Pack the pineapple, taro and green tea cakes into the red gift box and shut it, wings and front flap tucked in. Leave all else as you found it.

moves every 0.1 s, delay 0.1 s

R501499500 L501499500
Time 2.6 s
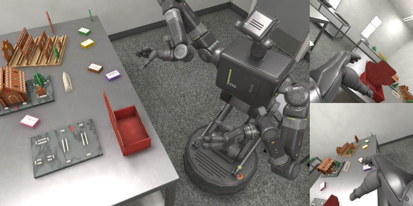C549 R479682475415548478475500597096t515488623i521606624m504606625r487607622l472604602e515630528 L545691381414515549550505586096t515512623i521394624m504394625r487393622l472396602e642751371

Lm500502500
Li498500500m500519499r500511501l500502501
Li496500500m500544485r500542494l502524507
Li495500500m502556462r502564467l506554496
Lm502542456r503552448l507562468
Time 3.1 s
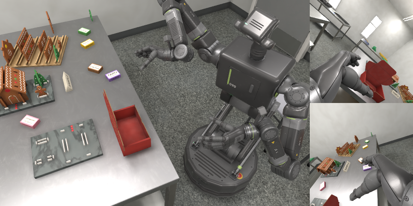C549 R479682475415548479475500597096t515488623i521606624m504606625r487607622l472604602e515630528 L545690381414515549550505586087t515512623i518395624m504427618r487421620l473410608e642751371

Li498500500m502519468r502525456l504539454
Ll502512462
Lm500501494r500500495
Lm500500495r500499495l501499494
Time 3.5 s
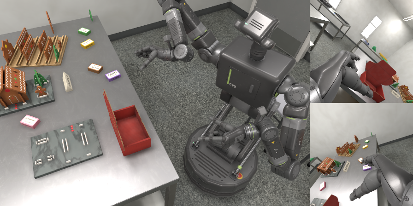C549 R479682475415548479475500597096t515488623i521606624m504606625r487607622l472604602e515630528 L545690381414515549550505586072t515512623i516395624m506457579r490461571l478461563e642751371

Rm500498500 Ll500500498
Ri498500500m500481499r500489501l500498501
Ri496500500m500456485r500458494l502476507
Ri495500500m502444462r502436467l506446496
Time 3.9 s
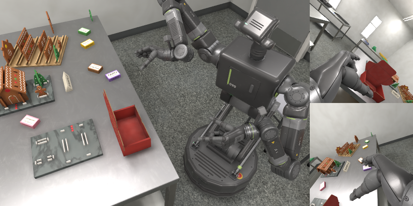C549 R479682475415548479475500597096t515488623i520606624m504595625r487600622l472603603e515630528 L545690381414515549550505586072t515512623i516395624m506457574r490460567l478461560e642751371

Rm502458456r503448447l507438468
Ri498500500m502481468r502475456l504461454
Rl502488462
Rm500499494
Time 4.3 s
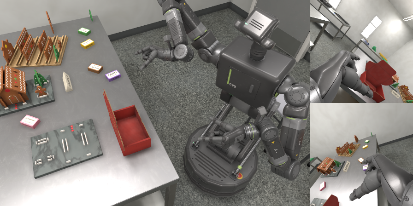C549 R479682475415548479475500597071t515488623i516604624m506544580r490539572l478538570e515630528 L545690381414515549550505586072t515512623i516395624m506457574r490460567l478461560e642751371

Rm500500495r500501495l501501494
R501500500l500500498
R501503500499500498500
R502508501497501495500e500503504
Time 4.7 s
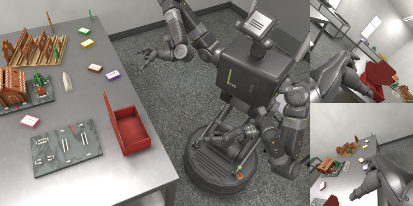C549 R479682475415548479475500597072t515488623i516605624m506544574r490540567l479539560e515630528 L545690381414515549550505586072t515512623i516395624m506457574r490460567l478461560e642751371

R503514501494501491500e500504507
R505521501491502488500e500506510
R507527500488502484500e498509513
R511533499485503481500e498513516
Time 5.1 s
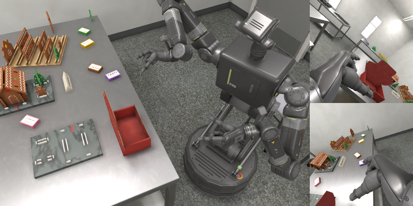C549 R480689475421556475478511597072t515488623i516605624m506544574r490540566l478539560e515632530 L545690381414515549550505586072t515512623i516395624m506457574r490460567l478461560e642751371

R516536496482504477500e498515518
R522541492478506473500e497518519
R528540486475507470500e497521521
R534538480472509468500e496524522
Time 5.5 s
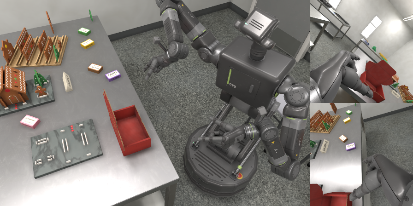C549 R487704473439570463492540591072t515488623i516605624m506544574r490540566l478539560e514637536 L545690381414515549550505586072t515512623i516395624m506457574r490460567l478461560e642751371

R540532473469510466500e496527522
R544524465465513463500e496530522
R546512457463515461500e495533521
R546500451461518459500e493538519
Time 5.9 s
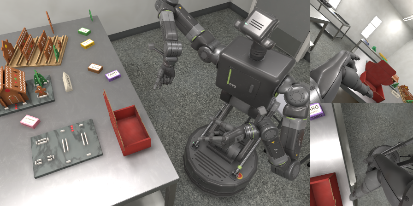C549 R503716461464571440529570566072t515488623i516605624m506544574r490540566l478539560e513646544 L545690381414515549550505586072t515512623i516395624m506457574r490460567l478461560e642751371

R542485447461520457500e492540517
R536471446461522454500e492542515
R526459447461524452500e492544511
R513450450463526450500e491545509
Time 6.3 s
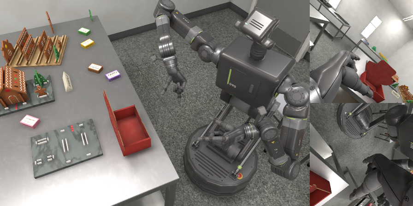C549 R518709440479550416579559515072t515488623i516605624m506544574r490540566l478539560e510659550 L545691381414515549550505586072t515512623i516395624m506457574r490460567l478461560e642751371

R499446456466528449500e490547504
R485446463469528448500e490546501
R474451469472528447500
R464460475477528446500
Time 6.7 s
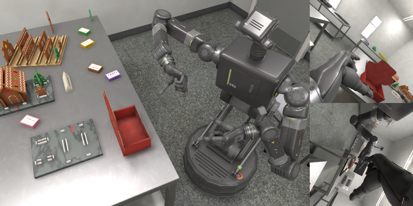C549 R516689425471527408595495468072t515488623i516605624m506544574r490540566l478539560e507675552 L545690381414515549550505586072t515512623i516395624m506457574r490460567l478461560e642751371

R458473479482527446500
R456487483487525447500
R458501484491523449500e489538481
R462514486495521450500e490536479
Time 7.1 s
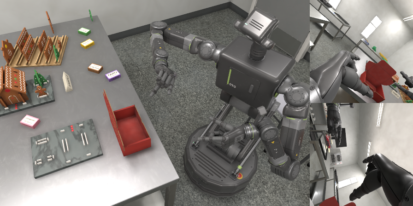C549 R500680418460532414552431450072t515488623i516605624m506544574r490540566l478539560e503690549 L545690381414515549550505586072t515512623i516395624m506457574r490460567l478461560e642751371

R470526486500519452500
R478534487503516455500
R488538487506513460500
R496541488508511464500
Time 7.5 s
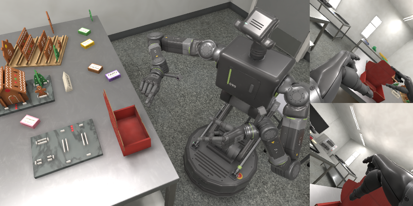C549 R488691413467555423490417445072t515488623i516605624m506544574r490540566l478539560e499702540 L545691381414515549550505586072t515512623i516395624m506457574r490460567l478461560e642751371

R504540489510509467500
R509538491511507471500
R512534493512505476500
R514530495511504480500
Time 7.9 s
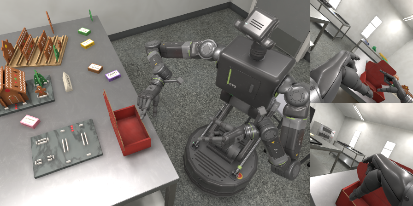C549 R490707409487574434452437439072t515488623i516605624m506544574r490540566l478539560e497709532 L545691381414515549550505586072t515512623i516395624m506457574r490460567l478461560e642751371

R514524497510503483500
R513519498508502487500
R511514499506501491500
R508509499504501494500e497500494
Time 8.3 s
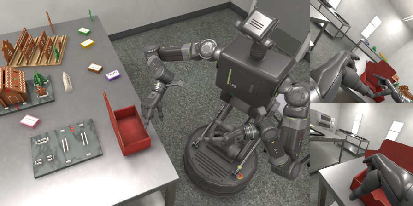C549 R495717408502582443438456435072t515488623i516605624m506544574r490540566l478539560e495713526 L545691381414515549550505586072t515512623i516395624m506457574r490460567l478461560e642751371

hold
hold
R501498501
hold
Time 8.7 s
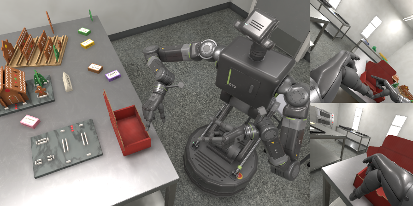C549 R497719408505584446436461434072t515488623i516605624m506544574r490540566l478539560e494713525 L545691381414515549550505586072t515512623i516395624m506457574r490460567l478461560e641751371

hold
hold
hold
R502498500
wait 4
B500497498
B499492496
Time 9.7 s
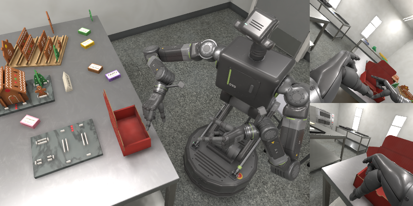C549 R497719408505584446436461434072t515488623i516605624m506544574r490540566l478539560e494713525 L545691381414515549550505586072t515512623i516395624m506457574r490460567l478461560e641751371

B499485493
R500499502500500500500 B499479490
B499474487
B498468484
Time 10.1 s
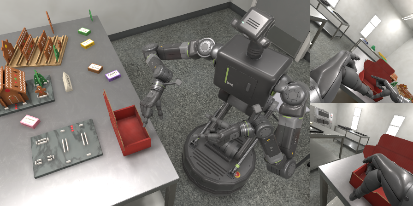C549 R493719414503584446435461435072t515488623i516605624m506544574r490540566l478539560e492713531 L540690386415515551552505585072t515512623i516395624m506457574r490460567l478461560e636751374

B497463482
B496458479
B496454477
B496450474
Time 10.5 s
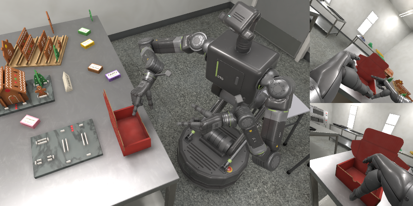C549 R480719431501584446432461438072t515488623i516605624m506544574r490540566l478539560e485713548 L526691401418515555556505583072t515512623i516395624m506457574r490460567l478461560e622751384

B496445472
B495441471
B494437469
B494435468
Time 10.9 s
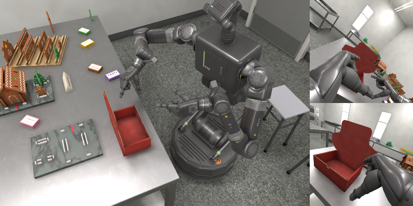C549 R463719459497584446427461444072t515488623i516605624m506544574r490540566l478539560e477713575 L507691425422515561562505578072t515512623i516395624m506457574r490460567l478461560e600751401

B494432466
B494429464
B494428464
B493426463
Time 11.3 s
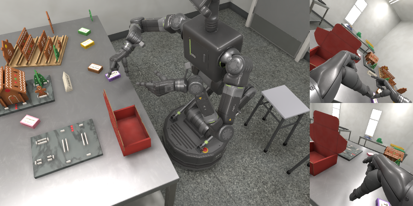C549 R445719495491584446422461451072t515488623i516605624m506544574r490540566l478539560e471713609 L485691457429515568570505572072t515512623i516395624m506457574r490460567l478461560e576751424

B493426463
B493425462
B493425462
B493425463
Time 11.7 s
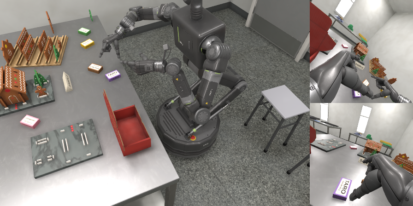C549 R429719537486584447417461460072t515488623i516605624m506544574r490540566l478539560e467713647 L465690495436515576577505564072t515512623i516395624m506457574r490460567l478461560e552751452

B493427464
B494428464
B494431465
B494432466
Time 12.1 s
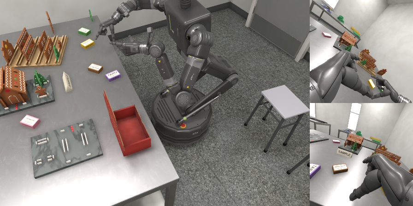C549 R418719580480584449414461469072t515488623i516605624m506544574r490540566l478539560e467713685 L449691534445515582583505555072t515512623i516395624m506457574r490460567l478461560e531751482

B494435467
B494438469
B495443471
B496447473
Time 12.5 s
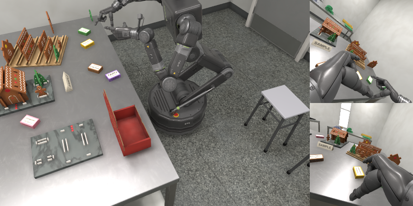C549 R412719619476584451411461477072t515488623i516605624m506544574r490540566l478539560e470713719 L439691570453515587588505547072t515512623i516395624m506457574r490460567l478461560e516751511

B496450475
B497455478
B497460480
B498466483
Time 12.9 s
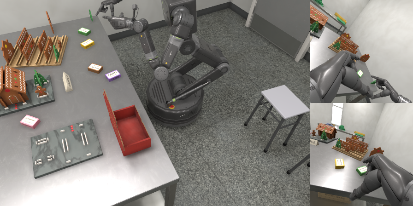C549 R410719649472584453410461483072t515488623i516605624m506544574r490540566l478539560e475713744 L433691599459515590591505541072t515512623i516395624m506457574r490460567l478461560e505751534

B498471486
B498476488
B498482490
B499488494
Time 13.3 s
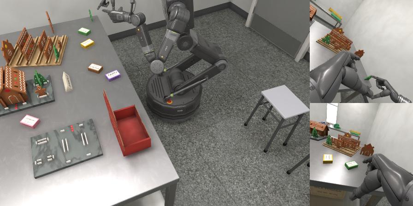C549 R409719667470584454409461487072t515488623i516605624m506544574r490540566l478539560e479713760 L430691616463515592593505537072t515512623i516395624m506457574r490460567l478461560e500751548

B500494497
hold
hold
hold
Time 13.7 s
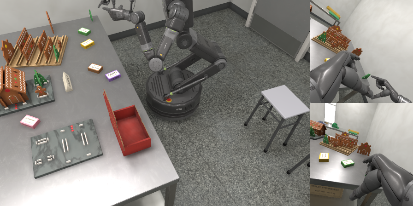C549 R410719672470584455409461488072t515488623i516605624m506544574r490540566l478539560e480713764 L430690621464515592593505536072t515512623i516395624m506457574r490460567l478461560e499751552

hold
L500499500
L497503498498499499500t500499500i500501500
L492507495495497497500t500494502i500506502m500500499r500500498l501500499
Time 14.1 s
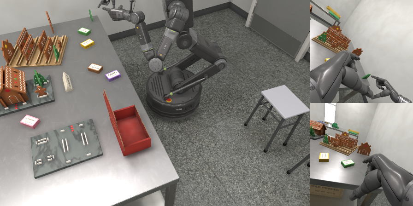C549 R410719672470584455409461488072t515488623i516605624m506544574r490540566l478539560e480713764 L430691620464515592593505536072t515512623i516395624m506457574r490460567l478461560e498751552

L484514492491495493500t500498501i500501501m501500500r500500499l501500500
L477520490488494491500t500498501i500501501m500500501
L471525488486492489500m500500501
L469527487484491488500i499500500
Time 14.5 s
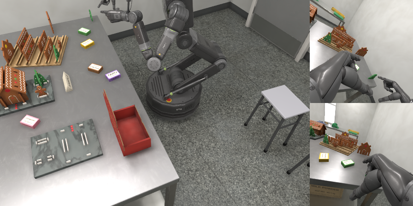C549 R410719672470584455409461488072t515488623i516605624m506544574r490540566l478539560e480713764 L424696618461527588592502540067t515509624i516398625m506457574r490460566l479461559e495749550

L468527488484491488500
L468527488484492488500
L468527488484492488500
L468527488484491488500
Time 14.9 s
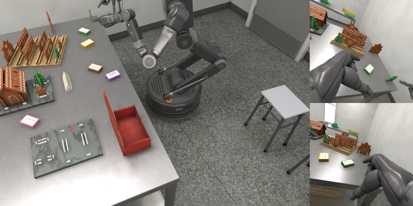C549 R409719672470584455409461488072t515488623i516605624m506544574r490540566l478539560e480713764 L411708613458550576587498550067t515509624i515397625m506457575r490460566l479461559e488743550

L468528488484491488500
L468528488484491488500
L468528488483491488500
L468528489483491489500e477481511
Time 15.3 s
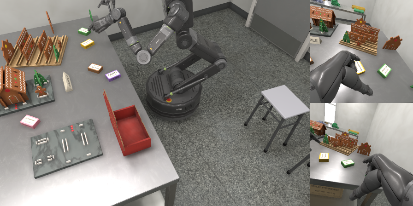C549 R409719672470584455409461488072t515488623i516605624m506544574r490540566l478539560e480713764 L399719608460571558580496560067t515509624i515398625m506457575r490460566l479461559e480737552

L470530490484491489500
L472530491485492489500
L477527492487493490500
L483521494489494492500
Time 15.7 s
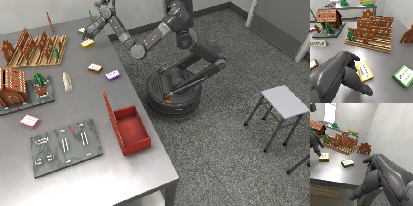C549 R409719672470584455409461488072t515488623i516605624m506544574r490540566l478539560e480713764 L387732604467587537572498569067t515509624i515398625m506457575r490460566l479461559e472731557

L491512496
L497505498
hold
hold
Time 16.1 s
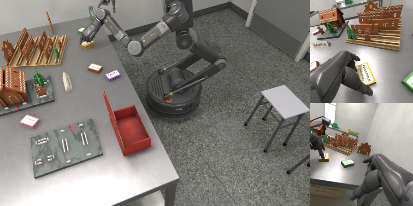C549 R409719672470584455409461488072t515488623i516605624m506544574r490540566l478539560e480713764 L382738602472592527568500573067t515509624i515398625m506457575r490460566l479461559e468728561

hold
R501499499
L501498499
L502498499
hold
L502498499
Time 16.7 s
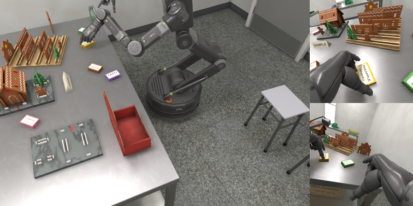C549 R410719672470584455409461488072t515488623i516605624m506544574r490540566l478539560e480713764 L382738602471592527568500573067t515509624i515398625m506457575r490460566l479461559e469728561

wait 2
Rt500501500i500499500 L499501499t500495500i500505500
Rt500505502i500495502m500500499r500500498l501500499 L498505499
Rt500502501i500499501m501500500r500500499l501500500 L498511499t500495500i500505500
R500499498t500502501i500498501m500500501 L498515500t500495500i500506500
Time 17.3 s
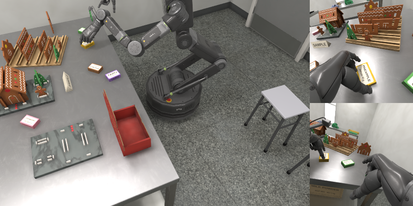C549 R410719672470584455409461488068t515490624i516603625m506544574r490540566l479539559e480713764 L382739602471592527568500573059t515504624i515403625m506457575r490460566l479461559e469729561

R495500495500502499500m500500501r500500501 L499515500500499500500t500495500i500507500
R488502489500505497500 L500512500t500495500i500506500
R476506481499510493500 Lt500495500i500506500
R466508473499514491500 Lt499497501i500504501
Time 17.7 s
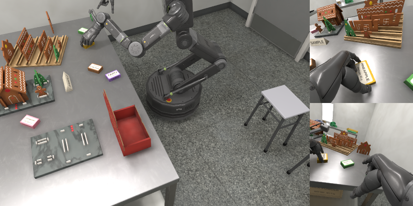C549 R406720670470585456407463492066t515491624i516602625m506543575r490540566l479539560e477715761 L381744602471592527568500573052t516499624i515409625m506457575r490460566l479461559e470731562

R459511468498517489500 L501500498t499493501i500508501m500500497r500500498l500500498
R456511465499518489500 Lt500492501r500500497
R455511464499518488500e459504438 L501496499m500500497l501500497
R456511465499518489500e464497438 L501490499m500500497r500500497
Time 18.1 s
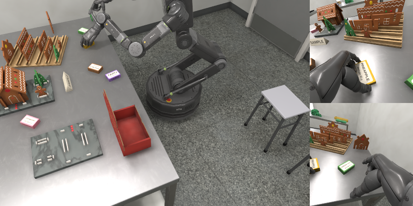C549 R391724658474588460404477513066t515491624i516602625m506543575r490540566l479539560e461722742 L381745602471592527568500573050t516499625i515411626m506457572r490460564l479461558e470731562

R457514467498519489500e470495439 L501477499m500500497r500500497l501499498
R460518469498518489500e476495441 L504466499500501500500i501507500m500500497l500500498
R466522474499517490500 L512460496500505500500m500500497r500500497l500500498
R473524480499514491500 L521462491500509500500e501488480
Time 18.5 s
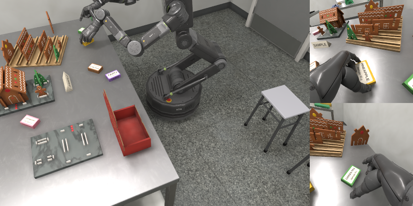C549 R375731646479591463407493535066t515491624i516602625m506543575r490540566l479539560e449721719 L382736601472592527568500573050t515499625i515411625m506456569r490460561l479461555e468728562

R483520488499510494500 L535470484500514500500m500500497r500499498l500499498e512495467
R491512494499506497500 L545477480500518500500
R497504499500503499500 L552483478500520500500
R500500500 L554484477500522500500m500499499r500499499l500499499
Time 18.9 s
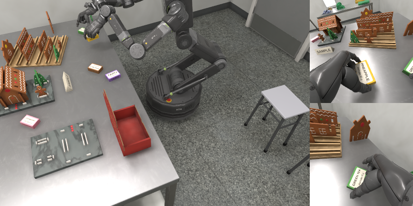C549 R368738641482592465411500546066t515491624i516602625m506543575r490540566l479539560e446720707 L395726595477592532581500559050t515499625i515411625m506456565r490459559l479460553e472726551

L555485476500522499500
L555485476500522499500
L554485477500522500500
L551486479500521500500
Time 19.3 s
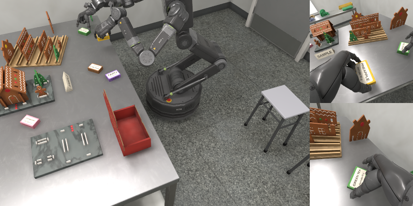C549 R368738641482592465412500547066t515491624i516602625m506543575r490540566l479539560e445720706 L415720587486592536594500535050t515499625i515411625m506456565r490459558l478459552e485728536

L542488483500518499500
L531491488500513499500e526493480
L517494494e516495488
L508497498500503500500e508497494
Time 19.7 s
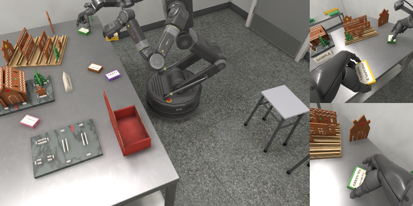C549 R368738641482592465412500547066t515491624i516602625m506543575r490540566l479539560e446720706 L430717580494592538599500514050t515499625i515411625m506456565r490459558l478459552e498726525

hold
hold
hold
hold
hold
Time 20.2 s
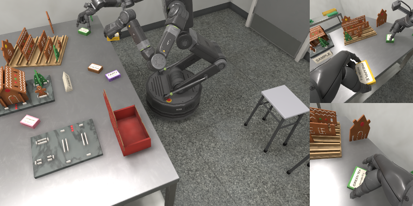C549 R368738641482592465412500547066t515491624i516602625m506543575r490540566l479539560e446720706 L431716580495592538599500513050t515499625i515411625m506456565r490459558l478459552e500725523

R501498502 L501499502
hold
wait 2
R501502501t500503500i500498500
R501506502t500505500i500495500
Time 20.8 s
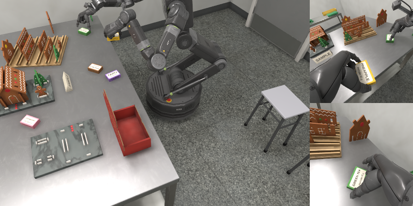C549 R368738641482592465412500547066t515492624i516602625m506543575r490540566l479539560e446720706 L431716580495592538599500513050t515499625i515411625m506456565r490459558l478459552e500725523

R502512502500501500500t500505500
R501515502t500505500i500495500
R501515501t500505500i500494500
R501511501t499505500i499494500
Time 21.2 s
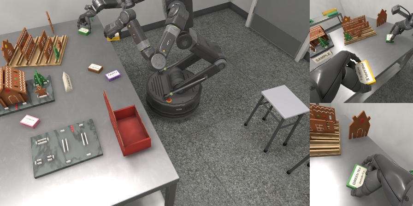C549 R368743642481592465412500548056t515498624i516595625m506543575r490540566l479539560e447722706 L431716580495592538599500513050t515499625i515411625m506456565r490459558l478459552e500725523

R501505501t499505500i499494500
Rt500501500i500499500
Rt500505501i500495501m500500499r500500499l500500499
Rt500508501i500492501m500500497r500500497l500500497
R501496501
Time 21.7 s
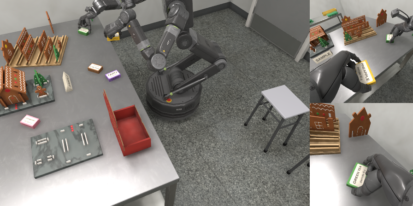C549 R368745642481592465412500548051t515501625i515591625m506544574r490540566l479539559e447724707 L431716580495592538599500513050t515499625i515411625m506456565r490459558l478459552e500725523

R501490501m500500497r500500497
R501477501m500500497r500500497l501501497
R503465502i501493500m500500497 L501498501t502492500i500506500r500499499
R510460508500497501500m500500497r500500497e494485511
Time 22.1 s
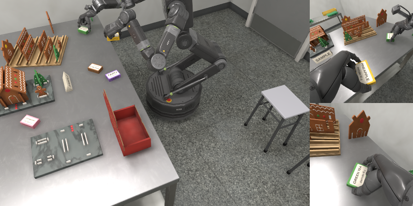C549 R368740642481592465412500548050t515502625i515590626m506544570r490540562l479540556e447722706 L431716580495592538599500513050t515499625i515411625m506456565r490459558l478459552e500725523

R520463515500493501500m500500497r500501497l500500498 L501498501
R532471525500488500500
R542478532499485499500m500500497l500501498 L501498502500500500500t499494501i500507501
R547485536500483499500
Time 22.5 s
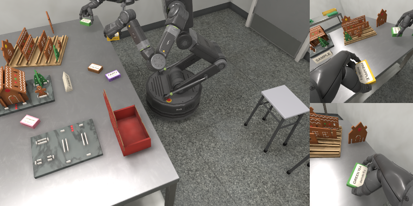C549 R377727648484592463408499538050t515502625i515590625m506544567r490540559l479540553e446719714 L431716580495592539599500513050t517498624i515410625m506456565r490458557l478459552e499725523

R550485538500482500500m500501498r500501499l500501499e523503555
R550486537500481500500e526499555
R551486538500481500500
R551486538500481499500
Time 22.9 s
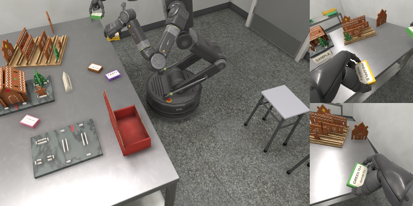C549 R395722661493592461401499517050t515502625i515590625m506545564r490541558l478541552e454720733 L431716580495592539599500513050t516498625i515411626m506456565r490458557l478459552e500725523

R550487537500482499500
R545488533500483499500
R537490527500486499500
R525492518500490499500
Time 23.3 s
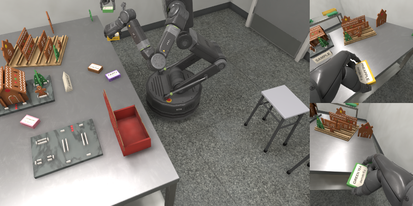C549 R414718674502592460400499494050t515502625i515590625m506545564r490541558l478541552e467718752 L431716581495592539599500513050t516498625i515411626m506456565r490458557l478459552e500725523

R514495510
hold
hold
hold
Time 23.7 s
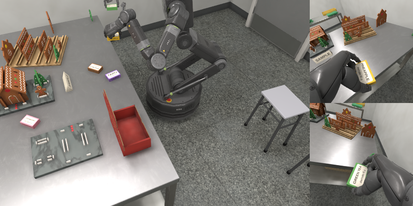C549 R419716678505592461401500488050t515502625i515590625m506545564r490541558l478541552e473715758 L431716580495592539599500513050t516498625i515411626m506456565r490458557l478459552e499725523

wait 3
R501499499
hold
hold
R501499500
hold
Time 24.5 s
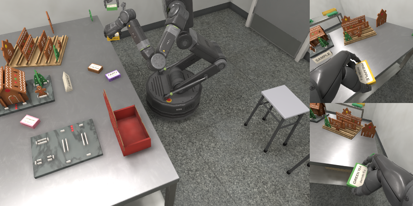C549 R419717678505592461401500488050t515502625i515590625m506545564r490541558l478541552e473715758 L431716580495592539599500513050t516498625i515411626m506456565r490458557l478459552e499725523

Rt502507500r499501499
hold
B500503501
B500509502
B499516503
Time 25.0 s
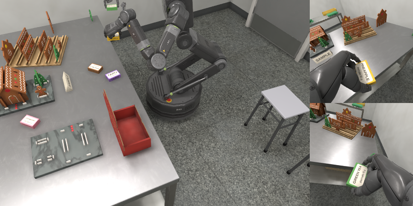C549 R419717677505592460401500488050t516502624i515590625m506545564r490542557l478541552e473715758 L431716580495592538599500513050t516498625i515411626m506456565r490458557l478459552e500725523

Rt499507501 B499522504
Lt499493500i501507500 B499528506
B499535507
B498541508
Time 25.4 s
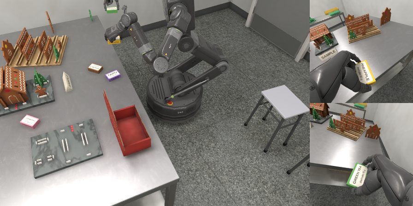C549 R420717666506592461401500486050t515502625i515590625m506545564r490542557l478541552e473715749 L434716569494592538599500514050t515498625i515411626m506456565r490458557l478459552e503725514

B497546509
B497551511
B497555512
B497560512
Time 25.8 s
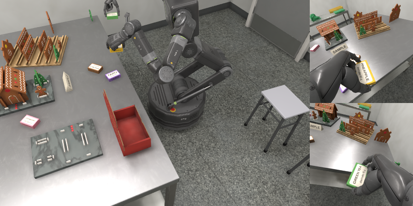C549 R423717643507592461401500484050t515502625i515590625m506545564r490542557l478541552e474715729 L440716547493592538599500517050t514498625i515411625m506456565r490458557l478459552e509725495

B497564513
Lt501492500 B497567514
B497570515
B496573515
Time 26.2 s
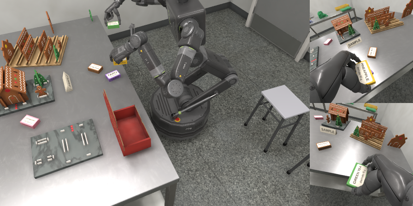C549 R428717612508592461402500480050t515502625i515590625m506545564r490542557l478541552e475715701 L448716517492592538598500521050t515498624i515411625m506456565r490458557l478459552e520725469

B496576515
L501499499 B496577515
B496577516
B496577516
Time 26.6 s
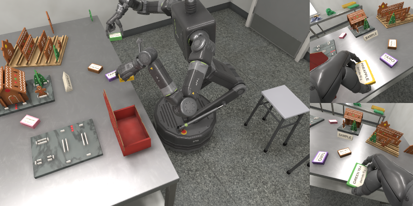C549 R435716577510592462403500476050t515502625i515590625m506545564r490542557l478541552e479715668 L460716482490592538597500525050t515498624i515411625m506456565r490458557l478459552e533725438

B496578516
B496577515
B495574515
Lt502493501i500507500 B496572515
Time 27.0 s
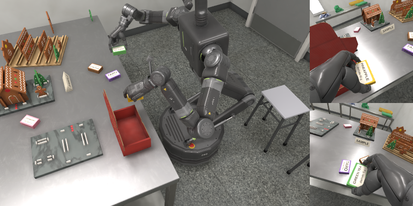C549 R444717541512592462404500471050t515502625i515590625m506545564r490542557l478541552e484715634 L473716447488592537596500529050t515498624i515411625m506456565r490458557l478459552e548725406

R501499503499499500500 B496570515
R501499501 B497567514
B497563513
B497560512
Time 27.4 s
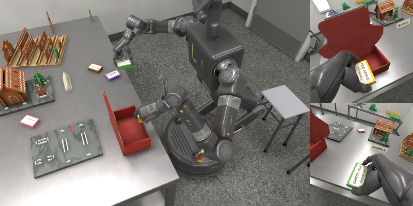C549 R454716509514592462406500467050t515502625i515590625m506545564r490542557l478541552e490715604 L487716417487592537594500533050t517498625i515411625m506456565r490458557l478459552e563725379

Lt499493501 B497555511
B498549510
B498545509
B498539508
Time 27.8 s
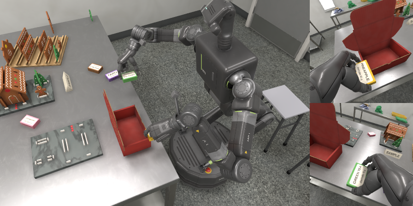C549 R463716485515592463407500464050t515502625i515590625m506545564r490542557l478541552e495715579 L498716394486592536593500536050t516498625i515411625m506456565r490458557l478459552e576725357

B498533507
B499526506
B499520504
B499514503
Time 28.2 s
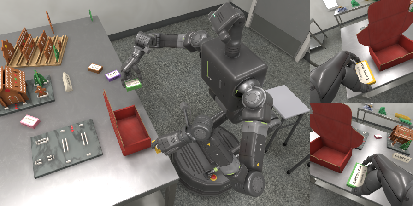C549 R468716471515592463408500462050t515502625i515590625m506545564r490542557l478541552e499715564 L505716380485592536592500538050t515498625i515411625m506456565r490458557l478459552e585725344

B500507501
hold
hold
hold
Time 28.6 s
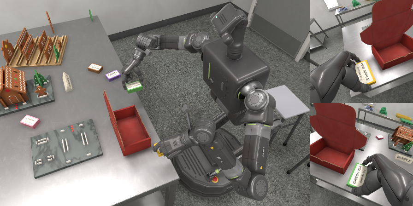C549 R469717468516592463408500462050t515502625i515590625m506545564r490542557l478541552e500715560 L506716378485592536592500538050t515498625i515411625m506456565r490458557l478459552e587725340

hold
hold
R502499492
R502500482
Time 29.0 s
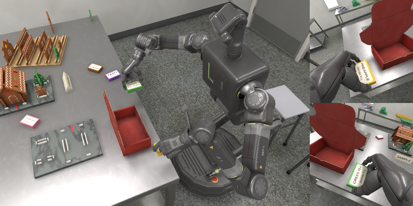C549 R469717468516592463408500462050t515502625i515590625m506545564r490542557l478541552e500715561 L506716378485592536592500538050t515498625i515411625m506456565r490458557l478459552e587725340

R503500465
R503500452
R505500442
R505501438
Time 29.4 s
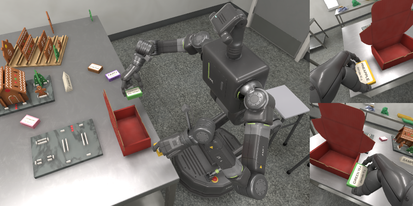C549 R469717454516591463408500462050t515502625i515590625m506545564r490542557l478541552e494718549 L506716378485592536592500538050t515498625i515411625m506456565r490458557l478459552e587725340

R506501437
R505502438
R501504443500501501500t502507500
R495506450
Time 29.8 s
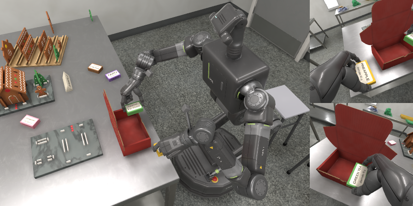C549 R471718431516592463408501461050t515502625i515590625m506545564r490542557l478541552e487719526 L506716378485592536592500538050t515498625i515411625m506456565r490458557l478459552e587725340

R490508464
R488509478
R491506491t499507501
hold
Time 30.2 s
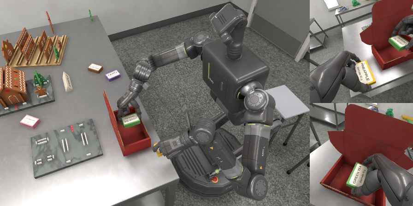C549 R467722417515592464407500462050t516502624i515590625m506545564r490542557l478541552e486719512 L506716377485592536592500538050t515498625i515411625m506456565r490458557l478459552e587725340

hold
hold
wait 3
R500498503
hold
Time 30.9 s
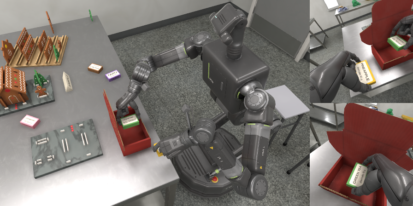C549 R466722417515592463407500462050t515502625i515590625m506545564r490542557l478541552e486720512 L506716378485592536592500538050t515498625i515411625m506456565r490458557l478459552e587725340

hold
hold
R499504501
R498510501500499500500
R497523501
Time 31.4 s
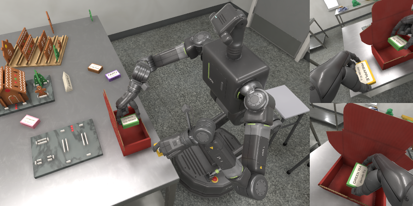C549 R466722417515592463407500462050t515502625i515590625m506545564r490542557l478541552e486720512 L506716378485592536592500538050t515498625i515411625m506456565r490458557l478459552e587725340

R497534501
R498542501e510519512
R500542501
R500531501
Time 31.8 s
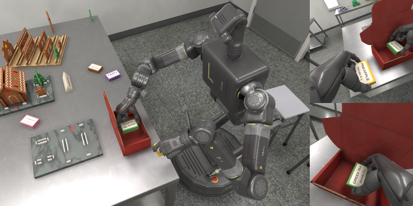C549 R465734417515592464408500461050t515502625i515590625m506545564r490542557l478541552e489726515 L506716378485592536592500538050t515498625i515411625m506456565r490458557l478459552e587725340

R501520501
R501508501
R501502501
hold
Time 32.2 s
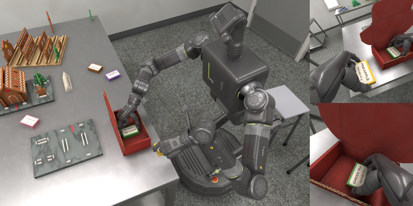C549 R465744417515592463408500461050t515502625i515590625m506545564r490542557l478541552e492730517 L506716378485592536592500538050t515498625i515411625m506456565r490458557l478459552e587725340

hold
R500499501t500504500i500497500
Rt501500500i500499500
Rt500499500i500501500
R501499501t500498500i500501500
Rt500498500i500502500
Rt500497500i500503500
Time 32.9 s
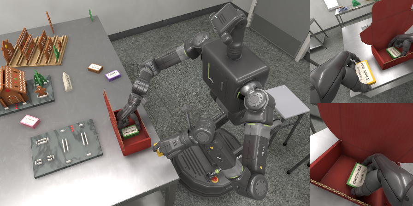C549 R465744417515592463408500461053t515500625i515591625m506545564r490542557l478541552e492730517 L506716378485592536592500538050t515498625i515411625m506456565r490458557l478459552e587725340

Rt500492499i500510500m500499504r500499502l500499502
Rm500500506r500499504l500499504
Rt500496500m500499507l500499503
Ri500501500m500500506
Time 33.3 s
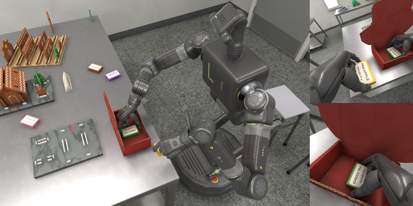C549 R465744417515592463408500461066t515492624i515602625m506544569r490541560l478540555e492730518 L506716378485592536592500538050t515498625i515411625m506456565r490458557l478459552e587725340

Rr501498503l500500502
Rt499500500r501498504
Rt500499500m500500501
R500500501r500501503l501499503
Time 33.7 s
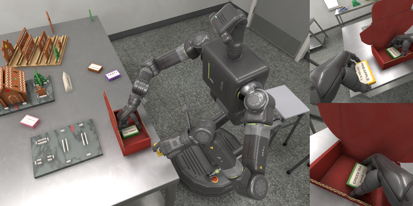C549 R465744417515592463408500461066t515492624i515602625m506544574r491539564l478540557e492730518 L506716378485592536592500538050t515498625i515411625m506456565r490458557l478459552e587725340

R500499501
R500497501
R501487501
R501472501
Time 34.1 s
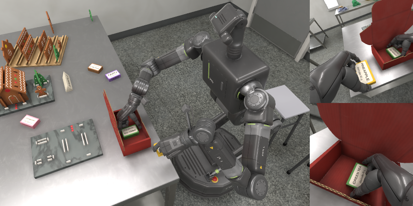C549 R465744417515592464408500461067t515491624i515602625m506544574r490540566l479539559e492730517 L506716378485592536592500538050t515498625i515411625m506456565r490458557l478459552e587725340

R501456502 L498499505
R500445502 L493499511
R499448508 L485499522
R497456519500499500500e489477507 L476500534
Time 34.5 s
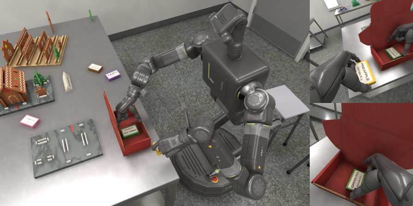C549 R465727418515592463408500462067t515491624i515602625m506544574r490540566l479539559e488724515 L504716380485592536592500538050t515498625i515411625m506456565r490458557l478459552e585725341

R494474535e495486526 L468500544
R491491549500498500500e501496543 L464500550
R489503557500497500500 L463500552
R487509561500495500500 L463501553
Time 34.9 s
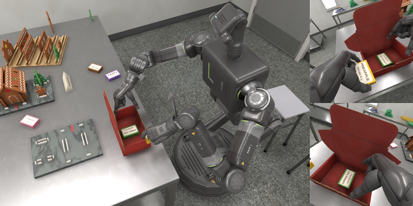C549 R462719431516592464408500460067t515491624i515602625m506544574r490540566l479539559e486718522 L492717396485592536592500538050t515498625i515411625m506456565r490458557l478459552e569726348

R486509560500495500500 L464501552
R485511560501495500500 L464501551
R485511560501495500500 L463501550
R483511559501496500500 L463501548e466486531
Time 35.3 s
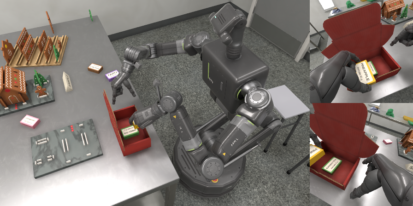C549 R457723454518592465411500454067t515491624i515602625m506544574r490540566l479539559e492719544 L478718416485592536592500538050t515498625i515411625m506456565r490458557l478459552e551725361

R481511559500496500500 L464504541e473477519
R480512558500497500500 L466507529e481475510
R479512557500497500500 L473508515e488484506
R479511556501498500500 L482507504
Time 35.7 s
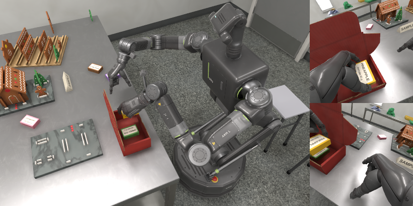C549 R450728477519592466413500450067t515491624i515602625m506544574r490540566l479539559e502716562 L464720430485592535592500538050t515498625i515411625m506456565r490458557l478459552e539718370

R479511557501498501500 L491505498501501501500
R479511557501497501500 L497501497
R480512557
R479512558500497500500
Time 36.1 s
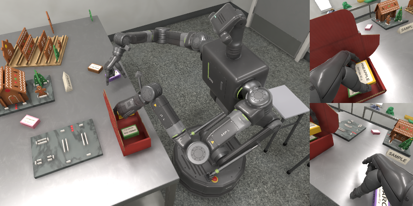C549 R441733498520592468415500447067t515491624i515602625m506544574r490540566l479539559e510712573 L460722431485592536593500537050t515498625i515411625m506456565r490458557l478459552e538717371

R481511553
R484508544501498500500 Lt499493500i501507501
R489505532
R494502518501499501500
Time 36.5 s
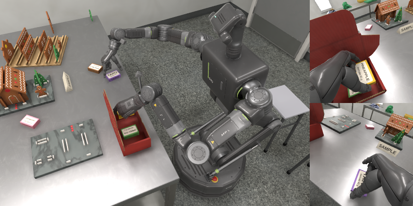C549 R434737518521592468417500445067t515491624i515602625m506544574r490540566l479539559e514710576 L460722431485592536593500537050t515498625i515411625m506456565r490458557l478459552e538717371

R498501507
hold
R501499500 L501499500
hold
hold
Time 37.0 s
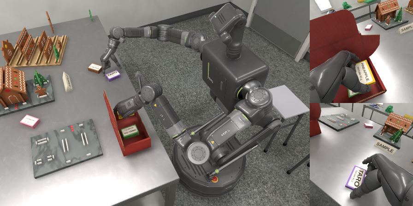C549 R433738521521593469417500444067t515491624i515602625m506544574r490540566l479539559e514710576 L460722431485592536593500537050t514498625i515411626m506456565r490458557l478459552e538717371

Lt502493500i500507500
R502498499
R503498498 L502498499
L502498498
R502498498
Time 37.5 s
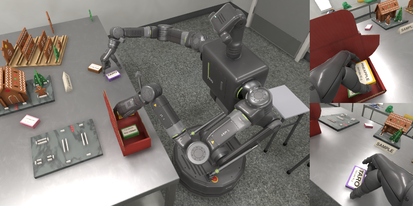C549 R433738521521593469417500444067t515491624i515602625m506544574r490540566l479539559e514709577 L460722431485592536593500537050t516498624i515411626m506456565r490458557l478459552e538717371

hold
hold
L501499500
L501501500
L500506499
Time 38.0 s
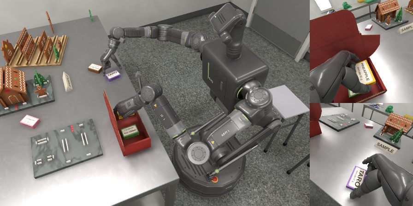C549 R433738521521593469417500444067t515491624i515602625m506544574r490540566l479539559e514709577 L460722430485592536593500537050t516498624i515411626m506456565r490458557l478459552e538717371

L500515498500500499500
L499528497
L500538497
L500542498
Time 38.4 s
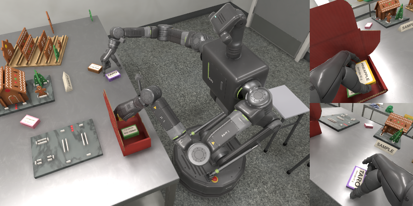C549 R433738521521593469417500444067t515491624i515602625m506544574r490540566l479539559e514709577 L460727430486592536593500537050t516498624i515411626m506456565r490458557l478459552e540719371

L501537499
L501526500
L502514499
L502505500
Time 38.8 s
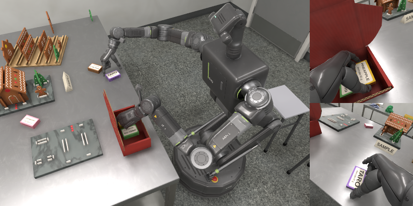C549 R433738520521593469417500444067t515491624i515602625m506544574r490540566l479539559e514710577 L460742430486592536593499537050t516498624i515411626m506456565r490458557l478459552e544727371

hold
hold
R501502500t500503500i500498500 Lt500494500i500505500
R502506500t500506500i500495500 L501499499t500498500i500502500
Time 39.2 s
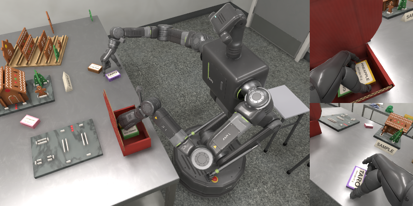C549 R433738521521593469417500444067t515491624i515602625m506544574r490540566l479539559e514709577 L460743430486592536593500537050t516498624i515411626m506456565r490458557l478459552e545728371

R502511499500500499500t500506500i500496500 L501500499t500501500i500499500
R502513499t500505500i500500499 Lt500501500i500499500
R501513499t500506500i500503498 L501498499t500502500i500498500
R502510500t500506500i500504498 L501492499t500502500i500498500
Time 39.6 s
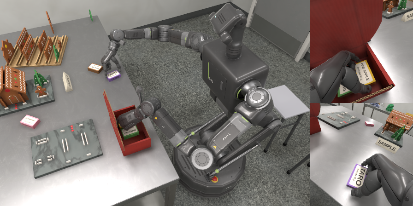C549 R433742521522592469417501444055t515498624i515593627m506544574r490540566l479539559e514711576 L460744430486592536593500537053t516500624i515409625m506456565r490458557l478459552e545728371

R502505500t500506500i500509498 L501479500t500505500i500495500m500500501r500500501l500500501e493488498
Rt500503501i500505499 L501464500t500505500i500493500m500501505r500501504l500501504e489480498
Rt500506501i500498501m500500498r500500497l500500498 L501451500m500500506l500501503e485474499
R501498499t500507500m500500497l501500497 L503444497m500500506e485472500
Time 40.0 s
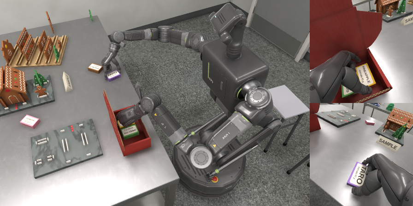C549 R434745521522593469417501444053t515503625i515599626m506544574r490540566l479539559e515712576 L460735429486592536593500538061t516505624i515402625m506456567r490458559l478460554e543724370

R501495499i500495501m500500497 L510449490t499500500m500500505r500502504l500500502e491476494
R501489499m500500497r500500497l501501497 L519459481e501483485
R502476499t500506500i500495500m500500497 L530476468e516494474
R503465497m500500497r500500497l500500498 L537488460m500500501r500499503l501501503e528502467
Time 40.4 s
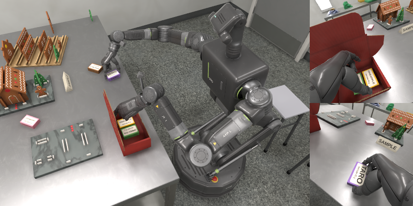C549 R433743521522592469417501444049t515506624i515596627m506544570r491540562l479540556e514711576 L464718425486592536593500537062t515506624i515401625m506456573r490461564l478460557e540716368

R508460490500501501500t500507500i500495500m500500497r500500497l500500498 L542497454e537507463
R514463481500502500500 L545499453l500500501e541507462
R524471468500503500500t501508500i500494501m500500497r499501498l500501498 L545499453l500500501
R530479458500504500500e503490505 L544499453499500500500
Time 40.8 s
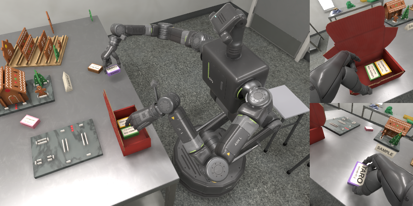C549 R437729516521593468416500446048t515507624i515595626m506544567r491540559l479540553e514707577 L479716408485592536593500538062t515506624i515401625m506456574r490459566l478460559e552717354

R535484451500505500500 L544499453
R537485448500505500500i500493501m500501499r500501499l500501499 L544499453
R537486448499505500500 L544499454500499499500
R537486448499505500500 L541499456
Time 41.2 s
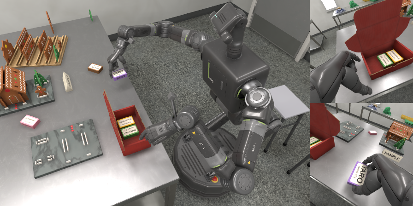C549 R449724498519593468413500451048t515507624i515595626m506544565r490541558l479541552e514705578 L495716390485592535593501538062t515506624i515401625m506456574r490459566l479461560e572718342

R536486449499506500500 L534498464
R536486449500506500500 L525498474
R534487453500505499500 L514499486
R530488458500504499500 L506500494
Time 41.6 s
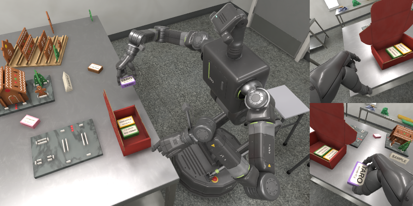C549 R462719478516593466409500458048t515507624i515595626m506545564r490542558l478541552e508709571 L507716378485592535592500539062t515506624i515401625m506456574r490459566l479461560e592715335

R522491470
R514494481500502500500
R507497492
hold
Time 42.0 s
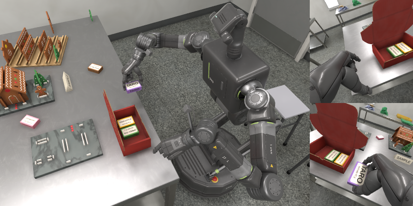C549 R470716467515593466408501461048t515507624i515595626m506545564r490542558l478541552e499712561 L508716377485592535592500539062t515506624i515401625m506456574r490459566l479461560e594714334

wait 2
L501499500
hold
R500500501
hold
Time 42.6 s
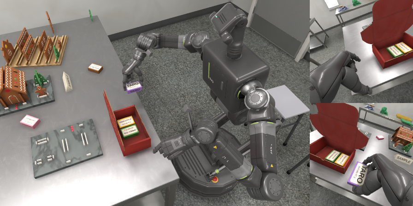C549 R470716467515593465408501461048t515507624i515595626m506545564r490542558l478541552e499712560 L508716377485592535592500539062t515506624i515401625m506456574r490459566l479461560e594714334

hold
hold
R502499493
R503499483
R506500466
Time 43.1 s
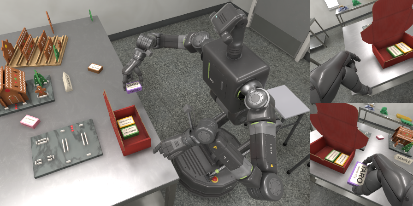C549 R470716467515593465408501461048t515507624i515595626m506545564r490542558l478541552e499713560 L508716377485592535592500539062t515506624i515401625m506456574r490459566l479461560e594714334

R508500452
R510501442
R510500439500501501500
R510501438
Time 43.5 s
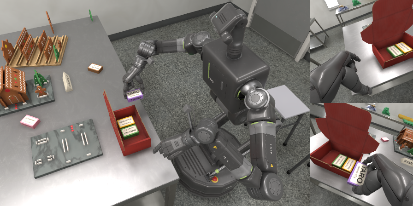C549 R472717451516593466408501461048t515507624i515595626m506545564r490542558l478541552e491716543 L508716377485593535592500539062t515506624i515401625m506456574r490459566l479461560e594714334

R511500438t499507500r500501500
R511501438
R510501440
R505504443e498495449
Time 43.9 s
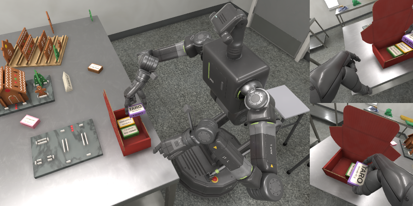C549 R475718427515593466408500462048t515507624i515595626m506545564r490542558l478541552e485717519 L508716377485592535592500539062t515506624i515401625m506456574r490459566l479461560e594714334

R499506450
R493508463499501500500
R489508476
R491506490
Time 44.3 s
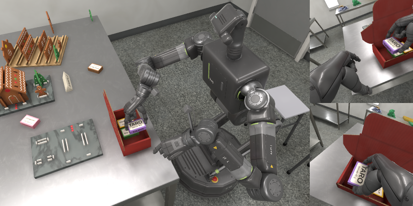C549 R475720407515593466408501462048t514507624i515595626m506545564r490542558l478541552e485715502 L508716376485592535592500539062t515506624i515401625m506456574r490459566l479461560e594715334

hold
hold
hold
Rt501507500
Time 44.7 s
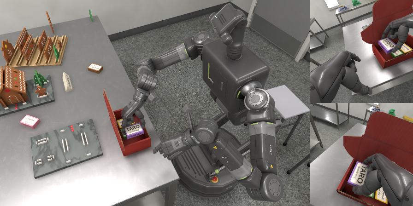C549 R473722404515593465407500462048t514507624i515595626m506545564r490542558l478541552e485715500 L508716377485592535592500539062t515506624i515401625m506456574r490459566l479461560e594715334

hold
hold
R500498502
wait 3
R499503501
R498510500500500501500
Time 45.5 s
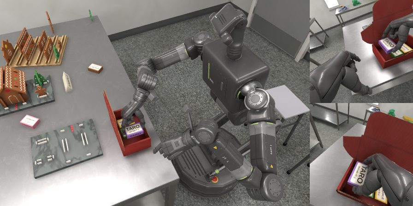C549 R473722404515593465407500462048t515507624i515595626m506545564r490542558l478541552e485715500 L508716377485592535592500539062t515506624i515401625m506456574r490459566l479461560e594715334

R498524500
R498534500
R499541501500499500500
R499541501
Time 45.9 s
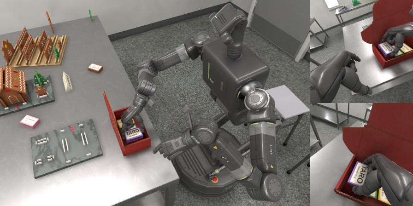C549 R472732404514593465407500462048t515507624i515595626m506545564r490542558l478541552e487720502 L508716377485592535592500539062t515506624i515401625m506456574r490459566l479461560e594715334

R500532501e506515508
R501521501e504508505
R501509501
hold
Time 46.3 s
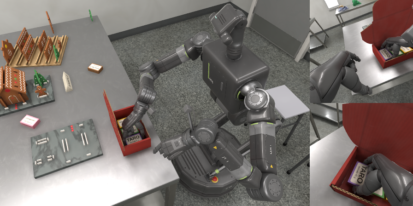C549 R472743404514593466408500461048t515507624i515595626m506545564r490542558l478541552e489726505 L508716377485592535592500539062t515506624i515401625m506456574r490459566l479461560e594715334

Rt502507500
hold
hold
Rt500504500i500497500
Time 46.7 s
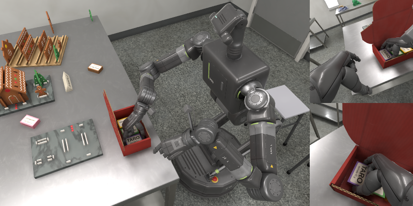C549 R472744404514593466408500461048t516507624i515595626m506545564r490542558l478541552e490726505 L508716377485592535592500539062t515506624i515401625m506456574r490459566l479461560e594714334

R500499501t499500500i500501500
Rt499499500
Rt499498500i500501500
Rt500498500i500501500
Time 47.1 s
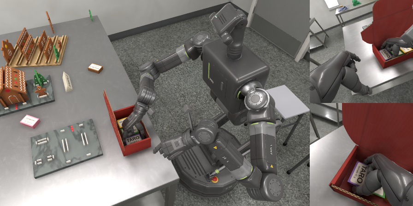C549 R472744404514593466408500461050t515506624i515597626m506545564r490542558l478541552e490726505 L508716377485592535592500539062t515506624i515401625m506456574r490459566l479461560e594714334

Rt500497500i500502500
Rt500491500i500505499m500499504r500499502l500499502
Rt500491500m500500506r500498504l500500503
Rt500493500i500502500m500500506r500497504l500499503
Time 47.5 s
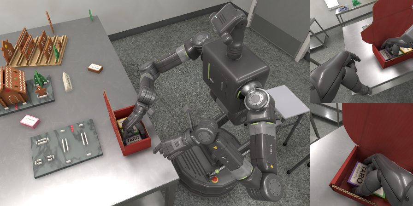C549 R472744404514593465408500461058t515499625i515600625m506544566r490542559l478541553e490726505 L508716377485592535592500539062t515506624i515401625m506456574r490459566l479461560e594714334

Ri500499501m500500506r500498504
Ri500497501m500499504r500499503l501498504
R501500501
R501499501m500500501r500500502l500499504
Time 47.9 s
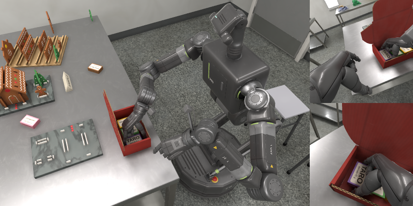C549 R472744404514593465408500461061t515495624i515599626m506544573r490539564l479539557e490726505 L508716377485592535592500539062t515506624i515401625m506456574r490459566l479461560e594714334

R501497501i500501499l500500502
R501487501i500501499r500501501
R500472501i500502498r500501501
R500456501i500503499
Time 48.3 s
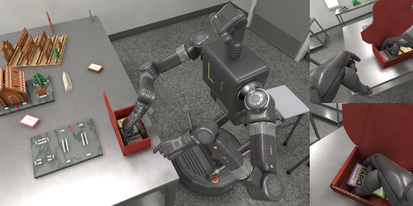C549 R472742404514593465408500461059t515495624i515595627m506544574r490540565l479539559e490726505 L508716377485592535592500539062t515506624i515401625m506456574r490459566l479461560e594715334

R501445501
R501445501e489470488
R501453501
R500468502
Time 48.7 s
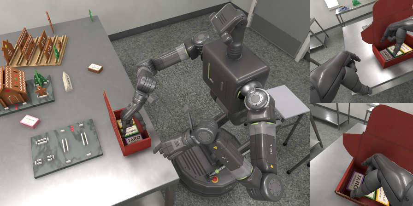C549 R472723404514593465408500461059t515495624i515595627m506544574r490540566l479539560e486717501 L508716377485592535592500539062t515506624i515401625m506456574r490459566l479461560e594714334

R500483501
R500494501
hold
hold
R502494505499500503500t500505500i500502499 L495499505498500503500t500493500i500506500
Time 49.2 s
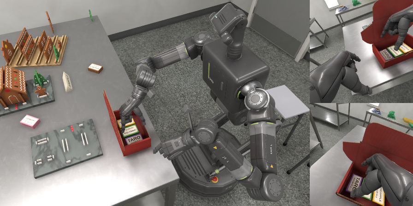C549 R472717404514593465408500461059t515495624i515594627m506544574r490540566l479539560e485712499 L508716377485592535592500539062t515506624i515401625m506456574r490459566l479461560e594714334

R503487508499501506500t500511500i500497499 L489500510496499506500t500487500i500512500
R504476514499501512500t500511500i500496499 L479501518493499510500t500487500i500512500
R505468518499501516500t500511500i500497498 L471502524491498513500t500487500i500511500
R507462522498501520500t500511500i500495499 L465503530489498516500t500487500i500512500
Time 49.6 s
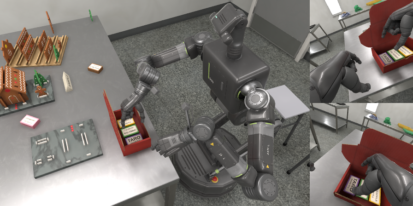C549 R472711407504593464408490462047t515505625i515590626m506544574r490540566l479539560e484711500 L502717380477593530591510539044t515493624i515413625m506456574r490459566l479461560e591716336

R508460524498501521500t500510500i500491500 L463503532488498518500t500495500i500504500
R508458525498501522500t500508500i500489500e493477513 L464503530489498517500t501484498i501515498m500500498r500500498l500500498
R506459524499501522500t500502500i500490500e493476513 L469502526490498515500t500499500i500503500m500500501r499500500l501500500
R500463520499501521500t500502500i500497500e494479514 L478502518493499511500t500498500i500502500m500500501
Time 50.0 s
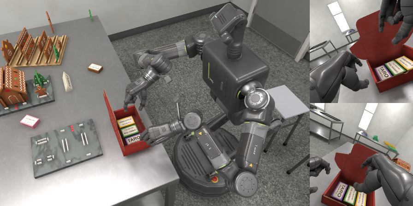C549 R474696415478590462414464464031t515516625i515580626m506544574r490540566l479539560e481704505 L488718391457589516586534538024t515480624i515426625m506456573r490459566l478461559e578724343

R492469517499501521500i500496500e496484516 L487501511495499507500m500500501r500500501l500500501
R480476511498501521500t500503499i500495499e498491520 L494500504
R470483506498501522500t501513498i501484497m500500498r500500498l500500498e499497522
R463488503498501521500t500501500i500499500m500500501r500500501l501500500 L500499501500500501500
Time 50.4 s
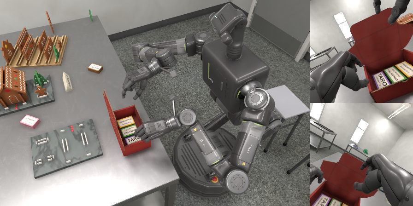C549 R468685421454580462427441466025t515519624i515574625m506544574r490540566l479539559e480697511 L482719395450586510582544537026t515481624i515425625m506456574r490459566l478461560e573728347

R463491503499501520500i500504501m500500501r500500501
R470492502499501515500l500500501
R480494501499500511500t500497500
R490496500499500506500
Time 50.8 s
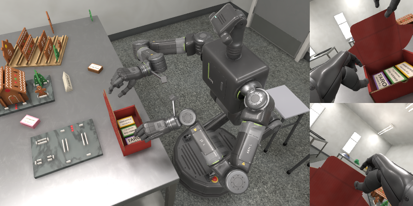C549 R455681421436567462442425468025t515519624i515575626m506544574r490540566l479539560e480698518 L482719395449585511582544537026t515481624i515425625m506456574r490459566l478461560e573728347

hold
hold
hold
R501499501
hold
hold
R501499501
L500499501
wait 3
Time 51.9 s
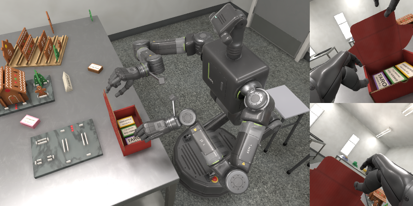C549 R453681421434564461445423468026t515518624i515575626m506544574r490540566l479539560e480699520 L482719395449585511582544537026t515481624i515425625m506456574r490459566l478461560e573728347

R498502499499500502500 L501502500
R494507497497500504500 L502506500
R489515495496500507500 L502512500500500499500
R488520495495500509500e505520505 L501513500
R493522497494500511500e506523507 L501512500
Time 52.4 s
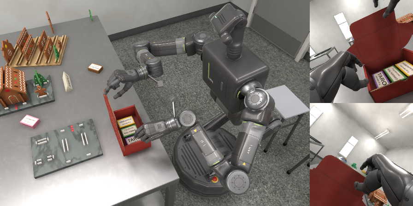C549 R451683420431560459448420470026t515518624i515575626m506544574r490540566l479539560e481702520 L482721394449586511582544537026t515481624i515425625m506456574r490459566l478461560e574730347

R500520500492500513500e508526507 L501507500
R508516503492500513500e509526507
R514512505493500512500e509523507
R518510507e507516506
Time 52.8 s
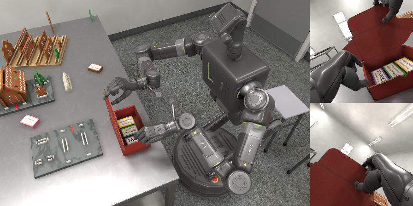C549 R449691419423545455461411478027t515518624i515577626m506544574r490540566l479539560e483711523 L482725394450586511582543537026t515481624i515425625m506456574r490459566l478461560e576731348

R520511508499500501500i500497499e505511505
R520512509503500494500i500495499e502505504 Lt500501501
R520514509507500489500i500493499e500500502
R519517509510500484500i500492500e498496500 Lt500502501
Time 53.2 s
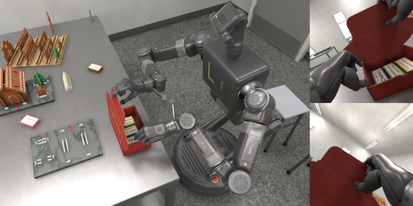C549 R456694422421540454465408480029t515518624i515580625m506544575r490540566l479539560e485716525 L482725394450586511582543537025t515481624i515425625m506456574r490459566l478461560e576731348

R515520508512500481500i500490500e497494497
R510524505513500480500i501488500m500499499e496494495
R504527503513500479500i501485500e497494494 Lt500502500
R499525501512500480500i502481499e497494494 Lt500503500
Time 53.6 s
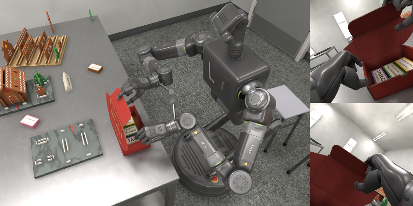C549 R463698425431560459448420470031t515518624i514585625m506543574r490540566l479539560e484713524 L483725394450586511582544537025t515481625i515425625m506456574r490459566l478461560e576731348

R497522500511500482500i502480498e498494495
R497514500507500488500i502486498
R498506500504500494500
R499494501500500500500
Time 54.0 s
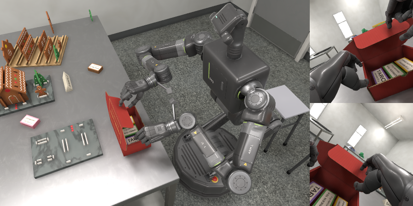C549 R463706426445577467434436462024t515518624i515571625m506543574r490540566l479539560e483711522 L483724394450586511582543537027t515482625i515425625m506456574r490459566l478461560e576731348

R499482503498500505500i500498500
R492473507495500508500i500501501 L501498500t500502499
R483470514494500509500i499504501 L502495498
R472478525493500506500i499505501e504492536 L505489489
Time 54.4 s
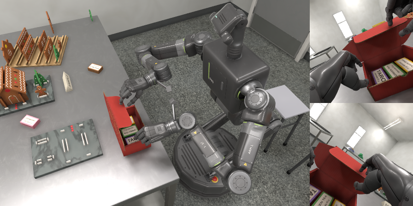C549 R462701426441573466437432463021t515518624i516566624m506543574r490540566l479539560e483710523 L483724394450586511582543537027t515482624i515425625m506456574r490459566l478461560e576731348

R465488535494500503500i499505500e509495549 L509483479t500499500
R460500542494500500500i499506500e515497557 L512481467499500502500
R458507544495499499500 L511482460498500504500
R457511540495499498500 L501484461495500507500
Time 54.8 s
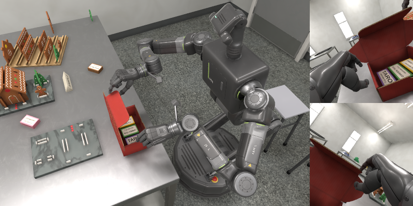C549 R449696438438567460440426469024t515518624i515572625m506543574r490540566l479539560e486708539 L485720387449586510582544537027t515483624i515425625m506456574r490459566l478461560e581727343

R455514533495499497500 L489484467492499511500
R457514519495500497500 L477485475489499515500e504500499
R460513506496500498500 L471485479488499517500
R471509495 L466485482489499515500
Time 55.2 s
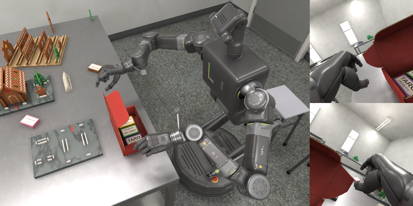C549 R433701450440567455438426473025t515518624i515575625m506543574r490540566l479539560e493709553 L482714374439579503575557533027t515482624i515425625m506456574r490459566l478461560e588724339

R482505492 L464484484491499512500
R492502494 L462483487494499508500
R497499498500500500500 L462482491497499505500
R501499500 L470485494
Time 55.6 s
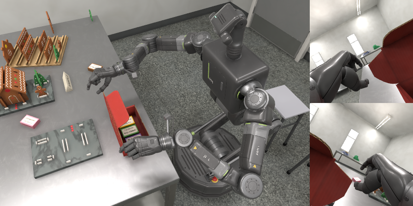C549 R424704448441566454437426474025t515518624i515575625m506543574r490540566l479539560e491710550 L467708367427568493565572526027t515482624i515425625m506456574r490459566l478461560e582726342

L480490497500500501500
L491495498
hold
hold
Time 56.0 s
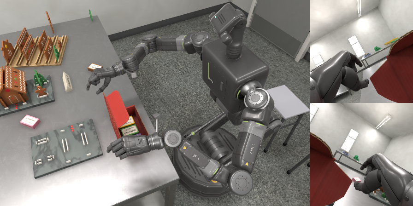C549 R424704448441566454437426474025t515518624i515575625m506543574r490540566l479539560e491710550 L458704366426567492563573525027t515482624i515425625m506456574r490459566l478461560e574724344

hold
hold
hold
R501498499
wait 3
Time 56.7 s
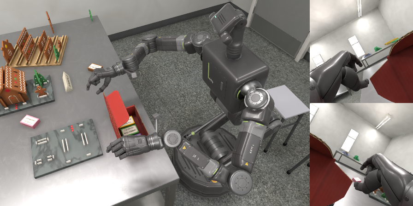C549 R424704448441566454437426474025t515518624i515575625m506543574r490540566l479539560e491710550 L458704365426567492563573525027t515482624i515425625m506456574r490459566l478461560e574724344

R502499498e499498499 L499499503
R503499496499500500500e498498497 L498499505
R505499494 L499499508
R507500494 L501499509499499501500
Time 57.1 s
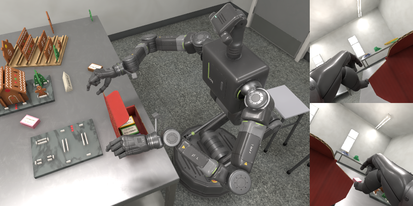C549 R425704447441566453437426475025t515518624i515575625m506543574r490540566l479539560e491710549 L457704367426567493563573525027t515482624i515425625m506456574r490459566l478461560e573725345

R511500497 L505499510
R514500500 L509500510
R514499503 L512500508e506500498
R514500504 L513500508
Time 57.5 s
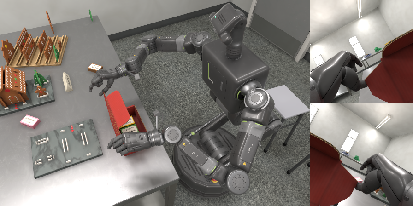C549 R428704446441566453437426475025t515518624i515575625m506543574r490540566l479539560e491711549 L459704370425566491562574525027t514482624i515425625m506456574r490459566l478461560e572726346

R513500503 L512500508t501500501
R513500501500499499500 L510500508501500499500
R513499498501498497500 L508500510502501497500t502500501
R514499496501497494500t503499501 L507499512503503496500
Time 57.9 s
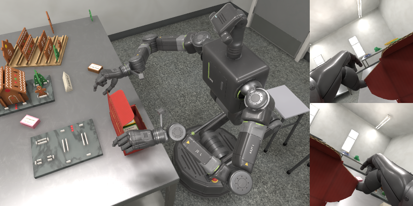C549 R433705447442566453437427474025t512519624i515575625m506543574r490540566l479539560e492711551 L463704372426566492563573526026t512482624i515425625m506456574r490459566l478461560e575726345

R516499492499495490500 L506500516507505494500t505500500
R517500489498493486500t507499501 L505500518511507492500t507500500
R516502487497491484500t509500501 L502501520514509490500t509500500
R512503487498490482500t509500500 L500502518514510489500t508500500
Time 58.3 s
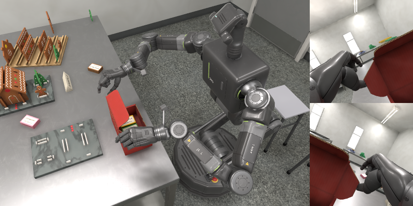C549 R438705444454573449430435470026t512518625i515575625m506543574r490540566l479539560e492709551 L465705378432573503571565527026t512481624i515425625m506456574r490459566l478461560e574724344

R508504488500490481500t507501500 L498503514513510487500t506500500
R505502490503490481500 L497502510512510485500
R503501492505490482500 L495502508510510484500
R501501492505490482500 L495501506510510484500
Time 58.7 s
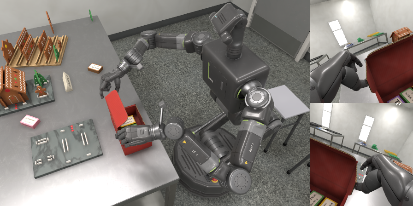C549 R442707440480582446421454459026t517518625i515575625m506543574r490540566l479539560e490704550 L465707384447582524584547526027t517482624i515425625m506456574r490459566l478461560e571720343

R501501492505490482500t502501500 L495502506509510484500t502500500
R501502492504490481500 L495502505510510484500
R502501492501489482500t501501500e492492485 L495502506512510486500t501499501
R501502492498489482500 L495502506514510488500
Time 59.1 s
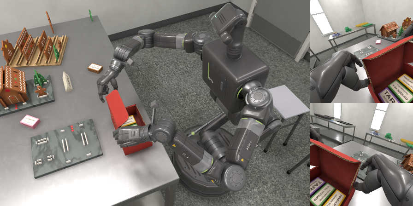C549 R443709437508586450419476446026t516518625i515575625m506543574r490540566l479539560e486699545 L463708386470587540595525519027t517482624i515425625m506456574r490459566l478461560e565714344

R501501492496489482500 L496502507515511490500
R502502492495490482500 L495502507516511491500
R502502491493490482500 L495502507518510493500t502499500
R501503491492491482500t502502499 L494503506518509494500
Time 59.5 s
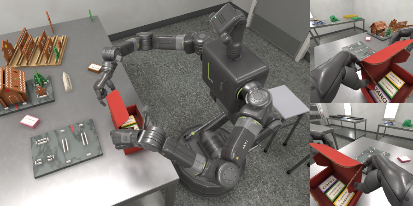C549 R444709434534579449424491436026t515518625i515575625m506543574r490540566l479539560e484699539 L462709389488579560599509508027t515482625i515425625m506456574r490459566l478461560e559713347

R501502490490492483500 L494503506519508495500t502498499
R501502491490493485500 L494502506518507496500
R501502493492495488500t502502500 L496501505515505497500
R501501495494496491500 L497500504511504498500
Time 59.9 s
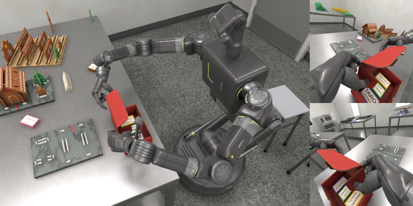C549 R444710431555563445430499429026t515518624i515575625m506543574r490540566l479539560e483704533 L460710392501563577600501498027t515482624i515425625m506456574r490459566l478461560e555716352

L499500503t502498500
hold
hold
hold
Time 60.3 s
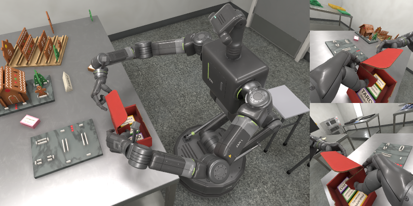C549 R444710430560557444432500427026t515518624i515575625m506543574r490540566l479539560e483707530 L459710393504558582600500495026t515482624i515425625m506456574r490459566l478461560e553717354

hold
R501499499t501500500i500496500 L500499501t501500500i500505500
R501499498t500499500 L499499502t500501500
R501499497i500496500 L499499503
R501499497501500500500i500496500 L499500503i500505500
R501500496i500496500 L498500504
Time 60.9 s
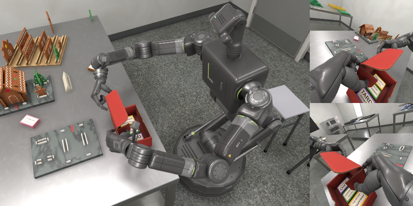C549 R444710429560557444432500427026t514516624i515571625m506543574r490540566l479539560e483706529 L459710393504558582600500495026t514483624i515429625m506456574r490459566l478461560e552717354

R501500496i500496500 L497500504i500505500
R501500496i500496500 L497500504i500505500
R501499496i500496500 L498500503500500500500i500505500
R501499497i500496500 L499500503i500505500
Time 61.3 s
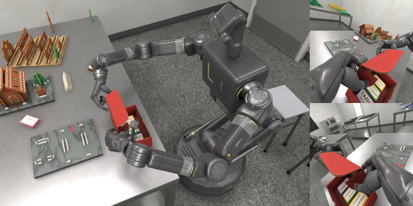C549 R444710428560557445432501427025t514515624i515567625m506543574r490540566l479539560e483706528 L458710394504558582600500495024t514484624i515434625m506456574r490459566l478461560e551716355

Rt501501500i500496500 Li500505500
R501499499i500496500 Li500505500
Ri500496500 Li501505500
Ri500495500 Lt501497500i500501500
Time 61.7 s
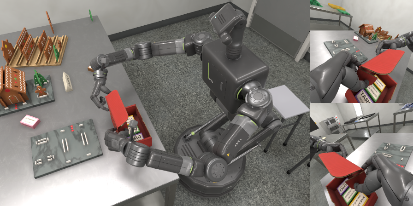C549 R444710427560557445432501427023t514515624i515563625m506543574r490540566l479539560e482706527 L457711395504558582600500495022t514484624i515440626m506456574r490459566l478461560e551716355

Ri500495500 Lt502487499i502510497m500500499r500500498l501500499
Ri501495500 Lt502477496i503518492m500500497r500500497l501500497
Rt501508499i501495498r500500499 Lt502472493i504524489
Rt501519498i502487495m500500498r500500497l500500498 Lm500500497r500500497l501500497
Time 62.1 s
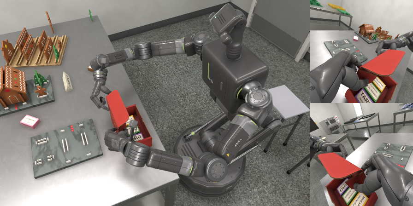C549 R444710427560557445432501427022t514514624i516559626m506543574r490540566l479539560e482706527 L457711395504558582600500495013t515478624i517445625m506456573r490459565l479461558e551717355

Rt502528494i504479490m500500497l501500497 Lt500486496i502513495m500500497r500500497l500500498
Rt502526494i504480490m500500497r500500497 Lt500485495i502515493m500500497l500500498
Rt501521494i504480491m500500497r500500497l501501497 Lt500484495i502517492m500500497r500500497l500500498
Rm500500497r500500497 Lt500480494i503520491m500500497l500499498
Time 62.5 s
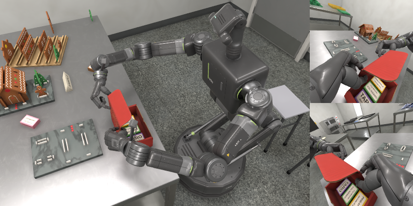C549 R444711427560557445432501427000t517530622i517548622m506543571r490540563l479539557e482706527 L457711396504557582600500496002t517470623i518451623m506456569r490460561l479461555e551717355

Ri503483493m500500497r500500497l500500498 Lm500500497r500500497l500499498
Rt500518494i504482492m500500497r500500497l500500498 Lt501478493i504520491m500500497r500499497l500499498
Rt500509497i502491496m500500499r500500499l500500499 Lt500489497i502510496m500500499r500500499l500500499
R502498502t500500499i500501499m500500502r500500501l500500501 L503499499500501500500t500500499i500500499m500500502r500500502l500501501
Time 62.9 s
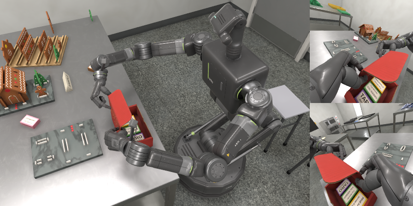C549 R444711427560557444432501427001t516530623i517547623m506543568r491540560l479540554e482706527 L457711395504557582600500496001t516471624i517453624m506456565r491459558l479460553e551717355

R503498503i500502499 L505499499t500501499i500499499r500500502
R504498505t500499500i500502500 L507499499t500501499i499498499
R504498508t500499500i500501499r500500501 L509499496t500501500i500498500
R502498512t500499500i500500499 L510499493t500501500i500499499e508499493
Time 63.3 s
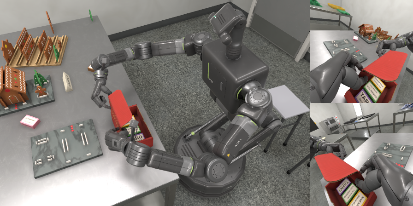C549 R445711428560557444432500427006t516527623i517552623m506543570r491540561l479540555e483706528 L458711395504557582600500495006t516474623i517449624m506456567r491459560l478461554e552717355

R499498518t499492500i498514500m500500502r500500502l500500502 L511498486t499507500i499486500m500500502r500500502l500500502
R495497523501500501500t499486501i498524501 L513496479t499513500i498476500r500501503
R492492525502501502500t499489501i498522502m500500502r500500502 L513497474498501502500t499514501i499473500m500500502r500502503
R490483524504502504500t499496501i499511501m500500502r500500502l500500502 L512501474495502503500t499508501i499487501m500500502r500501503l500500502
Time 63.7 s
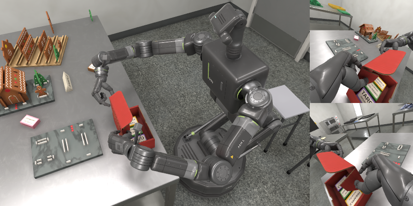C549 R444710434560558445432500427019t516519623i516564624m506543571r491540562l479540557e484706532 L462710390504558582600500495020t516481624i516436624m506456569r491460561l478461555e555717352

R491474516507503508500t500502501m500500502 L509505478491503506500t500499501i500499501m500500505
R494467507511504511500t500504500m500500502r500500502l500500502e494467501 L506510485488504509500t500494500
R498461498514506514500 L504514490485505512500t500493500r499499502l501500503
R500459494515507515500 L504517494483506513500
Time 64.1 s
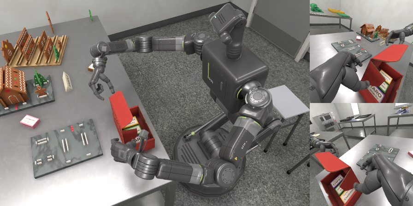C549 R440703440553567448429500429028t515516625i515576625m506543573r491540565l478540559e483699535 L465712382502565576599506491031t515486625i515424625m506456573r491461564l478461557e559716349

R504463487514507515500 L504517495483506512500
R509469478514506515500 L503517495483505512500
R516478465514506514500 L503515495485505511500
R522485453514506514500 L503514496487504510500
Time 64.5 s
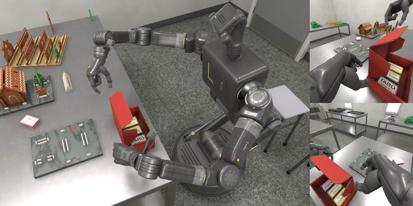C549 R440690436534584458423499436026t515518624i515576625m506543574r491540565l478540559e481685531 L466720379495580560596519481027t515482625i515425625m506456574r490460566l479461559e561718348

R527490444513506513500e498470453 L502509497491503507500
R529493441513506513500e502468447 L502504499495502504500
R529493441513506513500 L501501500
R529494442513506514500 L501499501
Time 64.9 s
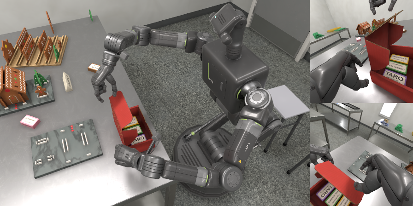C549 R448686417516595472419497442026t515518624i515576625m506543574r491540565l478540559e480674515 L466724377489586549593526474027t515482625i515425625m506456574r490460566l479461559e564720347

R526495447511505513500
R522496456509504510500
R515496470506503507500
R508497487
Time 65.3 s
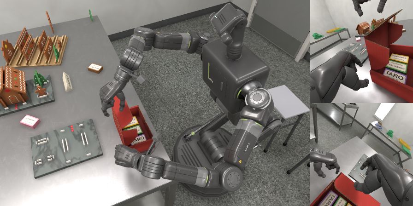C549 R457685397499599487416492446026t515518624i515576625m506543574r491540565l478540559e485664492 L466725377489586549593526474027t515482625i515425625m506456574r490460566l479461559e564720347

R502498498
hold
R500499502500500500500
hold
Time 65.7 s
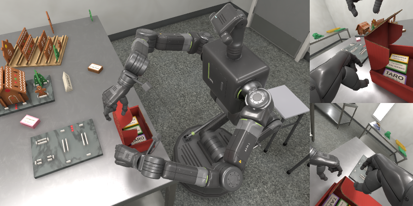C549 R459684393496599490415491448026t515518624i515576625m506543574r491540565l478540559e487663487 L466724377490587549593526474027t515482625i515425625m506456574r490460566l479461559e564720348

R502499501 L501500501
R504501501 L502503504
R508504500 L502508508
R513509500 L502516514499500500500
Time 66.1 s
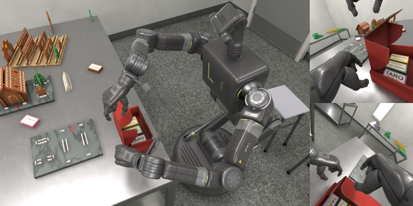C549 R459684393496599490415491448026t515518624i515576625m506543574r491540565l478540559e487663487 L466725377489586549593526474027t515482625i515425625m506456574r490460566l479461559e564721348

R517511500 L502522518
R519512503499501501500e497504506 L503522520
R520511506498501502500e497501507 L503517519
R522511509498500503500 L503509514
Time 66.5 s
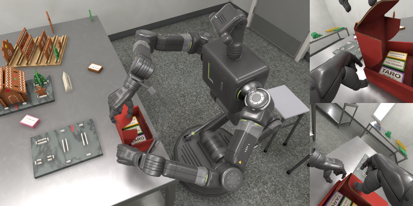C549 R464688393496599490415491448026t515518624i515576625m506543574r491540565l478540559e486664488 L467732382490587548593526473027t515482625i515425625m506456574r490460566l479461559e566725349

R524511511498500504500 L503503509
R526515512497500504500 L503501504
R527517512497500505500
R527519512497500505500t499499501
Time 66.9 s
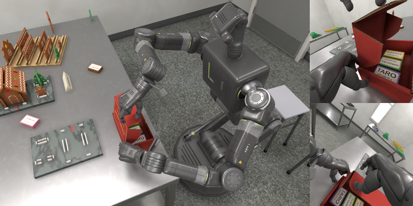C549 R473693396491599487416485449025t515519624i515576625m506543574r491540565l478540559e484665492 L468735386489587548593526473027t515482625i515424625m506456574r490460566l479461559e567727350

R526522512497501505500
R523523511497501504500
R518525509497501504500i500499501e497509503
R510525505497500505500
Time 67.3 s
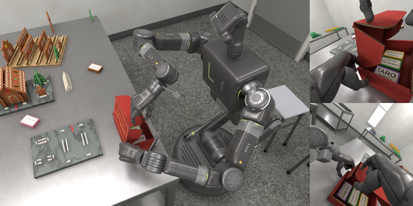C549 R482700400484597482416477450027t515518625i515576625m506543574r491540565l478540559e483669495 L468735386489587548593526473027t515482625i515424625m506456574r490460566l479461559e567727350

R501523502497500505500
R493519498499500502500 Li500501500
R487516496502500497500
R487514496505500493500
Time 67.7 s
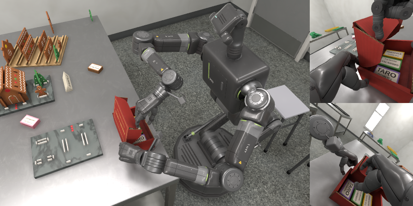C549 R484709400478595478418470451026t515518625i515574626m506543574r491540565l478540559e482673496 L468735386489587549593526473027t515482625i515424625m506456574r490460566l479461559e567727350

R489514497505500492500
R496514499i500502500
R502516502501500499500
R508517504498500503500 L501499502
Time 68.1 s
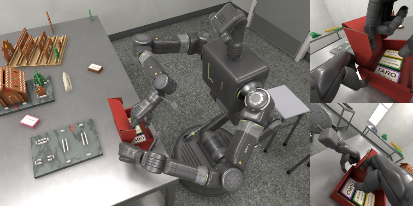C549 R480714399486598483416479450026t515518625i515574626m506543574r491540565l478540559e482676495 L468735386489587549593526474027t515482625i515423626m506456574r490460566l479461559e567727350

R510516506496500506500e499508501 Li500502500
R512516507496500506500 Li500502500
R512514507
R511511505501500497500
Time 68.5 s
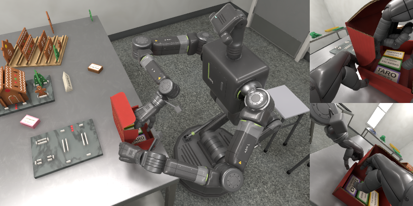C549 R483721400480596480417473451027t515518625i515576626m506543574r491540565l478540559e481679495 L468735386489587549593526473027t515482625i515424626m506456574r490460566l479461559e567727350

R508509504505500491500
R505507503509499486500
R502507502511498483500
R501507501510498484500
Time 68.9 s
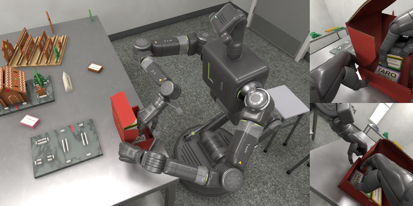C549 R487726402488598485416482449027t515518625i515576626m506543574r491540565l478540559e481681495 L468735386489587548593526473026t515482625i515424626m506456574r490460566l479461559e567727350

R500506500509499486500e501500495
R500503500506499490500 Li501502499
hold
R500494502500500499500
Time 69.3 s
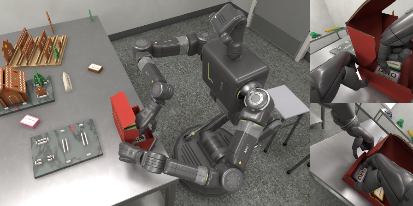C549 R487728402507600497415505447027t515518625i515576626m506543574r491540565l478540559e481681493 L468735386489587549593526473026t515482625i515425625m506456574r490460566l479461559e567727350

R501490502499500502500
R501488502
R501490501499500502500 Li499500500
hold
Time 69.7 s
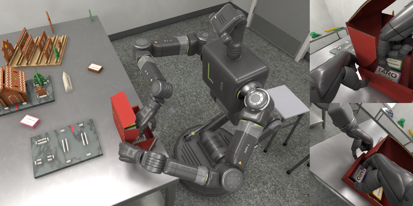C549 R487726402507600497416504447027t515518625i515576626m506543574r491540565l478540559e481680493 L468735386489587548593526473026t515482625i516426625m506456574r490460566l479461559e567727350

Li499499501
hold
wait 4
R500499503 L500498502
hold
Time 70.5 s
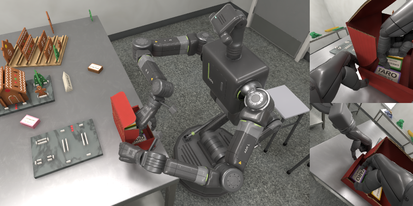C549 R487725402506600496415504447027t515518625i515576626m506543574r491540565l478540559e482680493 L468735386489587548593526473026t515482625i515425626m506456574r490460566l479461559e567727350

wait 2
L501499501
hold
R504497502
R509494505
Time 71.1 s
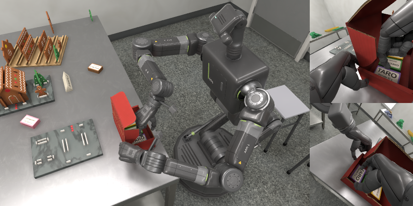C549 R487725402506600496415504447027t515518625i515576626m506543574r491540565l478540559e481680494 L468735386489587549593526473026t515482625i515425626m506456574r490460566l479461559e567727350

R517486509
R524475513501500499500
R527462513502500497500e503477500
R525449511503499495500e505470499
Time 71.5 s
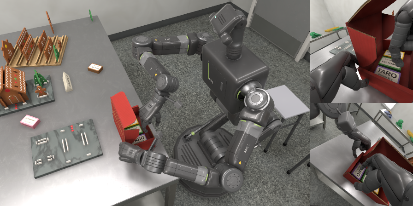C549 R494719406507600497415504447027t515518625i515576626m506543574r491540565l478540559e482677494 L468735386489587549593526473026t515482625i515425626m506456574r490460566l479461559e567727350

R514441505504499494500e508468494
R501439499504499493500e509471492
R483444491505499492500e510475489
R467453484504499493500
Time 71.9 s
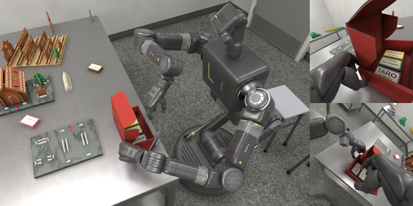C549 R498697407515599502417513446027t515518625i515576626m506543574r491540565l478540559e484666492 L468735386489587548593526473026t515482625i515425626m506456574r490460566l479461559e567727350

R454466480503499495500
R448479478
R446492478500500499500
R450501479
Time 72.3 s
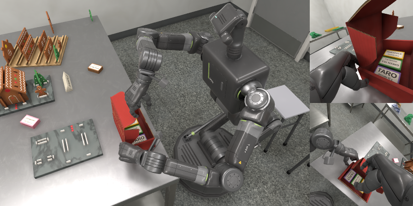C549 R481686399522597506419521446027t515518625i515576626m506543574r491540565l478540559e488660486 L468735386489587549593526473026t515482625i515425626m506456574r490460566l479461559e567727350

R458507483
R468510488e507503483
R479508493e506498491
R490504498e503497496
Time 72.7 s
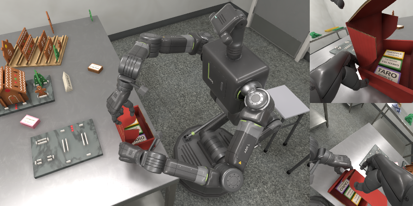C549 R466688393522597506419522446027t515518625i515576626m506543574r491540565l478540559e491662477 L468735386489587549593526473026t515482625i515425626m506456574r490460566l479461559e567727350

Re501500498
hold
hold
R501502502 L501498501500499501500
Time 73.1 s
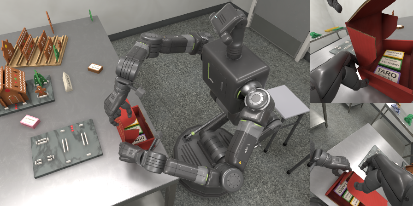C549 R465689392521598505418521446027t515518625i515576626m506543574r491540565l478540559e492661477 L468735386489587548593526473026t515482625i515425626m506456574r490460566l479461559e567727350

R503506503 L502499502
R505513504 L503499502500498501500
R507518504
R509520505499500501500
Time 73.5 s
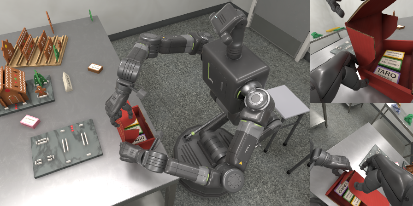C549 R466692393521598505418521446027t515518625i515576626m506543574r491540565l478540559e491662478 L468735387488587548593527475026t515482625i515424626m506456574r490460566l479461559e568728350

R511519506498500503500
R513517508496500507500
R516516509494501511500t501501499e489505524
R519514511491501514500
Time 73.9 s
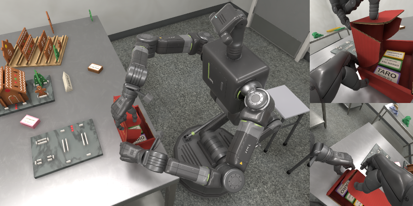C549 R469699394515599502417514446027t515518625i515576626m506543574r491540565l478540559e487667483 L468735386488587548593527475026t515482625i515424626m506456574r490460566l479461559e569728349

R522514511490501515500
R522514511489501515500
R520515510491501514500
R516513508493501510500 L501499501
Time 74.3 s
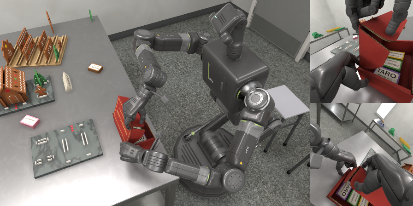C549 R476705398496599489416491447026t515518624i515577626m506543574r491540565l478540559e483668493 L468735387488587548593527475026t515482625i515424626m506456574r490460566l479461559e569728349

R512510506495500507500i500498499
R506505504
hold
R500500501t500506500i501493500m500500499
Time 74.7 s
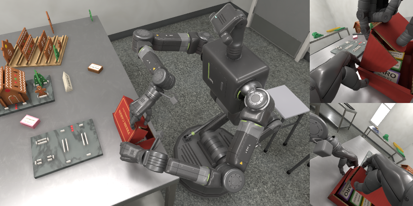C549 R480708399487598483417480448027t515518624i515577625m506543574r491540565l478540559e482670496 L468735387488587548593527475026t515482625i515424626m506456574r490460566l479461559e569728349

Rt500507500i501492500m500500497r499501498l501500498
hold
Rt500506499m500500497r500500497l500500497
Rm500500497r500500497
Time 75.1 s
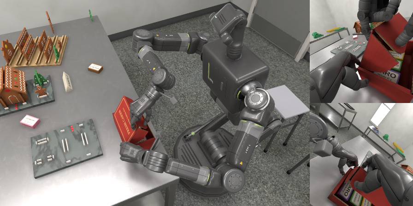C549 R480708399487598483417481448024t515520624i515575625m506543571r490540564l479540558e482670496 L468735387488587548593527475026t515482625i515424626m506456574r490460566l479461559e569728349

R500501501m500500497l500500498
R501503501t499503499i500495499m500500497r500501498l501501498
R501507501501501500500t499501500i500497500m500501498r500501498
R501513501t500501500i500498500r500501499l500500499
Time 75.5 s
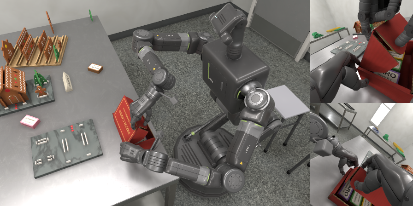C549 R480709399487598483417480448023t515520624i515574625m506543568r490541561l479540555e482670496 L468735387488587548593527475026t515482625i515424626m506456574r490460566l479461559e569728349

R502518502t500501500i501500500m500500501r500500501l500500501
R503521503500500501500t500501500m500500503l500499501e498509501
R504521503499500502500t500501500i500501500r500500502l500499502e499509499
R506522504497501504500t500501500m500500504r500500502e498511501
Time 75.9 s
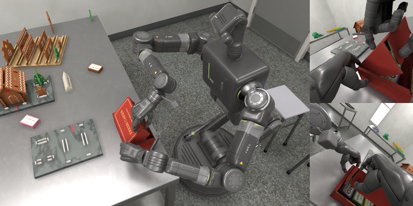C549 R481714400486598484417480448026t516518624i516575625m506544567r490541561l479540556e482673496 L468735387487587548593527475027t515482625i514424626m506456574r490460566l479461559e569728349

R508521505496501505500t499503500i499500500m500500504e498513500
R510518506496501506500t500508499i500496499m500500501e498511501 Li501502500
R510516507t500510498i501493499m500500498r500500498l501501499 Li501502499
R509514506502500498500t500510499l501501498
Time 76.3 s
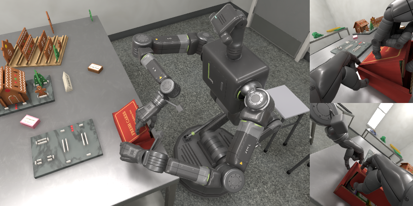C549 R484721401480596479418472450028t515517624i515577625m506544571r490541563l478539557e481676496 L468735387488587548593527475027t515482625i515424626m506456574r490460566l479461559e569728349

R507512505506499491500i501491499
R504510503510499486500t500506499
R502509502512499483500
R501509501512499483500t500508499i501489499
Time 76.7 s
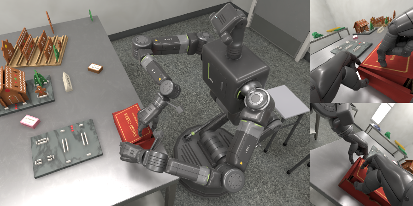C549 R487726402490599486416484448028t516518624i515579625m506544569r490541561l479540555e481678496 L468735387488587548593527475026t515482625i515425625m506456574r490460566l479461559e569728349

R500509501510499484500t500510499i501488499
R500506501507499489500t500508499i501492499m500500499
R500501501504499494500t499494501i499505501m500500506r500499505l500499505
R500495501t499491501i499508501m500500506 Li500500501
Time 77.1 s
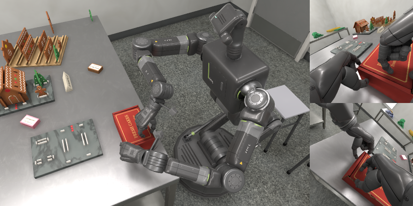C549 R488728403508600497416505446015t516526623i516568624m506544568r490541561l479540555e481680494 L468735387488587548593527475026t515482625i515425625m506456574r490460566l479461559e569728349

R501493501500500500500t499492501i498510502
Rt500497500i499508501
R500496501i500501500
Ri500498499
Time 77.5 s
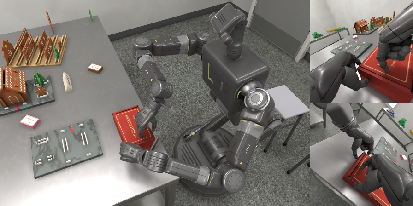C549 R488727403508600497416505446028t515518624i514578626m506544574r490540566l479539560e481679494 L468735387488587548593527475026t515482625i515425626m506456574r490460566l479461559e569728349

R501497502t500496500i500501500 L501497500t500503500i500497500
R503492502t500491500i500508500 L501491498t500509500i500492500
R503483505t500486500i500513500 L502483494t500514500i500486500
R502474512498499500500t500487500i500512500 L505471489500499500500t500513500i500487500
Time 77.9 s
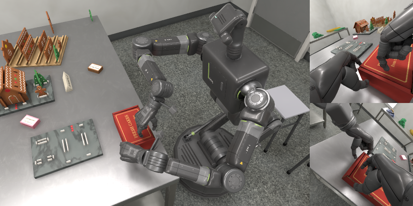C549 R488725403508600497416505446035t515513624i515582626m506544574r490540566l479539560e482679494 L468734386488587548593527475034t515487625i515420626m506456574r490460566l479461559e569728349

R499470523495498501500t500492500 L510464485500497499500
R494472538492496502500 L518461485499493498500
R489476550489494502500e494501568 L528464485499489496500
R485481559487493502500e499507582 L538468487498484495500
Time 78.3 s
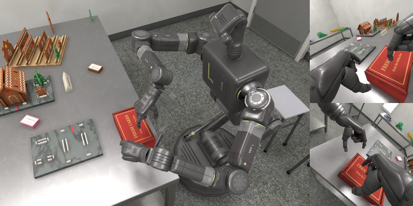C549 R487715412506599491418500443050t515502624i515591626m506544574r490540566l479539560e480675503 L473721380486587547595526481050t515497625i515409626m506456574r490460566l479461560e570722345

R485484559487493502500 L543472489498482494500
R486487556488494502500 L544475490498481494500
R488488547489495502500 L539478491499483495500
R491492533493496501500 L528485493499487496500
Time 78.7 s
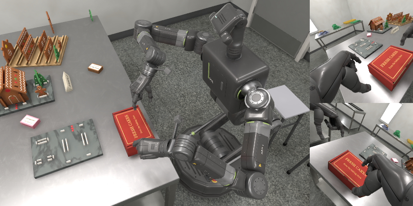C549 R482709433505597475423487437050t515502624i515591626m506544574r490540566l479539560e482679534 L488711375482589541598519503050t515498625i515409626m506456574r490460566l479461560e583716337

R494495519496498501500 L517490496499492497500
R498498507499499500500 L508495498
hold
hold
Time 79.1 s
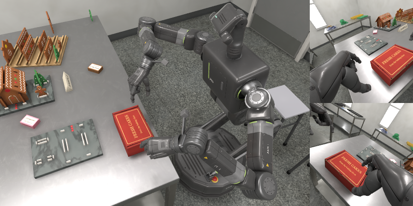C549 R480708440505595470425483436050t515502624i515591626m506544574r490540566l479539560e486682548 L494708373481590538598516513050t515498625i515409626m506456574r490460566l479461560e589713334

hold
R501499501
hold
hold
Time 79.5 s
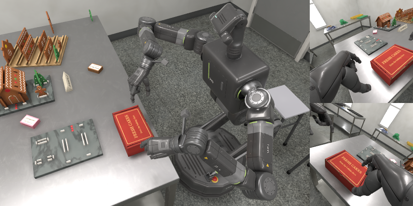C549 R480708439505595470425483436050t515502624i515591626m506544574r490540566l479539560e486682547 L494708373481590539598516512050t515498625i515409626m506456574r490460566l479461560e589712334

hold
hold
hold
hold
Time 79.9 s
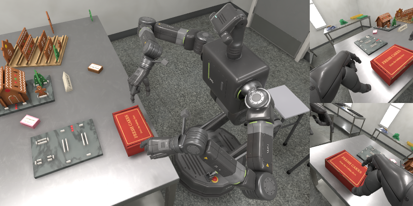C549 R480708439505595470425483436050t515502624i515591626m506544574r490540566l479539560e486682548 L494708373481590539598516512050t515498625i515409626m506456574r490460566l479461560e589712334

done
